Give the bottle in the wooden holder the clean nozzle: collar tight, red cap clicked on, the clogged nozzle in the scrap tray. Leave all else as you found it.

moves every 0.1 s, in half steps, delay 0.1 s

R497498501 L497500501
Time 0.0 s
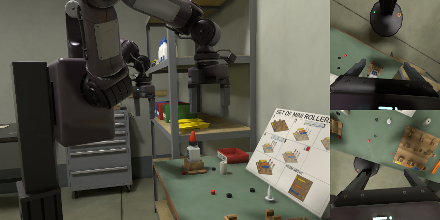C506 R529516421500600500556500417110e469441374 L478528508500600500443500582110e416428550

B500499503
B500497512
L497498501 B499495525
B499492537
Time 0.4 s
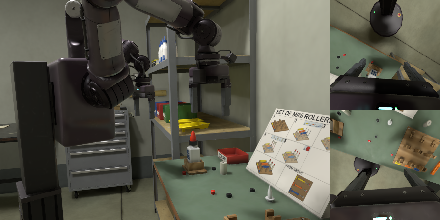C506 R532516425500600500561500421110e473441375 L476528510500600500439500579110e414428549

B498489547
B498487556
B498486564
B499484570
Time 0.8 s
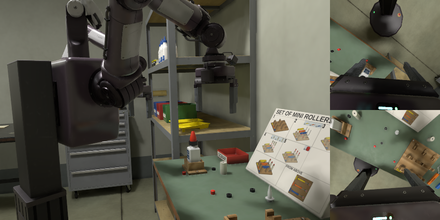C506 R539516439500600500572500431110e489441381 L471528514500600500428500569110e402428543

B499483574
B499483576
B498483575
B498483573
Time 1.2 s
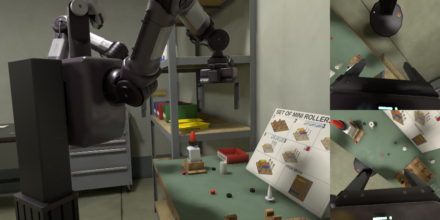C506 R545516462500600500586500449110e510441394 L462528519500600500414500551110e388428531

B498484569
B499486563
B499488555
B499490545
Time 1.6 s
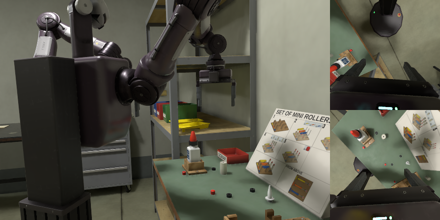C506 R546516484500600500595500468110e525441409 L452528522500600500405500532110e379428519

B499492535
B499495523
B500498511
hold
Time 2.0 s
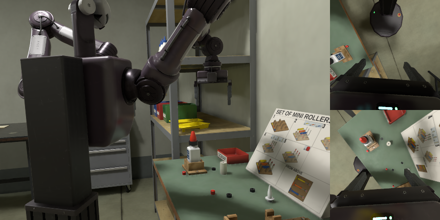C506 R546516490500600500597500474110e530441415 L450528522500600500403500526110e376428514

hold
hold
hold
hold
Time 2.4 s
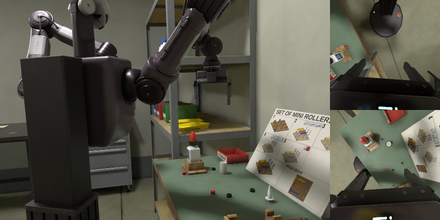C506 R545516490500600500597500474110e530441415 L450528523500600500403500526110e376428514

R497500498 L497502498
R497510498e501512503 L497512498e502514501
R497528498e501528503 L497528498e502530501
R497542498e503540502 L498542499e503540502
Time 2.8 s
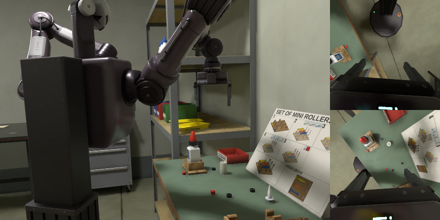C506 R545521489500600500597500474110e530444415 L450532522500600500403500526110e376431515

R498548499e506544502 L497548501e505542503
R498546499e505544503 L498546499e505542503
R496538499e502540504 L497540498e502542501
R496526499e495534504 L497526498e496538495
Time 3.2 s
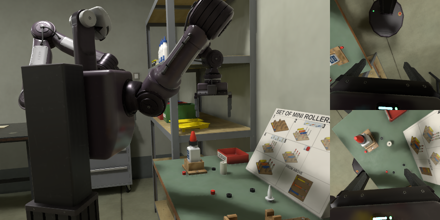C506 R546530490500600500597500474110e531454415 L450542523500600500403500526110e377440515

R497510498e495518504 L497510498e496522495
hold
hold
hold
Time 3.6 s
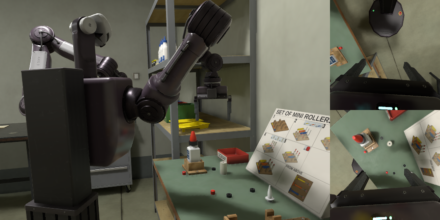C506 R545531490500600500597500474110e530456415 L450543522500600501403500526110e376443514

hold
R493502507500502500496 L506506499494492501500
R487502515500504500492 L515512496486484503500
R486504524500504500500 L531520494479472502500
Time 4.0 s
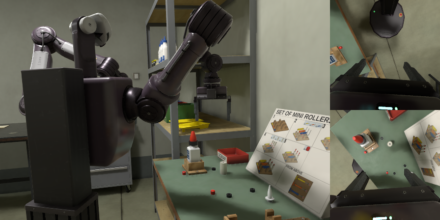C506 R544532491500600500596500472110e531456417 L451544522499600495402500520110e378444517

R486504527500504500487 L542526495472460502496
R485504526500506500500 L549528492467456502500
R483502525501506498496 L552526492468456497494
R484502523501504498500 L552526492469456496500
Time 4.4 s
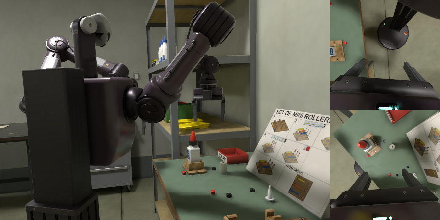C506 R542533497500600500595500469093e534456422 L463550521503596473401500489109e385454531

R484504523500504500495 L552524492468456493494
R485504526500506500500 L553524493469456488500
R485504526500506500496 L555524494470456487500
R483504525502506501500 L555524494472454484500
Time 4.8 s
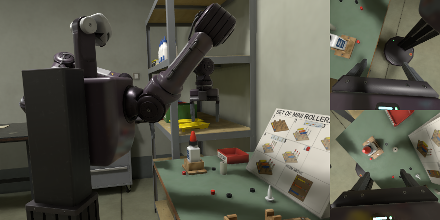C506 R539534504500600499593500464084e536455428 L477557520525585453412499452103e384470544

R484504523502504501495 L555524494474454482496
R484502523500504500500 L557522495475456480500
R486502524500506500495 L557520498477456477500
R485504526500506500500 L557520498479456474500
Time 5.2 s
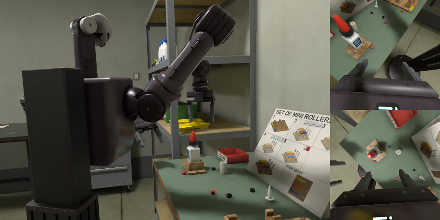C506 R536535509500600499592500461074e537454433 L488561519550572451430499428099e378488552

R483504525501504498496 L556520497480456472495
R484504523501504498500e510502531 L556518500483454471500
R486504524500506500495e518510534 L555518501486454471500e493576507
R486504524502506501500e514506536 L555518501487456469500e501578503
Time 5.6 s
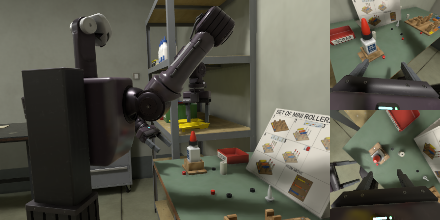C506 R533536515500600499591499458065e539454439 L501566520577553465459499409094e375505554

R486506524502504501496 L553518500491456467495
R486510524500504500500 L552516502495454465500
R485514521500506500496e508506535 L552516502497454466497
R488516518e511510530 L549514502499456466500
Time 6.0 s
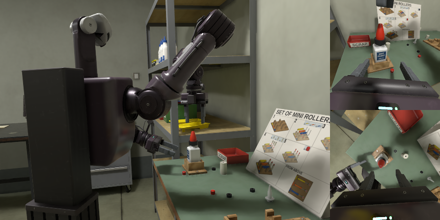C506 R530539520500600499589500454057e541454446 L513570521595530491491499400086e379526553

R490520515500502500500e509508526 L545514502503458468500
R492522509500502500500e511510522 L533510501504466476500
R495520504e515514517 L520506499504476483500
R496510499 L508500498502488489500
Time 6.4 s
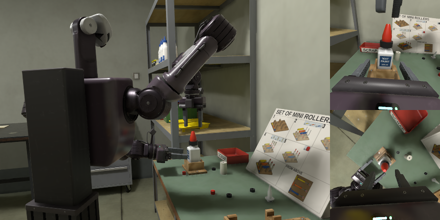C506 R529544523500600499588500453057e543457450 L521573521598512517518499402086e388544546

L499500497502496497500
hold
hold
hold
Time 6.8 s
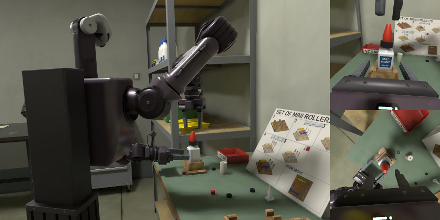C506 R529544523500600500588500453057e543457450 L521573521598511518518500402086e389545545

hold
L499496497
R497498498
hold
L497496498
hold
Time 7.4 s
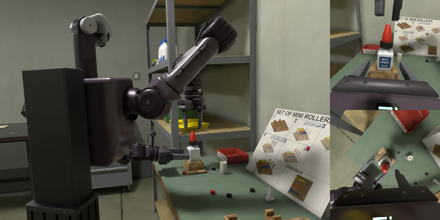C506 R529544523500600500588500453057e544457450 L521572521598511518518500402086e389545545

L498498499
R497502498 L504500501500500500494
R498512496501502498500 L513500502
R498528496501502498497 L527502504501500498482
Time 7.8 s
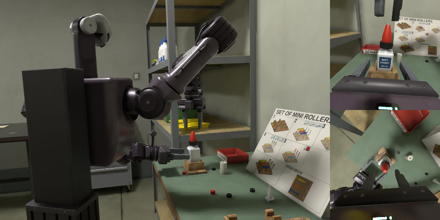C506 R529545523500600500588500453057e544458450 L522572521598511518518500402086e390545545

R498544496 L542504507
R498556496500502500500 L544504506500500500481
R497558498 L535502505
R497550498500502500495 L518500502
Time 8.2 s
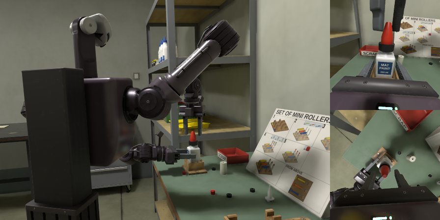C506 R529557522500600500587500451054e547461454 L532574523598511518518500402062e397546543

R496532499 L504498501
R496516499
R497506498
hold
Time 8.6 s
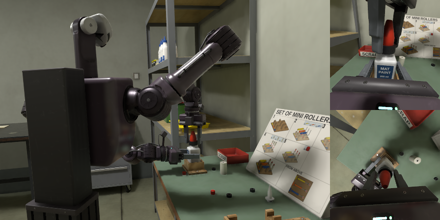C506 R529562522500600500587500451049e548463456 L533574523598510518518500402062e398546543

hold
R498498499500500500460 L498498499500500500483
R498498499500500500460
R498498499500500500460
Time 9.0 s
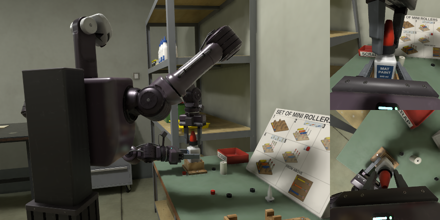C506 R529562522500600500587500451049e548463456 L533574523598511518518500402051e398546543

hold
R497498498501500498460
R497498498501500498490
R497498498500500500490 L497498498500500500495
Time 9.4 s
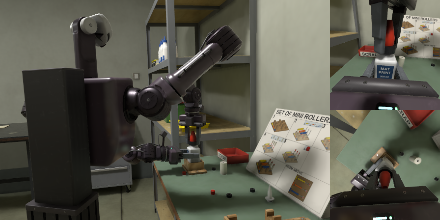C506 R529562522500600500587500451038e548463455 L533574523598510518518500402049e398546543

R498498499500500500490
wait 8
L496498499
hold
hold
R498498499501478498500
R498498499501452498500
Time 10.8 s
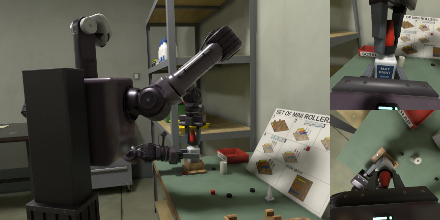C506 R529562523500600500590500457038e548463455 L533574523598511518518500402049e398546543

R498498496500426500500
R497496498500406500500
R497496498500396500500e497496505 L496498499
R497498498500394500500 L496500499
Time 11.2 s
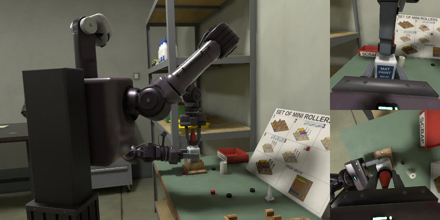C506 R529562523500600500598500521038e547461455 L533573523598511518518500402049e398546543

R498498499500394500500
R497496498500396500500e503506502
R497496498500394500500
R498498496500394500500e501500503
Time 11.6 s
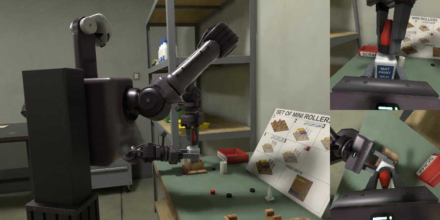C506 R529562523500600500553500585038e546461455 L533574523598511518518500402049e398546543

R497496498500394500500e506506502
R497496498500394500500
R497498498500394500500e497496505
R497496498500394500500e504504505
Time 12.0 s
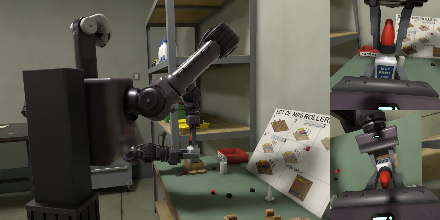C506 R529562523500600501476500597038e546460455 L533574523598511518518500402049e398546543

R498496496500394500500
R498498496500394500500e495496504
R497496498498396499500e502504504
R497496498498394499500
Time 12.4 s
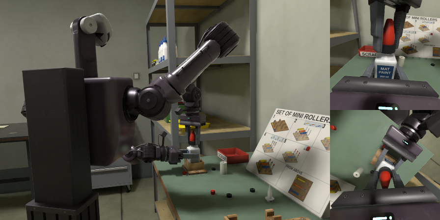C506 R529561522500600501414500551038e547461455 L533574523598510518518500402049e398546543

R499498497500394500500e495494504
R499496497500394500500e505504503
R498496496498394499500
R499498497498394499500e499502504
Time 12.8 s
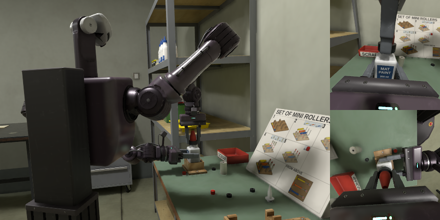C506 R529561522500600500404500473038e546460455 L533574523598511518518500402049e398546543

R498496499500396500500e502506504
R499496497500396500500
R499496497501394498500e498498506
R499496497499394497500e504504505
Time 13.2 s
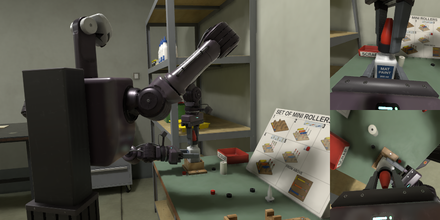C506 R529561522500600501461500408038e546461455 L533573523598510518518501402049e398546543

R499498497498394499500
R499498497498398499500
R498496499501416498500
R498496499501442498500
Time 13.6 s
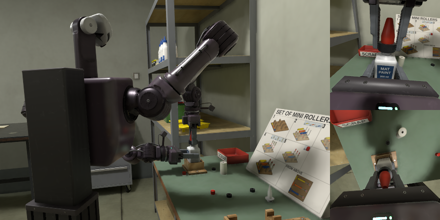C506 R529561523500600500528500404038e545459455 L533574523598511518518500402049e398546543

R499498497500468500500
hold
hold
hold
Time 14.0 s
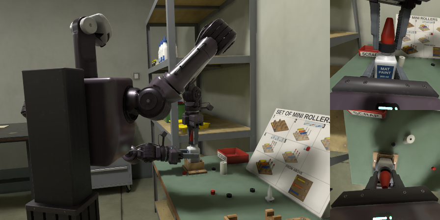C506 R529561522500600500537500407038e544458455 L533574523598511518518501402049e398546543

R499498497499502497512
hold
hold
hold
R498498499500500500500
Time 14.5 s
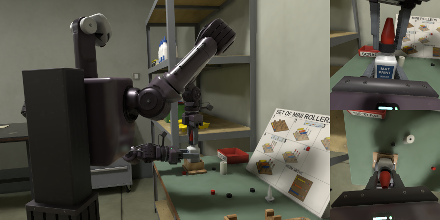C506 R529561522500600500537500407050e544458455 L533574523598511518518500402049e398546543

hold
R496498499500514500500
R497498498500536500500
R498498499500562500500
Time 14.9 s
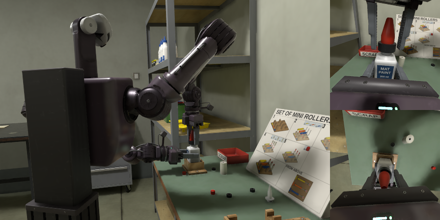C506 R529561522500600500529500404050e544458455 L533574523598510518518500402049e398546543

R498498499501588498500
R497498498501602498500e520522502
R497498498500606500500
R498498499500608500500
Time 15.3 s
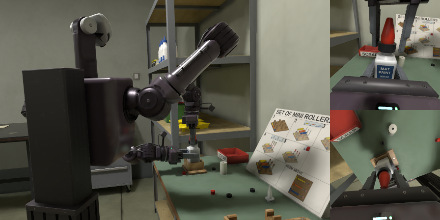C506 R529561522500600500464500407050e548462455 L533574523598510518518500402049e398546543

R498498499500608500500
R496498499502610501500
R498498499500610500500
R498498499500608500500
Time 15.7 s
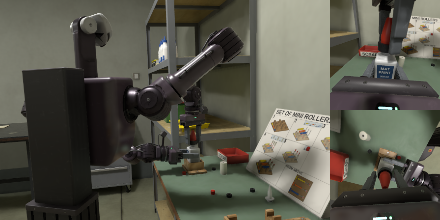C506 R529561522500600500407500464050e550466455 L533574523598511518518500402049e398546543

R497498498501608498500
R497498498501608498500
R497498498500608500500e511518505
R498498499500608500500
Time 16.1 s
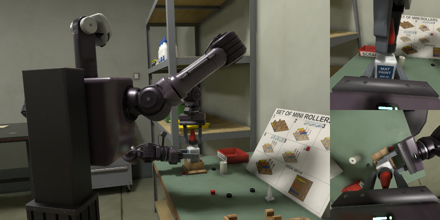C506 R529561522500600500410500543050e553469455 L533574523598510518518500402049e398546543

R498500499500608500500e499500504
R497498501500608500500
R497498498500610500500
R497498498500596500500
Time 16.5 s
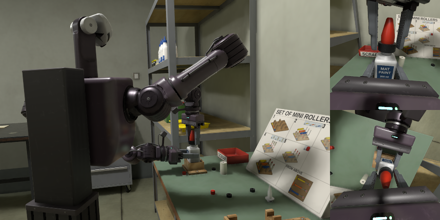C506 R529561522500600500480500598050e553470455 L533574523598510518518500402049e398546543

R497498498500574500500
R497498498500548500500e495492504
R497498498500520500500
R498498499
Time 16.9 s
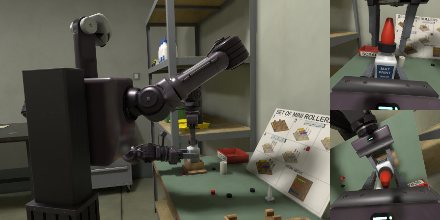C506 R529561522500600500518500598050e553469455 L533574523598510518518500402049e398546543

hold
R498498499500500500460
R497498498500500500460
R497498498500500500460
hold
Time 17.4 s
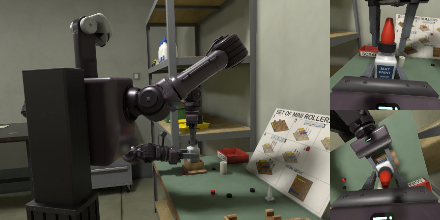C506 R529561522500600500519500598047e553469455 L533574523598510518518500402049e398546543

R498498499501500498460
R497498498501500498490
R497498498500488500490
R498498499500466500490
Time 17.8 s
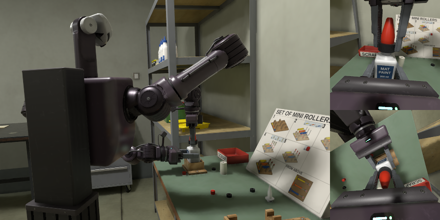C506 R529561522500600500517500598038e553469455 L533574523598510518518500402049e398546543

R498498499500438500500
R497498498500412500500
R497498498501398498500
R497498498501392498500
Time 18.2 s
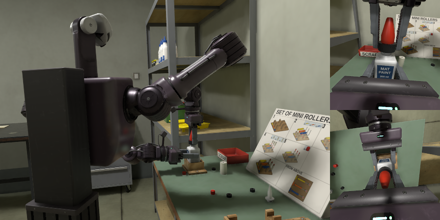C506 R529561523500600500465500594038e551466455 L533574523598510518518500402049e398546543

R498498496500390500500
R497498498500392500500
R497498498500392500500
R497498498500390500500
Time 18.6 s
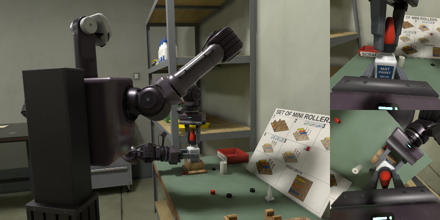C506 R529561523500600500408500538038e548462455 L533574523598510518518500402049e398546543

R498498496500392500500e491490503
R498498496500392500500
R498498496500392500500e499500502
R497498498500392500500e502504504
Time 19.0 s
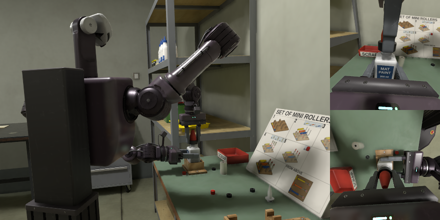C506 R529561522500600500409501458038e546460455 L533574523598510518518501402049e398546543

R498498499500392500500
R498498499500390500500e501502503
R497498498500392500500e505506503
R499498497500392500500
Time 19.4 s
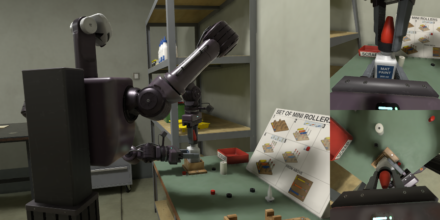C506 R529561523500600501469501405038e546460455 L533574523598511518518500402049e398546543

R498498496500404500500
R497498498498426499500
R498498499498452499500
hold
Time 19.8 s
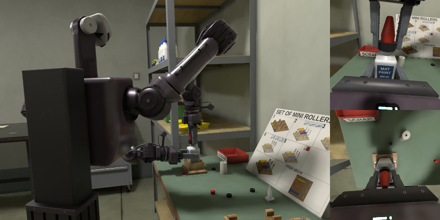C506 R529560523500600500532500405038e544457455 L533574523598510518518500402049e398546543

R498498496500496500500
hold
hold
R498498499498500499512
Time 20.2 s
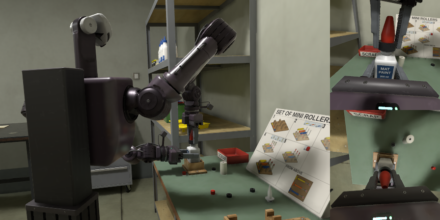C506 R529560522500600501536501407038e544457455 L533574523598511518518500402049e398546543

hold
R499498497500500500500
hold
R497498498
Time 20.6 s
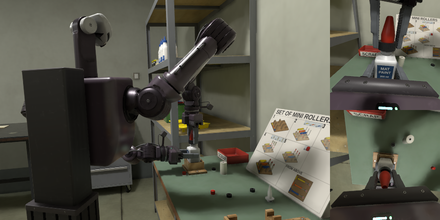C506 R529560522500600501536500407050e544458454 L533574523598510518518500402049e398546543

hold
R496498499500512500500
R498498499500534500500
R498498499500562500500
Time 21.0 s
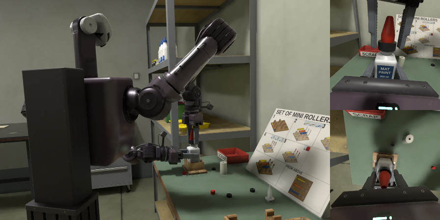C506 R529560522500600500530500405050e544458455 L533574523598510518518500402049e398546543

R497498498500588500500e517520504
R497498498500604500500
R498500499500608500500
R497500501500608500500
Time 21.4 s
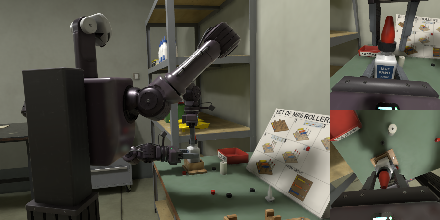C506 R529560522500600500463500407050e548462455 L533574523598510518518500402049e398546543

R497498501500608500500
R497498498500608500500
R497498498501608498500
R497498498501608498500e515520503
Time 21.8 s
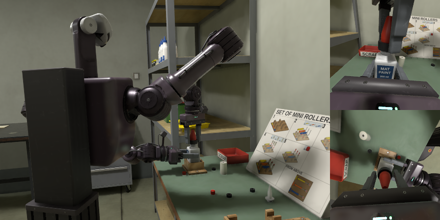C506 R529560522500600500404500473050e550465455 L533574523598511518518500402049e398546543

R498498499500608500500
R498498499500608500500
R497498498500610500500
R497498498500608500500
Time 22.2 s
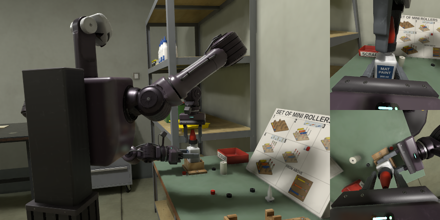C506 R529560522500600500410500543050e553469455 L533574523598510518518500402049e398546543

R498498499500608500500e498498503
R498498499500608500500
R496498499501608498500
R497500498500596500500
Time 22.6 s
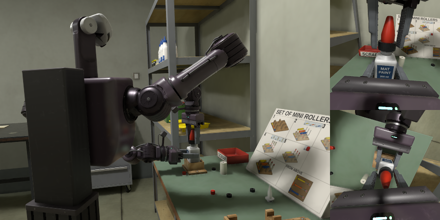C506 R529560522500600500470500595050e553469455 L533574523598510518518500402049e398546543

R498498499500574500500e495492504
R498498499500548500500e488482504
R497498498500522500500
hold
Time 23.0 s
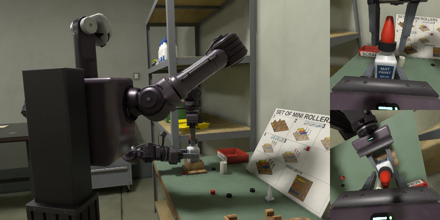C506 R529560522500600500519500598050e552468455 L533574523598510518518500402049e398546543

hold
R498498499500498500460
R498498499501498498460
R497498498501500498460
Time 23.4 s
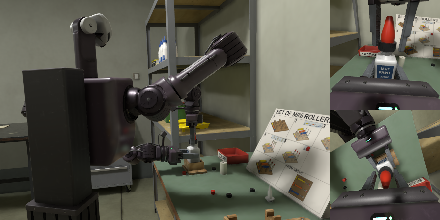C506 R529561522500600500518500598050e552468455 L533574523598510518518500402049e398546543

R497498498500500500500
R497498501500500500460
R497498498500500500490
R497498498500488500490
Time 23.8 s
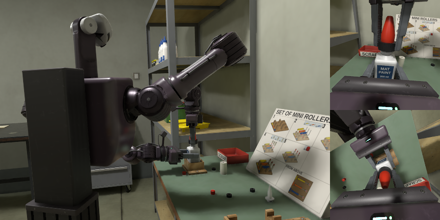C506 R529560522500600501519499598038e552468455 L533574523598510518518500402049e398546543

R497498498500466500490
R497498498500438500500
R497498498498412499500
R497498498498398499500
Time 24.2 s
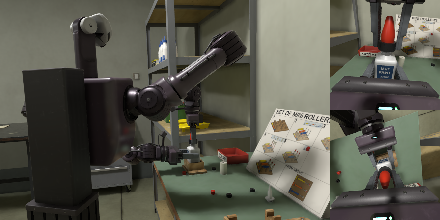C506 R529560523500600501484500599038e551466455 L533574523598510518518500402049e398546543

R497498498500392500500
R498498496500390500500
R498498496500392500500
R497498498498392499500
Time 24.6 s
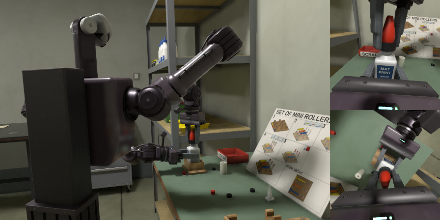C506 R529560523500600501417500556038e548462454 L533574523598510518518500402049e398546543

R497498498498392499500
R498498496500390500500e495494504
R498498496500390500500e506508502
R498498496500392500500
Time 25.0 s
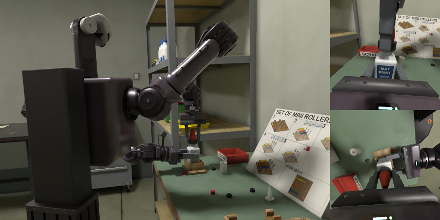C506 R529560523500600500405500467038e546460455 L533574523598510518518500402049e398546543

R498498496500394500500e502504504
R497498498498392499500e504504505
R497498498498390499500
R497498498500392500500e501500503
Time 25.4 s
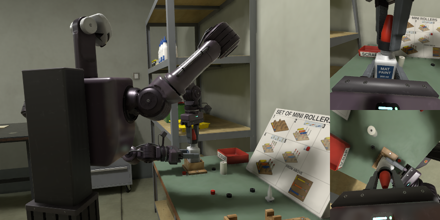C506 R529560523500600500459500409038e546460455 L533574523598510518518500402049e398547543

R498498496500392500500e506504502
R499498497500404500500
R498498499500426500500
R497494498500452500500
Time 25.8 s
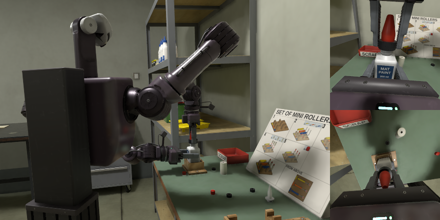C506 R529560522500600500522500402038e545459455 L533574523598511518518500402049e398546543

R497490498
R498488499500496500500
R498488499
R498490499
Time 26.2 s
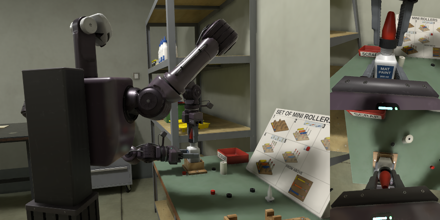C506 R529558522500600500537500407038e545458454 L533574523598510518518500402049e398546543

hold
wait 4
R496498499
hold
hold
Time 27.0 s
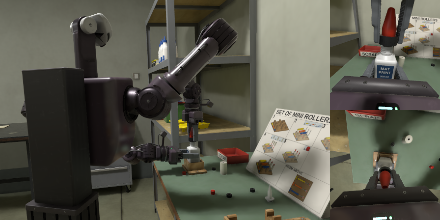C506 R529558522500600500536500407038e544458454 L533574523598510518518500402049e398546543

hold
R497488498500504500500
R497472498500512500500
R499452494501522498500
R505438486499528497500
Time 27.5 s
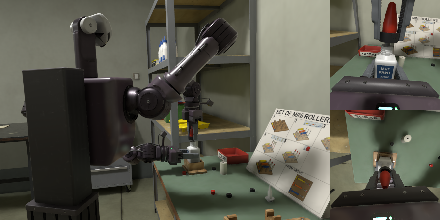C506 R529554522500600500530500405038e543457451 L533574523598510518518500402049e398546543

R521448459500528500500
R538468431500524500500
R546494415500516500500e502520416
R548514409498512499500e495520419
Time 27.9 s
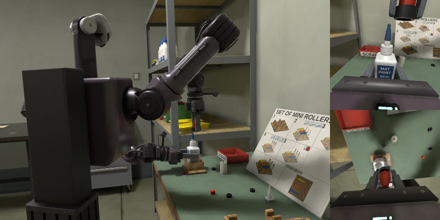C506 R535545512500600501511501401038e544459435 L533574524598510518518500402049e398546543

R544536414498510499500e497526427
R538554424498510499500e492522444
R530574438498508499500e498520464
R523586453498506499500
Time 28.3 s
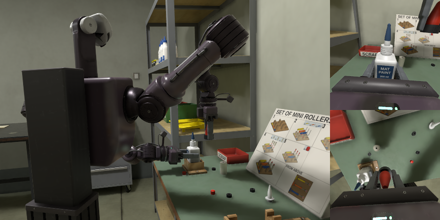C506 R545557493500600500503500400038e542465421 L533574523598510518518500402049e398546543

R513596470e520518509
R506600485e530520528
R502596494
R498586499
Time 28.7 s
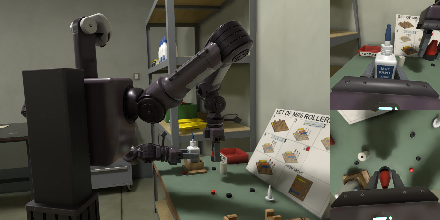C506 R548576489500600499502499400038e549470425 L533574523598510518518500402049e398546543

R497566498
R497544498
R498528499
R498518499
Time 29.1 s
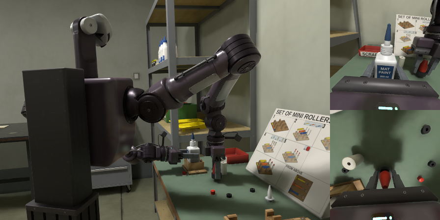C506 R548590489500600500501500400038e554476429 L533574523598510518518500402049e398546543

R497510498
hold
hold
R498500499500500500516
hold
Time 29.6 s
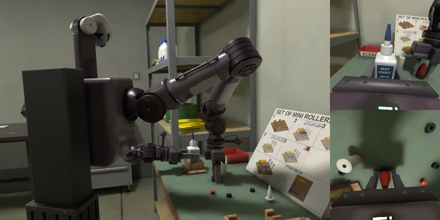C506 R548591489500600500502500400038e554477430 L533574523598510518518500402049e398546543

hold
hold
hold
hold
R497490498
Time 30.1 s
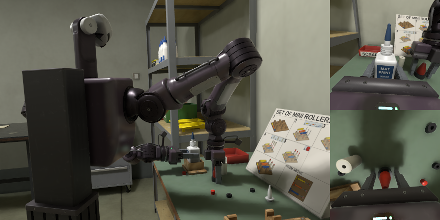C506 R548592489500600500502500400054e554477430 L533574523598510518518500402049e398546543

R497480498
R498458499
R497434501
R497414501
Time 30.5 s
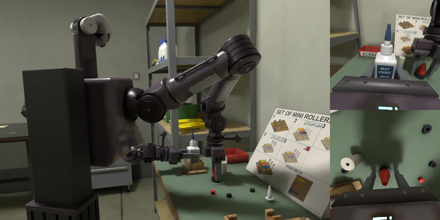C506 R548585489500600500502500400054e550472427 L533574523598510518518500402049e398546543

R497402498
R497396498
R496396502
R490400515500500500497
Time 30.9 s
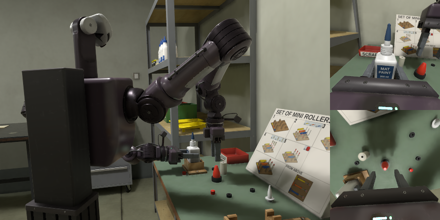C506 R547564489500600500501500400054e540463419 L533574523598510518518500402049e398546543

R481408531500500500497
R469426552
R456452572
R449474584502500501494
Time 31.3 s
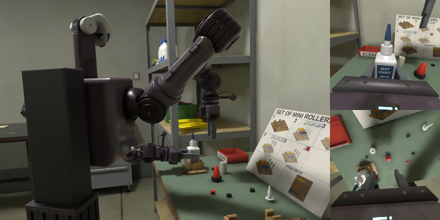C506 R541545500501600500501500400051e539458426 L533574523598510518518500402049e398546543

R449490589502500501500e519484593
R449500584500500500496e519492596
R452508576e512496588
R465516558502500501497e509504569
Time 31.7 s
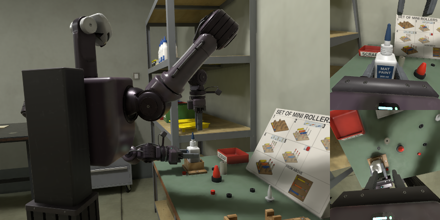C506 R532544516501600499501499400041e541455445 L533574523598510518518500402049e398546543

R482522529e511508541
R493520507 L497498498500500500500
hold
hold
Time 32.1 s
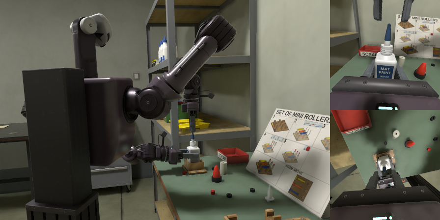C506 R529548522500600500501500400038e543456450 L533574523598511518518500402049e398546543

hold
hold
R498508499500500500497
R498518499500500500491
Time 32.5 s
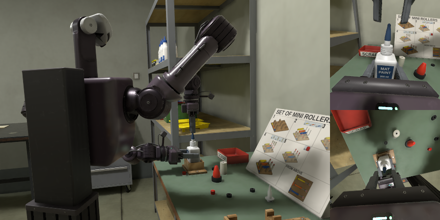C506 R529550522500600500501500400038e543457451 L533574523598510518518500402049e398546543

R498532499
R497542501500500500492
R497536501
R498522499
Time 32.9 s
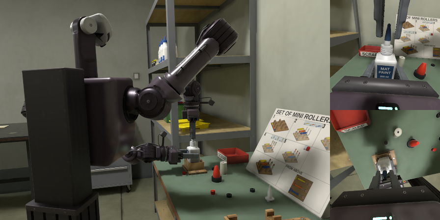C506 R529557523500600499501499400026e545459454 L533574523598510518518500402049e398546543

R497510498
hold
hold
R498498499501500498474
hold
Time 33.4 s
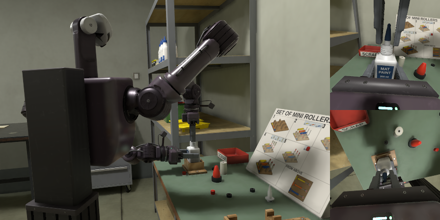C506 R529558523500600500501500400026e545459454 L533574523598510518518500402049e398546543

hold
hold
hold
hold
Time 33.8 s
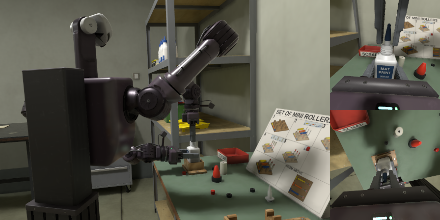C506 R529559523500600500501500400012e545459454 L533574523598510518518500402049e398546543

hold
hold
R497490498
R497480498
R498470499
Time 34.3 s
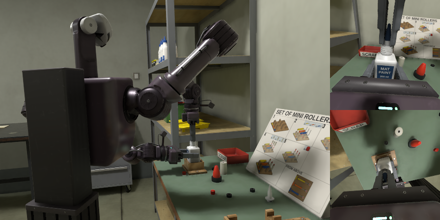C506 R529557523500600500501500400012e545459454 L533573523598510518518500402049e398546543

R498462499
R497462498
R497468498
R497480501
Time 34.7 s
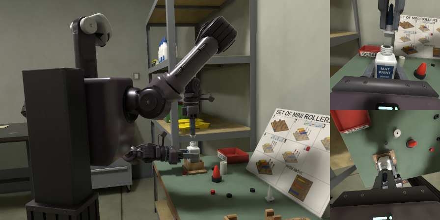C506 R529549523500600500501500400012e543456451 L533574523598510518518500402049e398546543

hold
R497498498
hold
R499498497
R509498504
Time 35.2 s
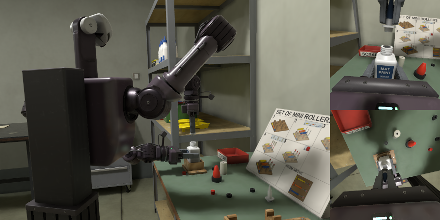C506 R529549523500600500501500400012e543456451 L533574523598510518518500402049e398546543

R525498513e505506513
R551498528e517518524
R573500538e515518535
R589508544500502500500
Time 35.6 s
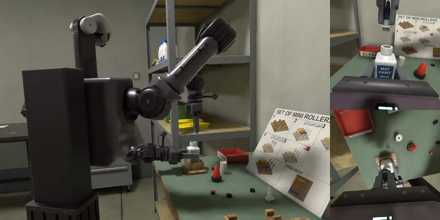C506 R540549528500600500501500400012e545459455 L533574523598510518518500402049e398546543

R594514547
R595520548
R594524550
R591530548
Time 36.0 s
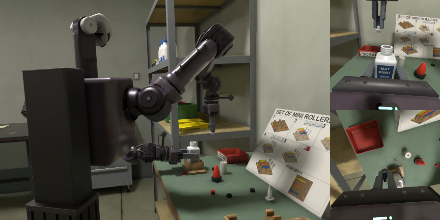C506 R559553538499600499500499400012e544461467 L533574523598510518518500402049e398546543

R586540544
R573562538
R556582528
R533594515
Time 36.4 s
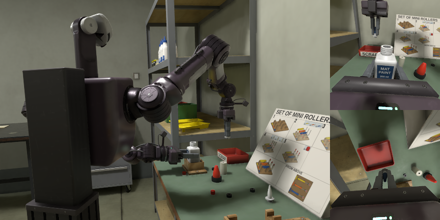C506 R577564547500600499500499400012e545470482 L533574523598510518518500402049e398546543

R514594507
R502578501
R496554499
R494534498
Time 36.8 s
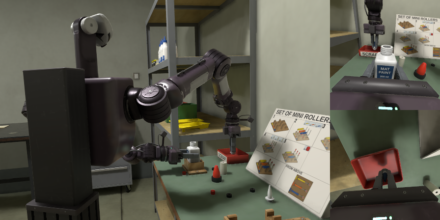C506 R580584549500600500501500400012e548479486 L533574523598510518518500402049e398546543

R497522498
R497510498
R497502498
hold
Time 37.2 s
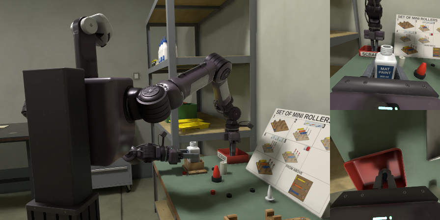C506 R580588549500600500501500400012e548480487 L533574523598510518518500402049e398546543

R497500498500502500500
hold
hold
R497500498500500500524
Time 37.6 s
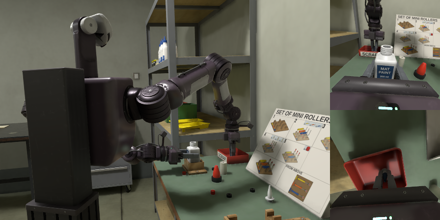C506 R580588549500600500500500400012e548480487 L533574523598510518518500402049e398546543

hold
hold
hold
hold
hold
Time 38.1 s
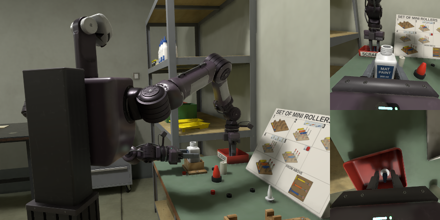C506 R580588549500600500500500400036e548480487 L533574523598510518518500402049e398546543

R499494497
R499482497
R497466498
R495438497
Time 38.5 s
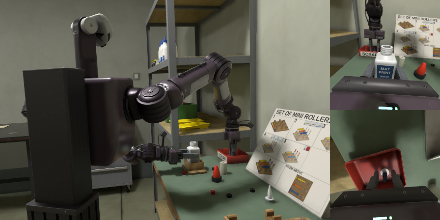C506 R580585549500600500500500400036e548479486 L533574523598510518518500402049e398546543

R496418488
R498428453500506500500e506466453
R499454417500514500500
R502478395500518500500
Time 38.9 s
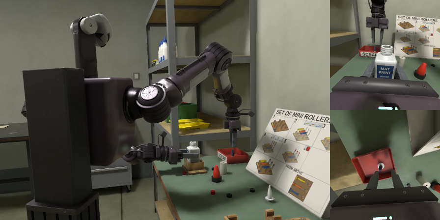C506 R580571540500600500495500400036e549470474 L533574524598510518518500402049e398546543

R499492388500518500500
R498498387499518502500
R498498390497518501500
R498498390498518499500
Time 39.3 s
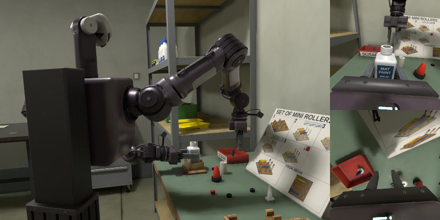C506 R581570516500600500481500402036e553469451 L533574523598510518518500402049e398546543

R498498387498518499500
R498498387500516500500
R499498388500516500500
R499498388498518499500
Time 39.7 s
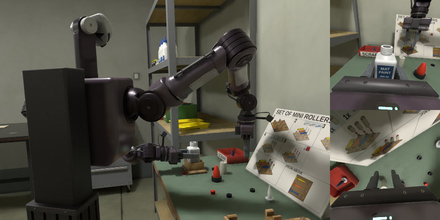C506 R581570492500600501469501405036e549469429 L533574523598510518518500402049e398546543

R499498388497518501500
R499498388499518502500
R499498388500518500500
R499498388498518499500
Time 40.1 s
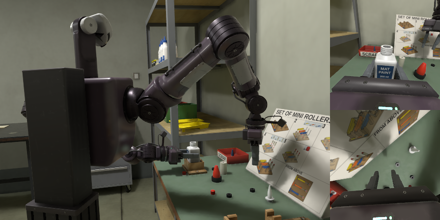C506 R581570467500600501456501410036e538464415 L533574523598510518518500402049e398546543

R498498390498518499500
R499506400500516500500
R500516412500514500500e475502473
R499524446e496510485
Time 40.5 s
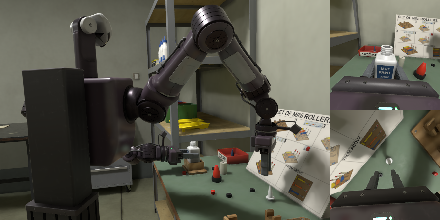C506 R581572445500600501445500416036e528461407 L533574523598510518518500402049e398546543

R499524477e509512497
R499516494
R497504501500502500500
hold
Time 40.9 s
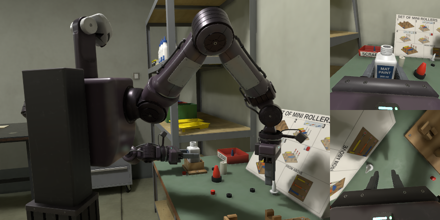C506 R581576443500600500444500417036e529463407 L533574523598510518518500402049e397546543

hold
R499498502500510500500
R502498504498522499500
R504498508498532499500
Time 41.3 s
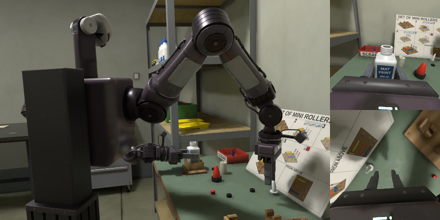C506 R582576443500600500438500422036e530463407 L533574523598510518518500402049e398546543

R504496508500536500500
R504496508501538498500
R504498508501538498500
R504498508500538500500
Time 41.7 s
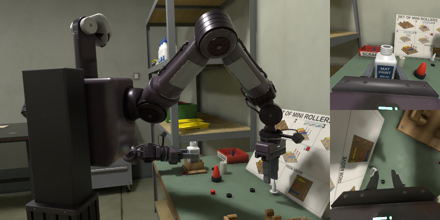C506 R583576445500600500418500443036e531466406 L533574523598510518518500402049e398546543

R504498508500540500500
R503498509500540500500
R503498509500538500500e515518496
R504498508500538500500
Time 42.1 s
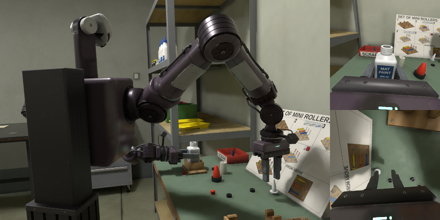C506 R585576448500600500405500470036e534468405 L533574523598510518518500402049e398546543

R504498508500538500500
R504498508500538500500
R504498508501538498500
R504498508501538498500
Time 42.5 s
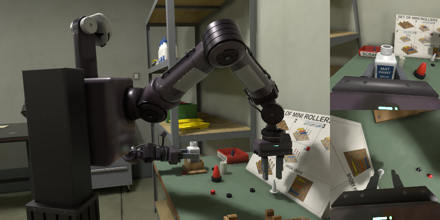C506 R586576450500600500400500499036e536471405 L533574523598510518518500402049e398546543

R504498508500538500500
R503498509500538500500
R503498509500538500500
R504498508500538500500
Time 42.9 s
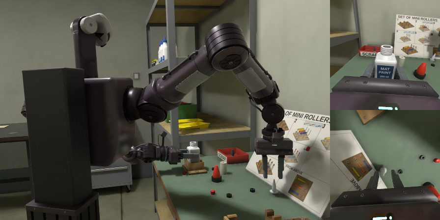C506 R588576452500600500404500528036e538473405 L533574523598510518518500402049e398546543

R504498508500538500500
R504496508500538500500e514520500
R503496509500538500500
R504498508500534500500
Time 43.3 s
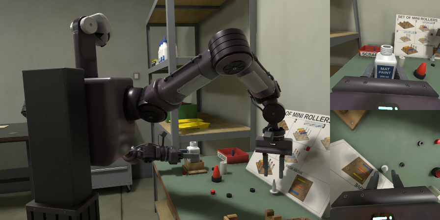C506 R589576454500600500418499557036e540477405 L533574523598510518518500402049e397546543

R502498504498526499500
R499498502498514499500
hold
hold
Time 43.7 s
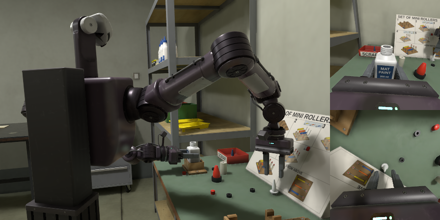C506 R590576455500600499424500565036e541478405 L533574523598510518518500402049e398546543

hold
R498510499501500498500
R500524500503502499492
R498540499
R498550499500500500488
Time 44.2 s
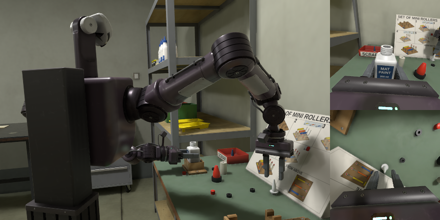C506 R590580455500600501424500565036e542479406 L533574523598510518518500402049e398546543

R498544499
R498530499
hold
R497502498
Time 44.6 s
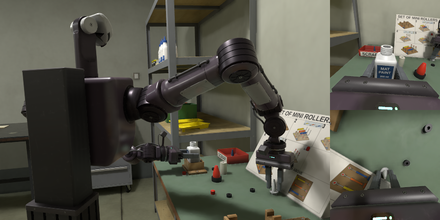C506 R590588455500600500424500565024e545481407 L533574523598510518518500402049e397546543

hold
R497498501500500500476
hold
hold
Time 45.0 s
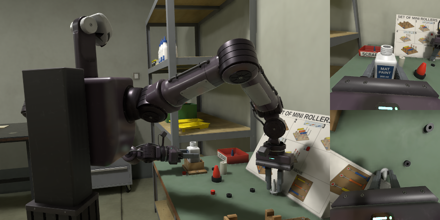C506 R590588455500600500424500565018e545482408 L533574523598510518518500402049e398546543

R497498498
hold
hold
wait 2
R498486499
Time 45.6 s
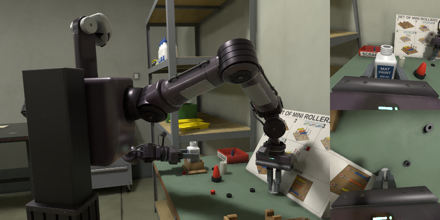C506 R590588455500600500424500565012e545482408 L533574523598510518518500402049e398546543

R498468499
R497442498
R496420499e481482489
R491406506e480480491
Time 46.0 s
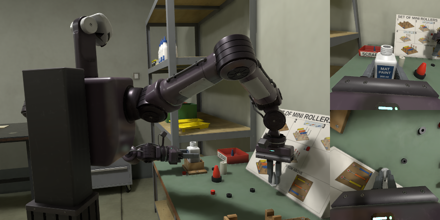C506 R590574455500600500424500565012e541478405 L533574523598510518518500402049e398546543

R483402515e477464501
R466416532500500500500e482460512
R449434553e486460520
R436458568e496468524
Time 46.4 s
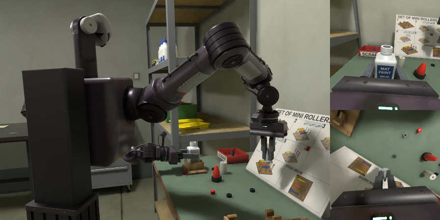C506 R583559462500600500424500565012e536470407 L533574523598510518518500402049e398546543

R429476575
R428482577e515492527
R429482575e515486535
R427484574e521488541
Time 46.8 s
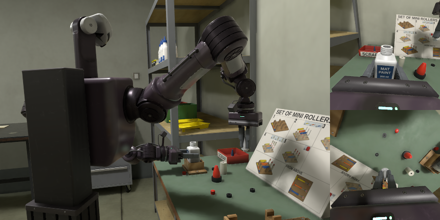C506 R566554481501600500424500565012e538466412 L533574523598510518518500402049e398546543

R426484576e519482547
R426484576e519484554
R429482575e525492559
R428482577e526496564
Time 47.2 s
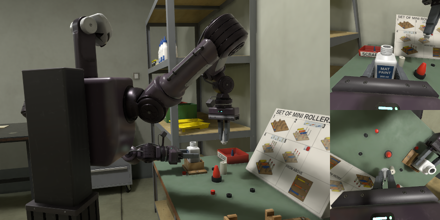C506 R553551496500600500424500565012e542463423 L533574523598510518518500402049e398546543

R428484577e519490571
R429488575e510482577
R429490575e507482582
R432494570e499484582
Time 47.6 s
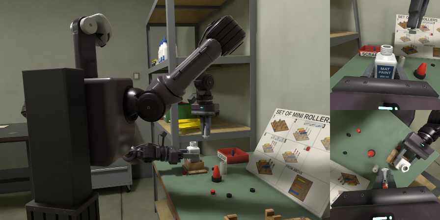C506 R537549513500600500424501565012e545460440 L533574523598510518518500402049e398546543

R440500563e492484575
R460508541e495492553
R482516519
R494510505
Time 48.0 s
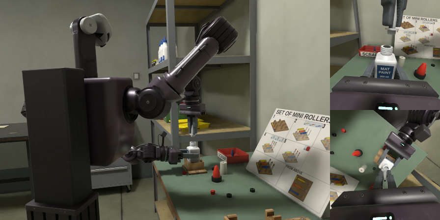C506 R529551523500600500424500565012e544458451 L533574523598510518518500402049e398546543

R498502499
hold
hold
R500510500
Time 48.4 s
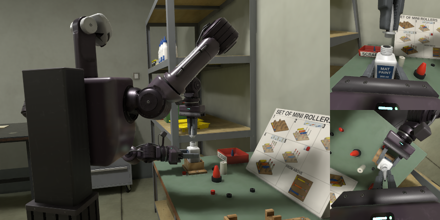C506 R529551523500600500424500565012e544458451 L533574523598510518518500402049e398546543

R502522501
R500524500
R498520499
R497518498
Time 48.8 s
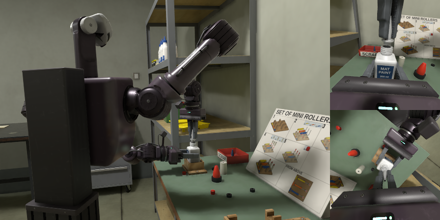C506 R529556523500600500424500565012e546459453 L533574523598510518518500402049e398546543

R497516498
hold
R498502499
hold
hold
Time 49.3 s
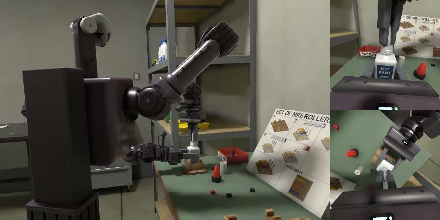C506 R529558523500600500424500565012e546460454 L533574523598510518518500402049e398546543

R498500499500500500524
hold
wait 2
R497500498
hold
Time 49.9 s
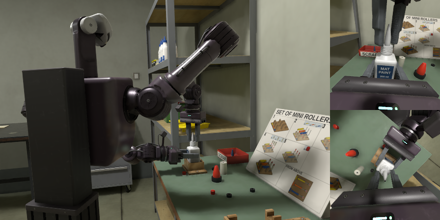C506 R529559523500600500424500565036e546460454 L533574523598510518518500402049e398546543

R497492498500496500500
R497480498500492500500
R498462499501484498500e494494491
R498440499501474498500e496498488
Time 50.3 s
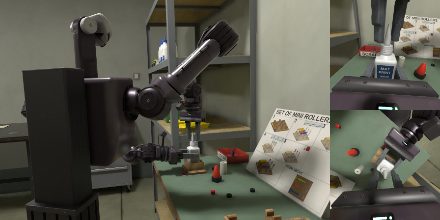C506 R529555523500600500420500560036e545459453 L533574523598510518518500402049e398546543

R503438488500466500503e496496478
R510450471500464500500e495494465
R522468450498464499508e501504450
R532486432498464499500e494504435
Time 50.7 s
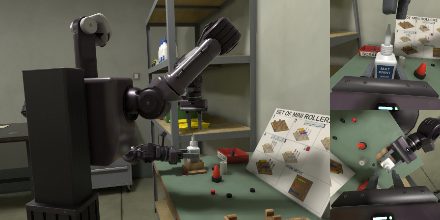C506 R533544515500600500406500533044e545459443 L533574523598510518518500402049e398546543

R538498424500464500505e486502425
R539502422500462500500e483506425
R539512422498464499505e480508430
R539530422498464499500e483514437
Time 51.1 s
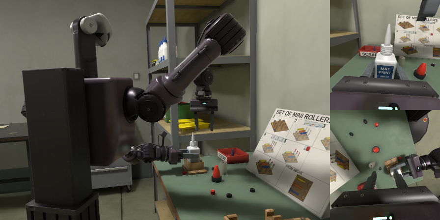C506 R541545501500600501400500510054e542461426 L533574523598510518518500402049e398546543

R532552432498468499500e494520452
R522576450498476499500e509524477
R513590470498486499500e523524499
R506590485500494500500
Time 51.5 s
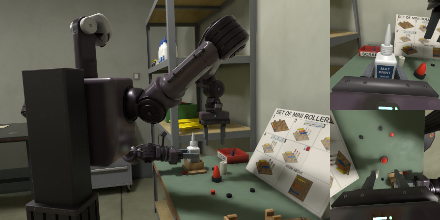C506 R547561490500600500400500491054e543466419 L533574523598510518518500402049e398546543

R499574494501498498503
R497550498
R497524498
hold
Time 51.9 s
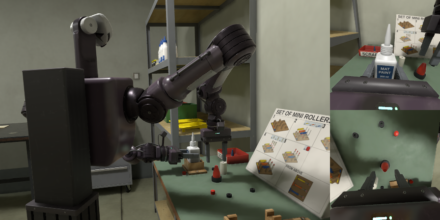C506 R548573489500600500400500490057e547470422 L533574523598510518518500402049e398546543

hold
R498498499
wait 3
R498508499
R498520499500500500497
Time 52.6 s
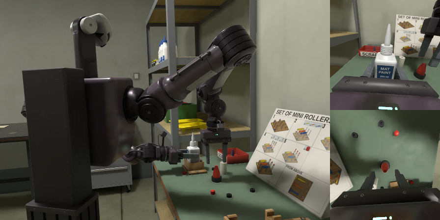C506 R548574489500600500400500490057e548471422 L533574523598510518518500402049e398546543

R498536499
R497548498
R497554498
R497552498
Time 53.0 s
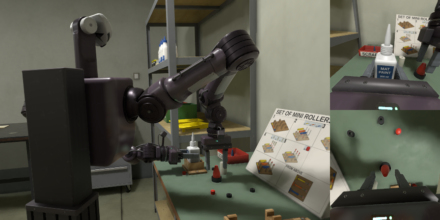C506 R548584489500600500400500490054e552475426 L533574523598510518518500402049e398546543

R497542501500502500500
R498526499
R497512498
hold
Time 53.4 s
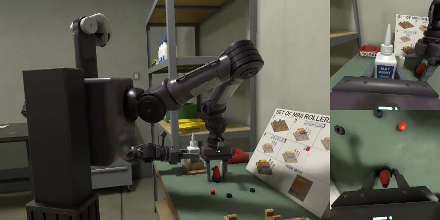C506 R548591489500600500400500491054e555479428 L533574523598510518518500402049e398546543

R497498498500500500497
R498496499500500500460
R498498499500500500460
R498498499501500498460
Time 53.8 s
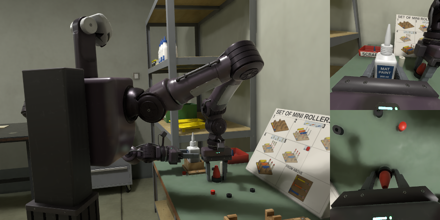C506 R548591489500600500400500491044e555479428 L533574523598510518518500402049e398546543

R498498499501500498460
R498498499500500500461
hold
hold
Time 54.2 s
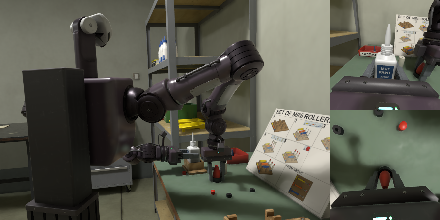C506 R548591489500600500400500491038e555480428 L533574523598510518518500402049e398546543

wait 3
R497484498500496500500
R497466498500494500500
R498442499500490500500
R498418499500486500500
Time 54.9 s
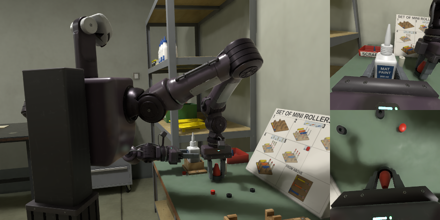C506 R548587489500600500401500488038e552475426 L533574523598510518518500402049e398546543

R498402499500484500500
R496394499500482500500
R494394501500478500500
R495396504500474500500
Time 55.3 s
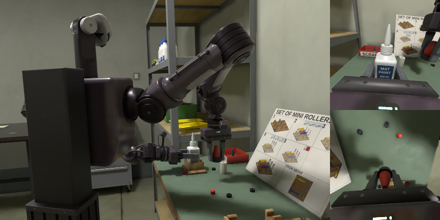C506 R548565489500600500403500475038e542466419 L533574523598510518518500402049e398546543

R493412510500470500500
R489432516499466502500
R485452521499462502500
R484466523500462500500
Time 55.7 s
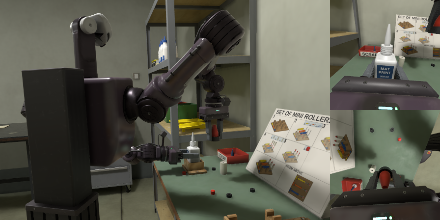C506 R546547493500600500414500449038e537460419 L533574523598510518518500402049e398546543

R484478523500464500500
R484484523500464500500
R483488525500464500500e514498526
R482492526500462500500e520504528
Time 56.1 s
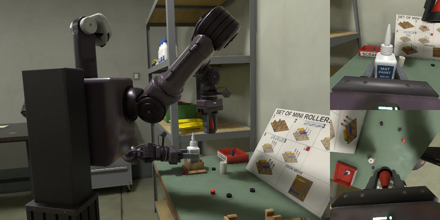C506 R543543498500600500431500427038e538458424 L533574523598510518518500402049e398546543

R482498526500462500500
R482498526500464500500
R480498525503464499500
R480498525503464499500
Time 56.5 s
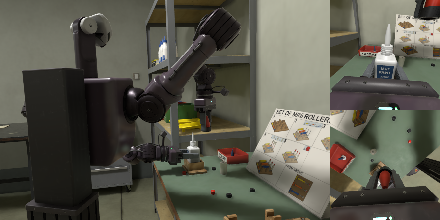C506 R540543504500600499452499412038e539457430 L533574523598510518518500402049e398546543

R483498525500464500500e515502535
R482498526500464500500e518506537
R482500526500464500500
R482498526500462500500
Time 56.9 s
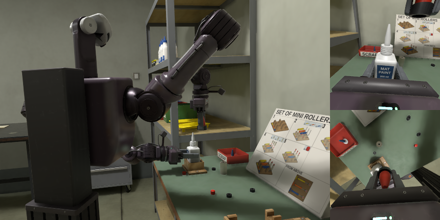C506 R536543510500600500478500403038e541456436 L533574523598510518518500402049e398546543

R480498525500462500500e499492533
R482498526502464501500e512504532
R483498525502464501500e508504535
R483498525500464500500e496494534
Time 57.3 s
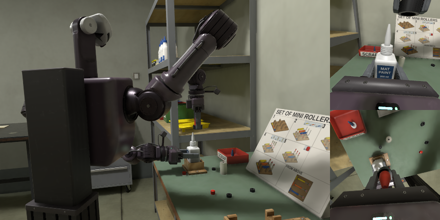C506 R533543516500600500506500400038e541455443 L533574523598510518518500402049e398546543

R482498526501464498500e495494535
R482500526501464498500e508504535
R486510517500474500500e511510530
R492518509502486501500
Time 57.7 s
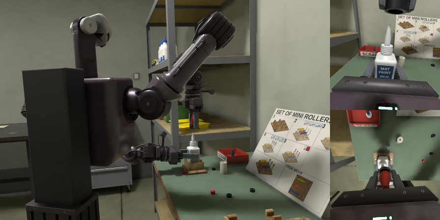C506 R529543522500600500533500406038e542456449 L533574523598510518518500402049e398546543

R494512501502494501500
hold
R497498498
hold
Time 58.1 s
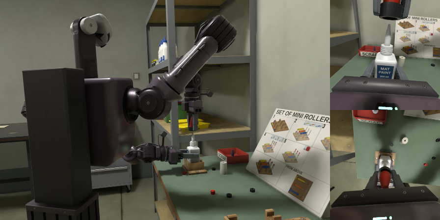C506 R529546523500600500537500407038e543456449 L533574523598510518518500402049e398546543

R498500499
R497512498
R496526499498500499500
R496540499
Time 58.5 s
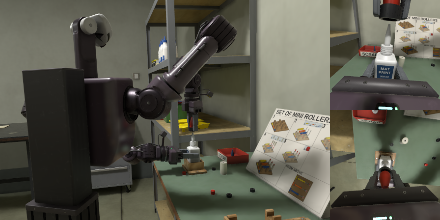C506 R529548523500600500537500407038e543457451 L533574523598510518518500402049e398546543

R497548498
R497542498
R497530498
R498522499
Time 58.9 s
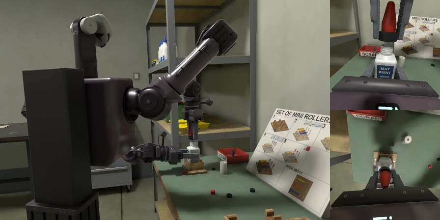C506 R529557523500600499537499407038e545459455 L533574523598510518518500402049e398546543

R498516499
R497508498
hold
hold
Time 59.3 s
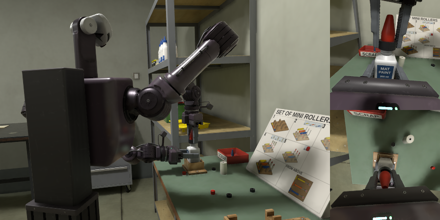C506 R529560523500600500537500407038e546460455 L533574523598510518518500402049e398546543

R498502499500522500500
R498502499500548500500
R498502499500574500500
R498502499501594498500
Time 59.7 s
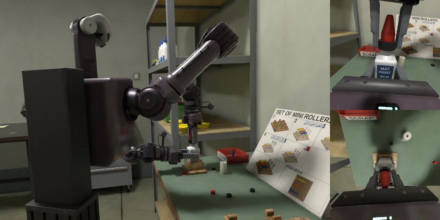C506 R529560523500600500513500401038e547461455 L533574523598510518518500402049e398546543

R498502499501604498500
R498502499500608500500e517522507
R498502499500608500500
R498502499501608498500
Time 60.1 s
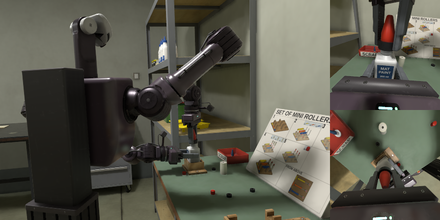C506 R529560523500600500440500420038e550465455 L533574523598510518518500402049e398546543

R498502499501608498500
R498502499500606500500
R498502499500606500500
R497502498501608498500e510518507
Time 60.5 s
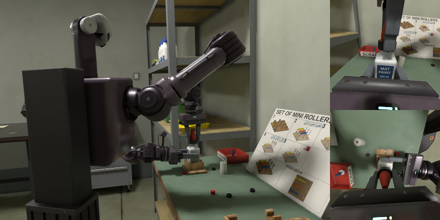C506 R529560523500600500401500487038e552468455 L533574523598510518518500402049e398546543

R497502498500608500500
R497504498500608500500e498498506
R497502498500606500500
R497502498500606500500
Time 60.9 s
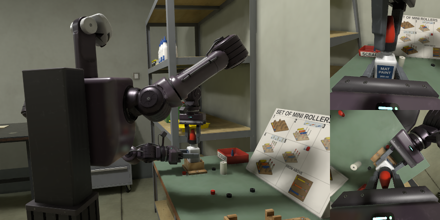C506 R529561523500600500429500570038e553469455 L533574523598510518518500402049e398546543

R497504498500606500500e498500506
R497502498500608500500
R497502498500608500500
R497502498500606500500
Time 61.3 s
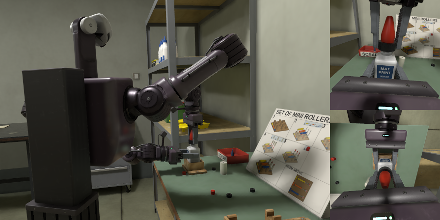C506 R529561523500600500491500600038e553470455 L533574523598510518518500402049e398546543

R497502498500606500500e495494507
R497502498500608500500e491486506
R497502498500608500500
R497502498500606500500
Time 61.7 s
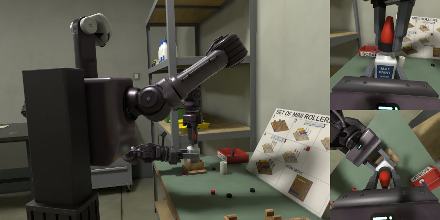C506 R529561523500600500572500569038e553469455 L533574523598510518518500402049e398546543

R497502498500606500500e500502507
R497502498500606500500e495494507
R496502499500606500500
R497502501500604500500
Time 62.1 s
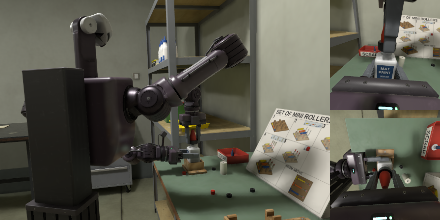C506 R529561523500600500600500507038e553469456 L533574523598510518518500402049e398546543

R498502499500584500500
R498502499500560500512
R498502499500534500500
hold
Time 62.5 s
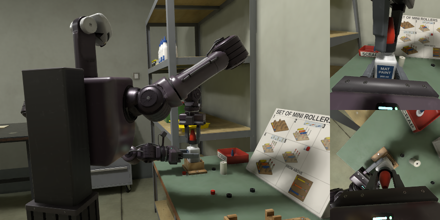C506 R529561523500600500588500452038e554471456 L533574523598510518518500402049e398546543

hold
hold
hold
R495498497500496500500
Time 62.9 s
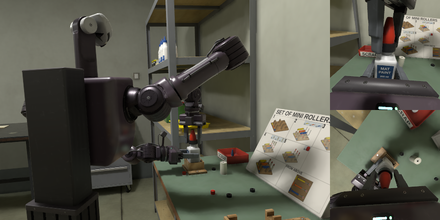C506 R529562523500600500587500451050e554471456 L533574523598510518518500402049e398546543

R495498497500478500500
R497498498500452500500
R498496499500424500500
R498496499500402500500
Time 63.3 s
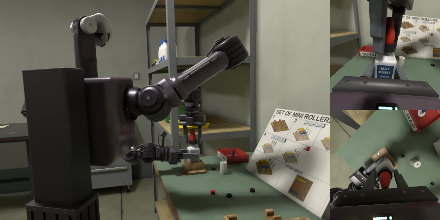C506 R529562523500600499597500475050e553469456 L533574523598510518518500402049e398546543

R497498501501394498500
R497498498500392500500
R497498498500392500500
R498498499500392500500
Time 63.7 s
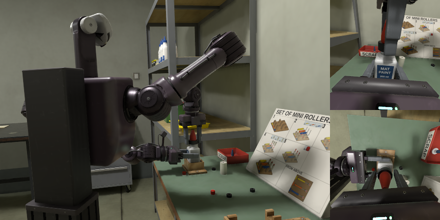C506 R529561523500600500586500552050e551466456 L533574523598510518518500402049e398546543

R498498499500390500500
R498496499500392500500
R497496498500392500500e491490503
R497498498500392500500
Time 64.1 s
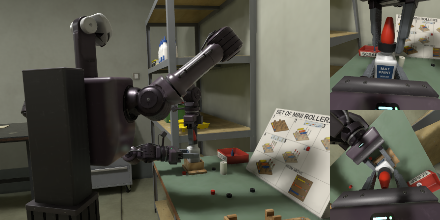C506 R529561523500600499510501599050e548463456 L533574523598510518518500402049e398546543

R498498499500390500500
R498498499500390500500
R497498498500392500500e501502503
R497498498500392500500
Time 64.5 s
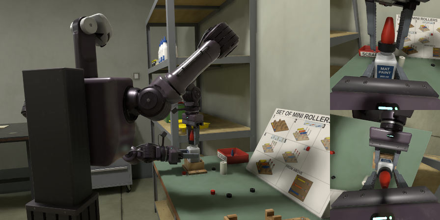C506 R529561523500600499442501581050e546461456 L533574523598510518518500402049e398546543

R498498499500392500500e498498503
R498496499500394500500e505504503
R497498498500414500500
R497498498500438500500
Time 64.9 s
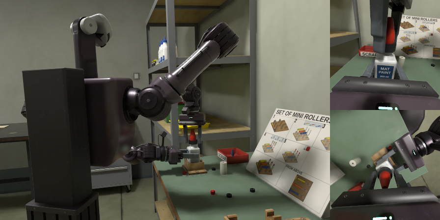C506 R529561523500600500401500516050e547461456 L533574523598510518518500402049e398546543

R497498498500466500500
hold
R498498499
R498498499500502500460
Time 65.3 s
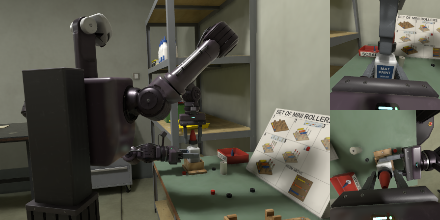C506 R529561523500600500400500494050e546460456 L533574523598510518518500402049e398546543

R498498499500500500460
R497498498500500500460
R497498498500500500460
R498498499500500500490
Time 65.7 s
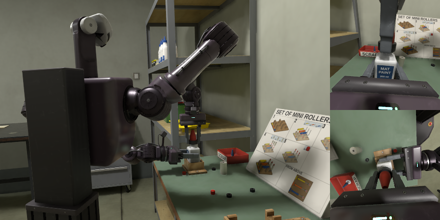C506 R529561523500600500400500494038e546460456 L533574523598510518518500402049e398546543

R498498499500500500490
R497498498500500500490
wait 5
R498498499500524500500
R498498499500550500500
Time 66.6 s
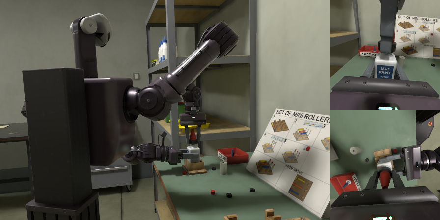C506 R529561523500600499400500501038e546460456 L533574523598510518518500402049e398546543

R497498498501578498500
R496498499501598498500
R497500501500606500500
R498498499500608500500
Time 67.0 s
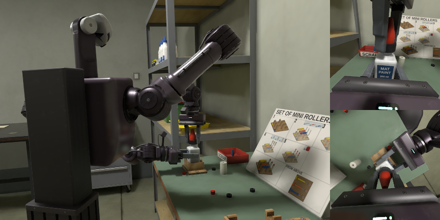C506 R529561523500600500417500556038e549463456 L533574523598510518518500402049e398546543

R497498498501608498500
R497498498501608498500
R498498499500608500500
R497498501500610500500e513520506
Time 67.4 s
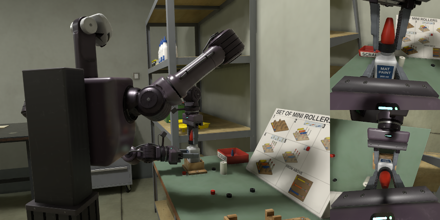C506 R529561523500600500484500599038e551467456 L533574523598510518518500402049e398546543

R497498501501610498500
R497500501501608498500
R498498499500608500500e499500504
R498498499500608500500
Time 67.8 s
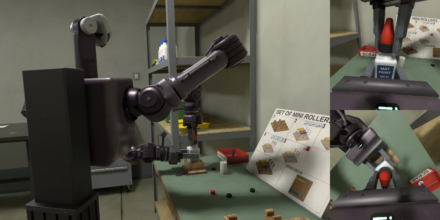C506 R529561523500600500562500578038e553469456 L533574524598510518518500402049e398546543

R498498499501608498500
R498500499501608498500
R498500499500608500500e495494507
R498498499500606500500e489484505
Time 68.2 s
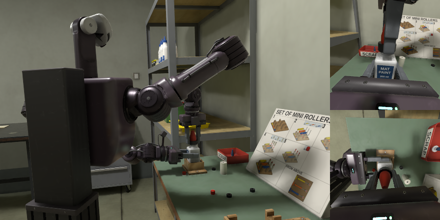C506 R529562523500600500600500508038e553470456 L533574524598510518518500402049e398546543

R498498499500588500500
R498498499500562500512
R498498499500534500500
hold
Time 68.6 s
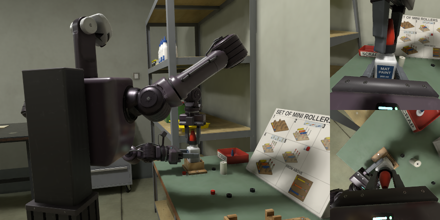C506 R529562523500600500588500453038e553470456 L533574524598511518518499402049e398546543

hold
hold
hold
R497498498500496500500
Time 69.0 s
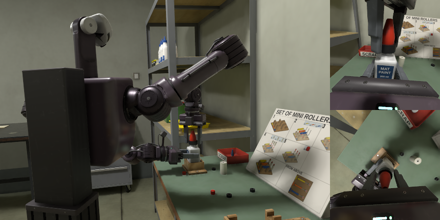C506 R529562523500600500587500451050e553470456 L533574523598510518518500402049e398546543

R497498498500476500500
R497498498500452500500
R497498498501424498500
R497498498501402498500
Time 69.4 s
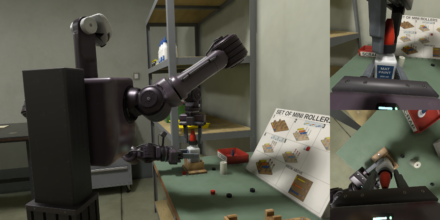C506 R529561523500600500597500475050e552468456 L533574523598510518518500402049e398546543

R497498498500394500500
R498498499498392499500
R498500499498392499500
R498498499500390500500
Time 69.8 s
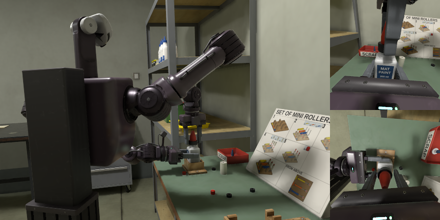C506 R529562523500600500585500552050e550465456 L533574523598510518518500402049e398546543

R497498498500392500500
R497498498500392500500
R497498498500392500500
R498498499500392500500
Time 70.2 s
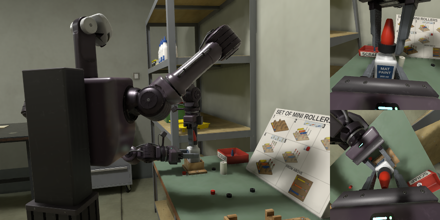C506 R529562523500600500510500599050e547461456 L533574523598510518518500402049e398546543

R498498499500390500500e502504504
R498498499500390500500
R497498498500392500500e501500503
R497496498500392500500e505506503
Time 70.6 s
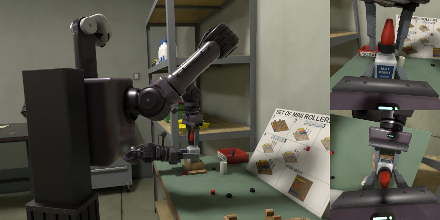C506 R529562523500600500442500581050e546460456 L533574523598510518518500402049e398546543

R497498498500392500500
R498500499500394500500e494494505
R497498498500414500500e504504505
R497498498500438500500e509510504
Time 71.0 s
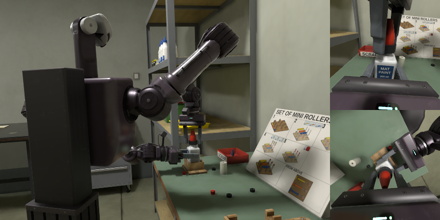C506 R529562523500600500401500515050e547461456 L533574523598510518518500402049e398546543

R498498499500466500500
hold
hold
R497498498500502500460
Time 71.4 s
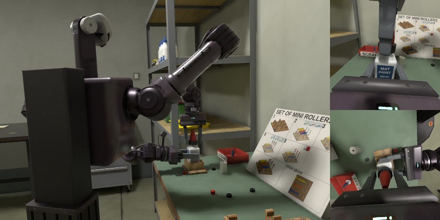C506 R529562523500600500400500494050e547461456 L533574523598510518518500402049e398546543

R497498498500500500460
R497498498500500500460
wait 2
R498498499500500500460
R498498499500500500490
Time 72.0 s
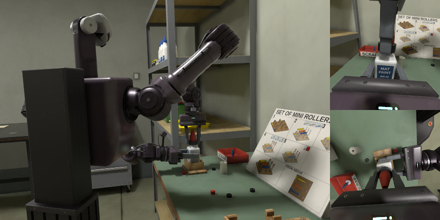C506 R529562523500600500400500494039e547461456 L533574523598510518518500402049e398546543

R498498499500500500490
R498498499500500500490
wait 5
R497498498501524498500
R497498498501550498500
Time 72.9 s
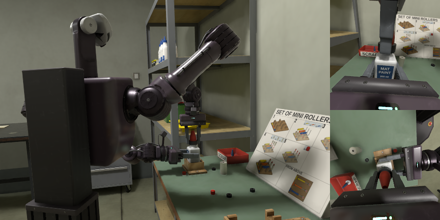C506 R529562523500600500400500502039e547462456 L533574523598510518518500402049e398546543

R498498499500576500500
R498500499500596500500
R498498499501606498500
R498498499501610498500
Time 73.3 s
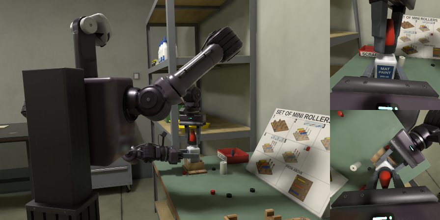C506 R529562523500600500430500571039e550465456 L533574523598510518518500402049e398546543

R498498499501610498500
R498498499501608498500
R498500499501608498500
R498500499500608500500
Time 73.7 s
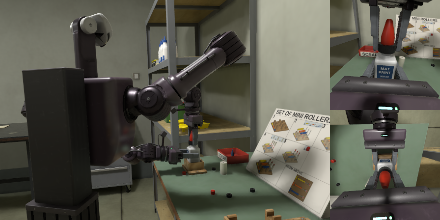C506 R529562523500600500505500600039e552468456 L533574523598510518518500402049e398546543

R498498499500610500500e510518507
R497498501499610497500
R497498501499608497500e497496508
R498498499501608498500
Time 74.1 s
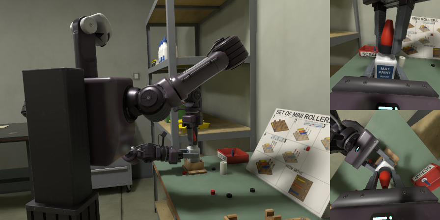C506 R529562523500600500570500572039e553470456 L533574524598510518519499402049e398546543

R497498498501608498500
R498498499500608500500e497494505
R498500499500608500500e492488504
R498498499501606498500
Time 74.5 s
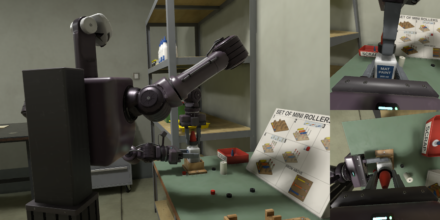C506 R529562523500600500599500488039e553470456 L533574523598511518518499402049e398546543

R498498499501586498500
R497498501500564500500
R497498498500540500500
hold
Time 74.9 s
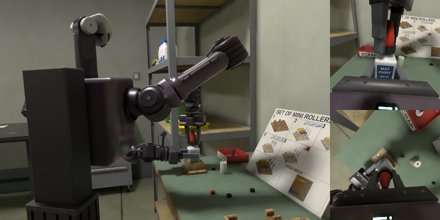C506 R529562523501600500589500454038e554471456 L533574523598510515515500401049e397546543

hold
R495498497499508502522 L496500499500492500531
hold
hold
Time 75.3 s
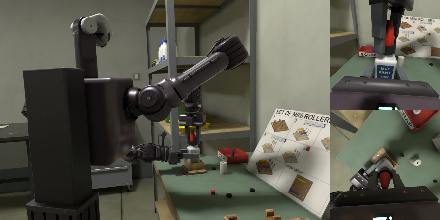C506 R529562523501600500589499454044e554471456 L533574523598510516516500401049e397546543

hold
hold
R498500499
R498498499500502500500 L497496501
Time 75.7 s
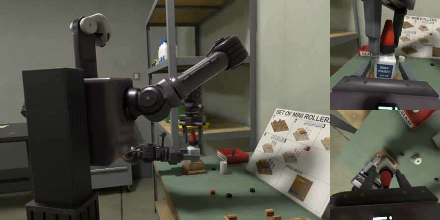C506 R529562523500600500587500451060e554471456 L532574523598510518518500402080e398547543

R498486499 L488496497500500500500
R497468498 L476496496
R497442498e476464489 L457492492499500502500
R496420499e465450483 L440488488498500506500e459480518
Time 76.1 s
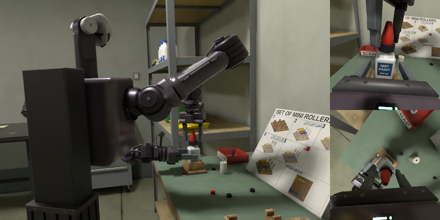C506 R529553523500600500587500451060e552467454 L526573522598512518518499402080e394546544

R496410499e458444481 L434486486499500509500
R497414498e461452483 L440486488499500512500
R499436497 L455488491499500512500
R500460500 L473492494
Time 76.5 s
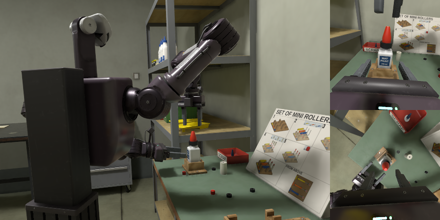C506 R529538523500600500587500451060e544458449 L515570520597519518518500402080e384541548

R500482500 L489496498499500502500
R498494499 L496498499499500502500
hold
hold
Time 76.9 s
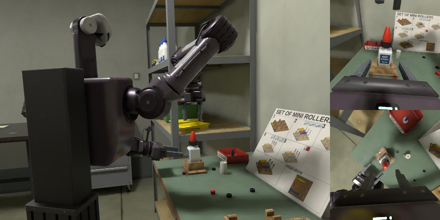C506 R529536523500600500587500451060e543457449 L514570520596521518518500402080e383540548

hold
hold
hold
hold
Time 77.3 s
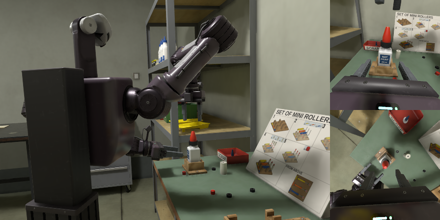C506 R529536523500600500587500451060e543457449 L514570520596520518518500402080e383540548

hold
hold
hold
hold
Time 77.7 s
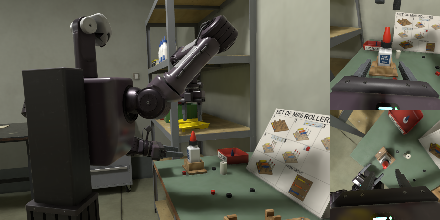C506 R529536523500600500587500451060e543457449 L514570520596520518518500402080e383540548

done
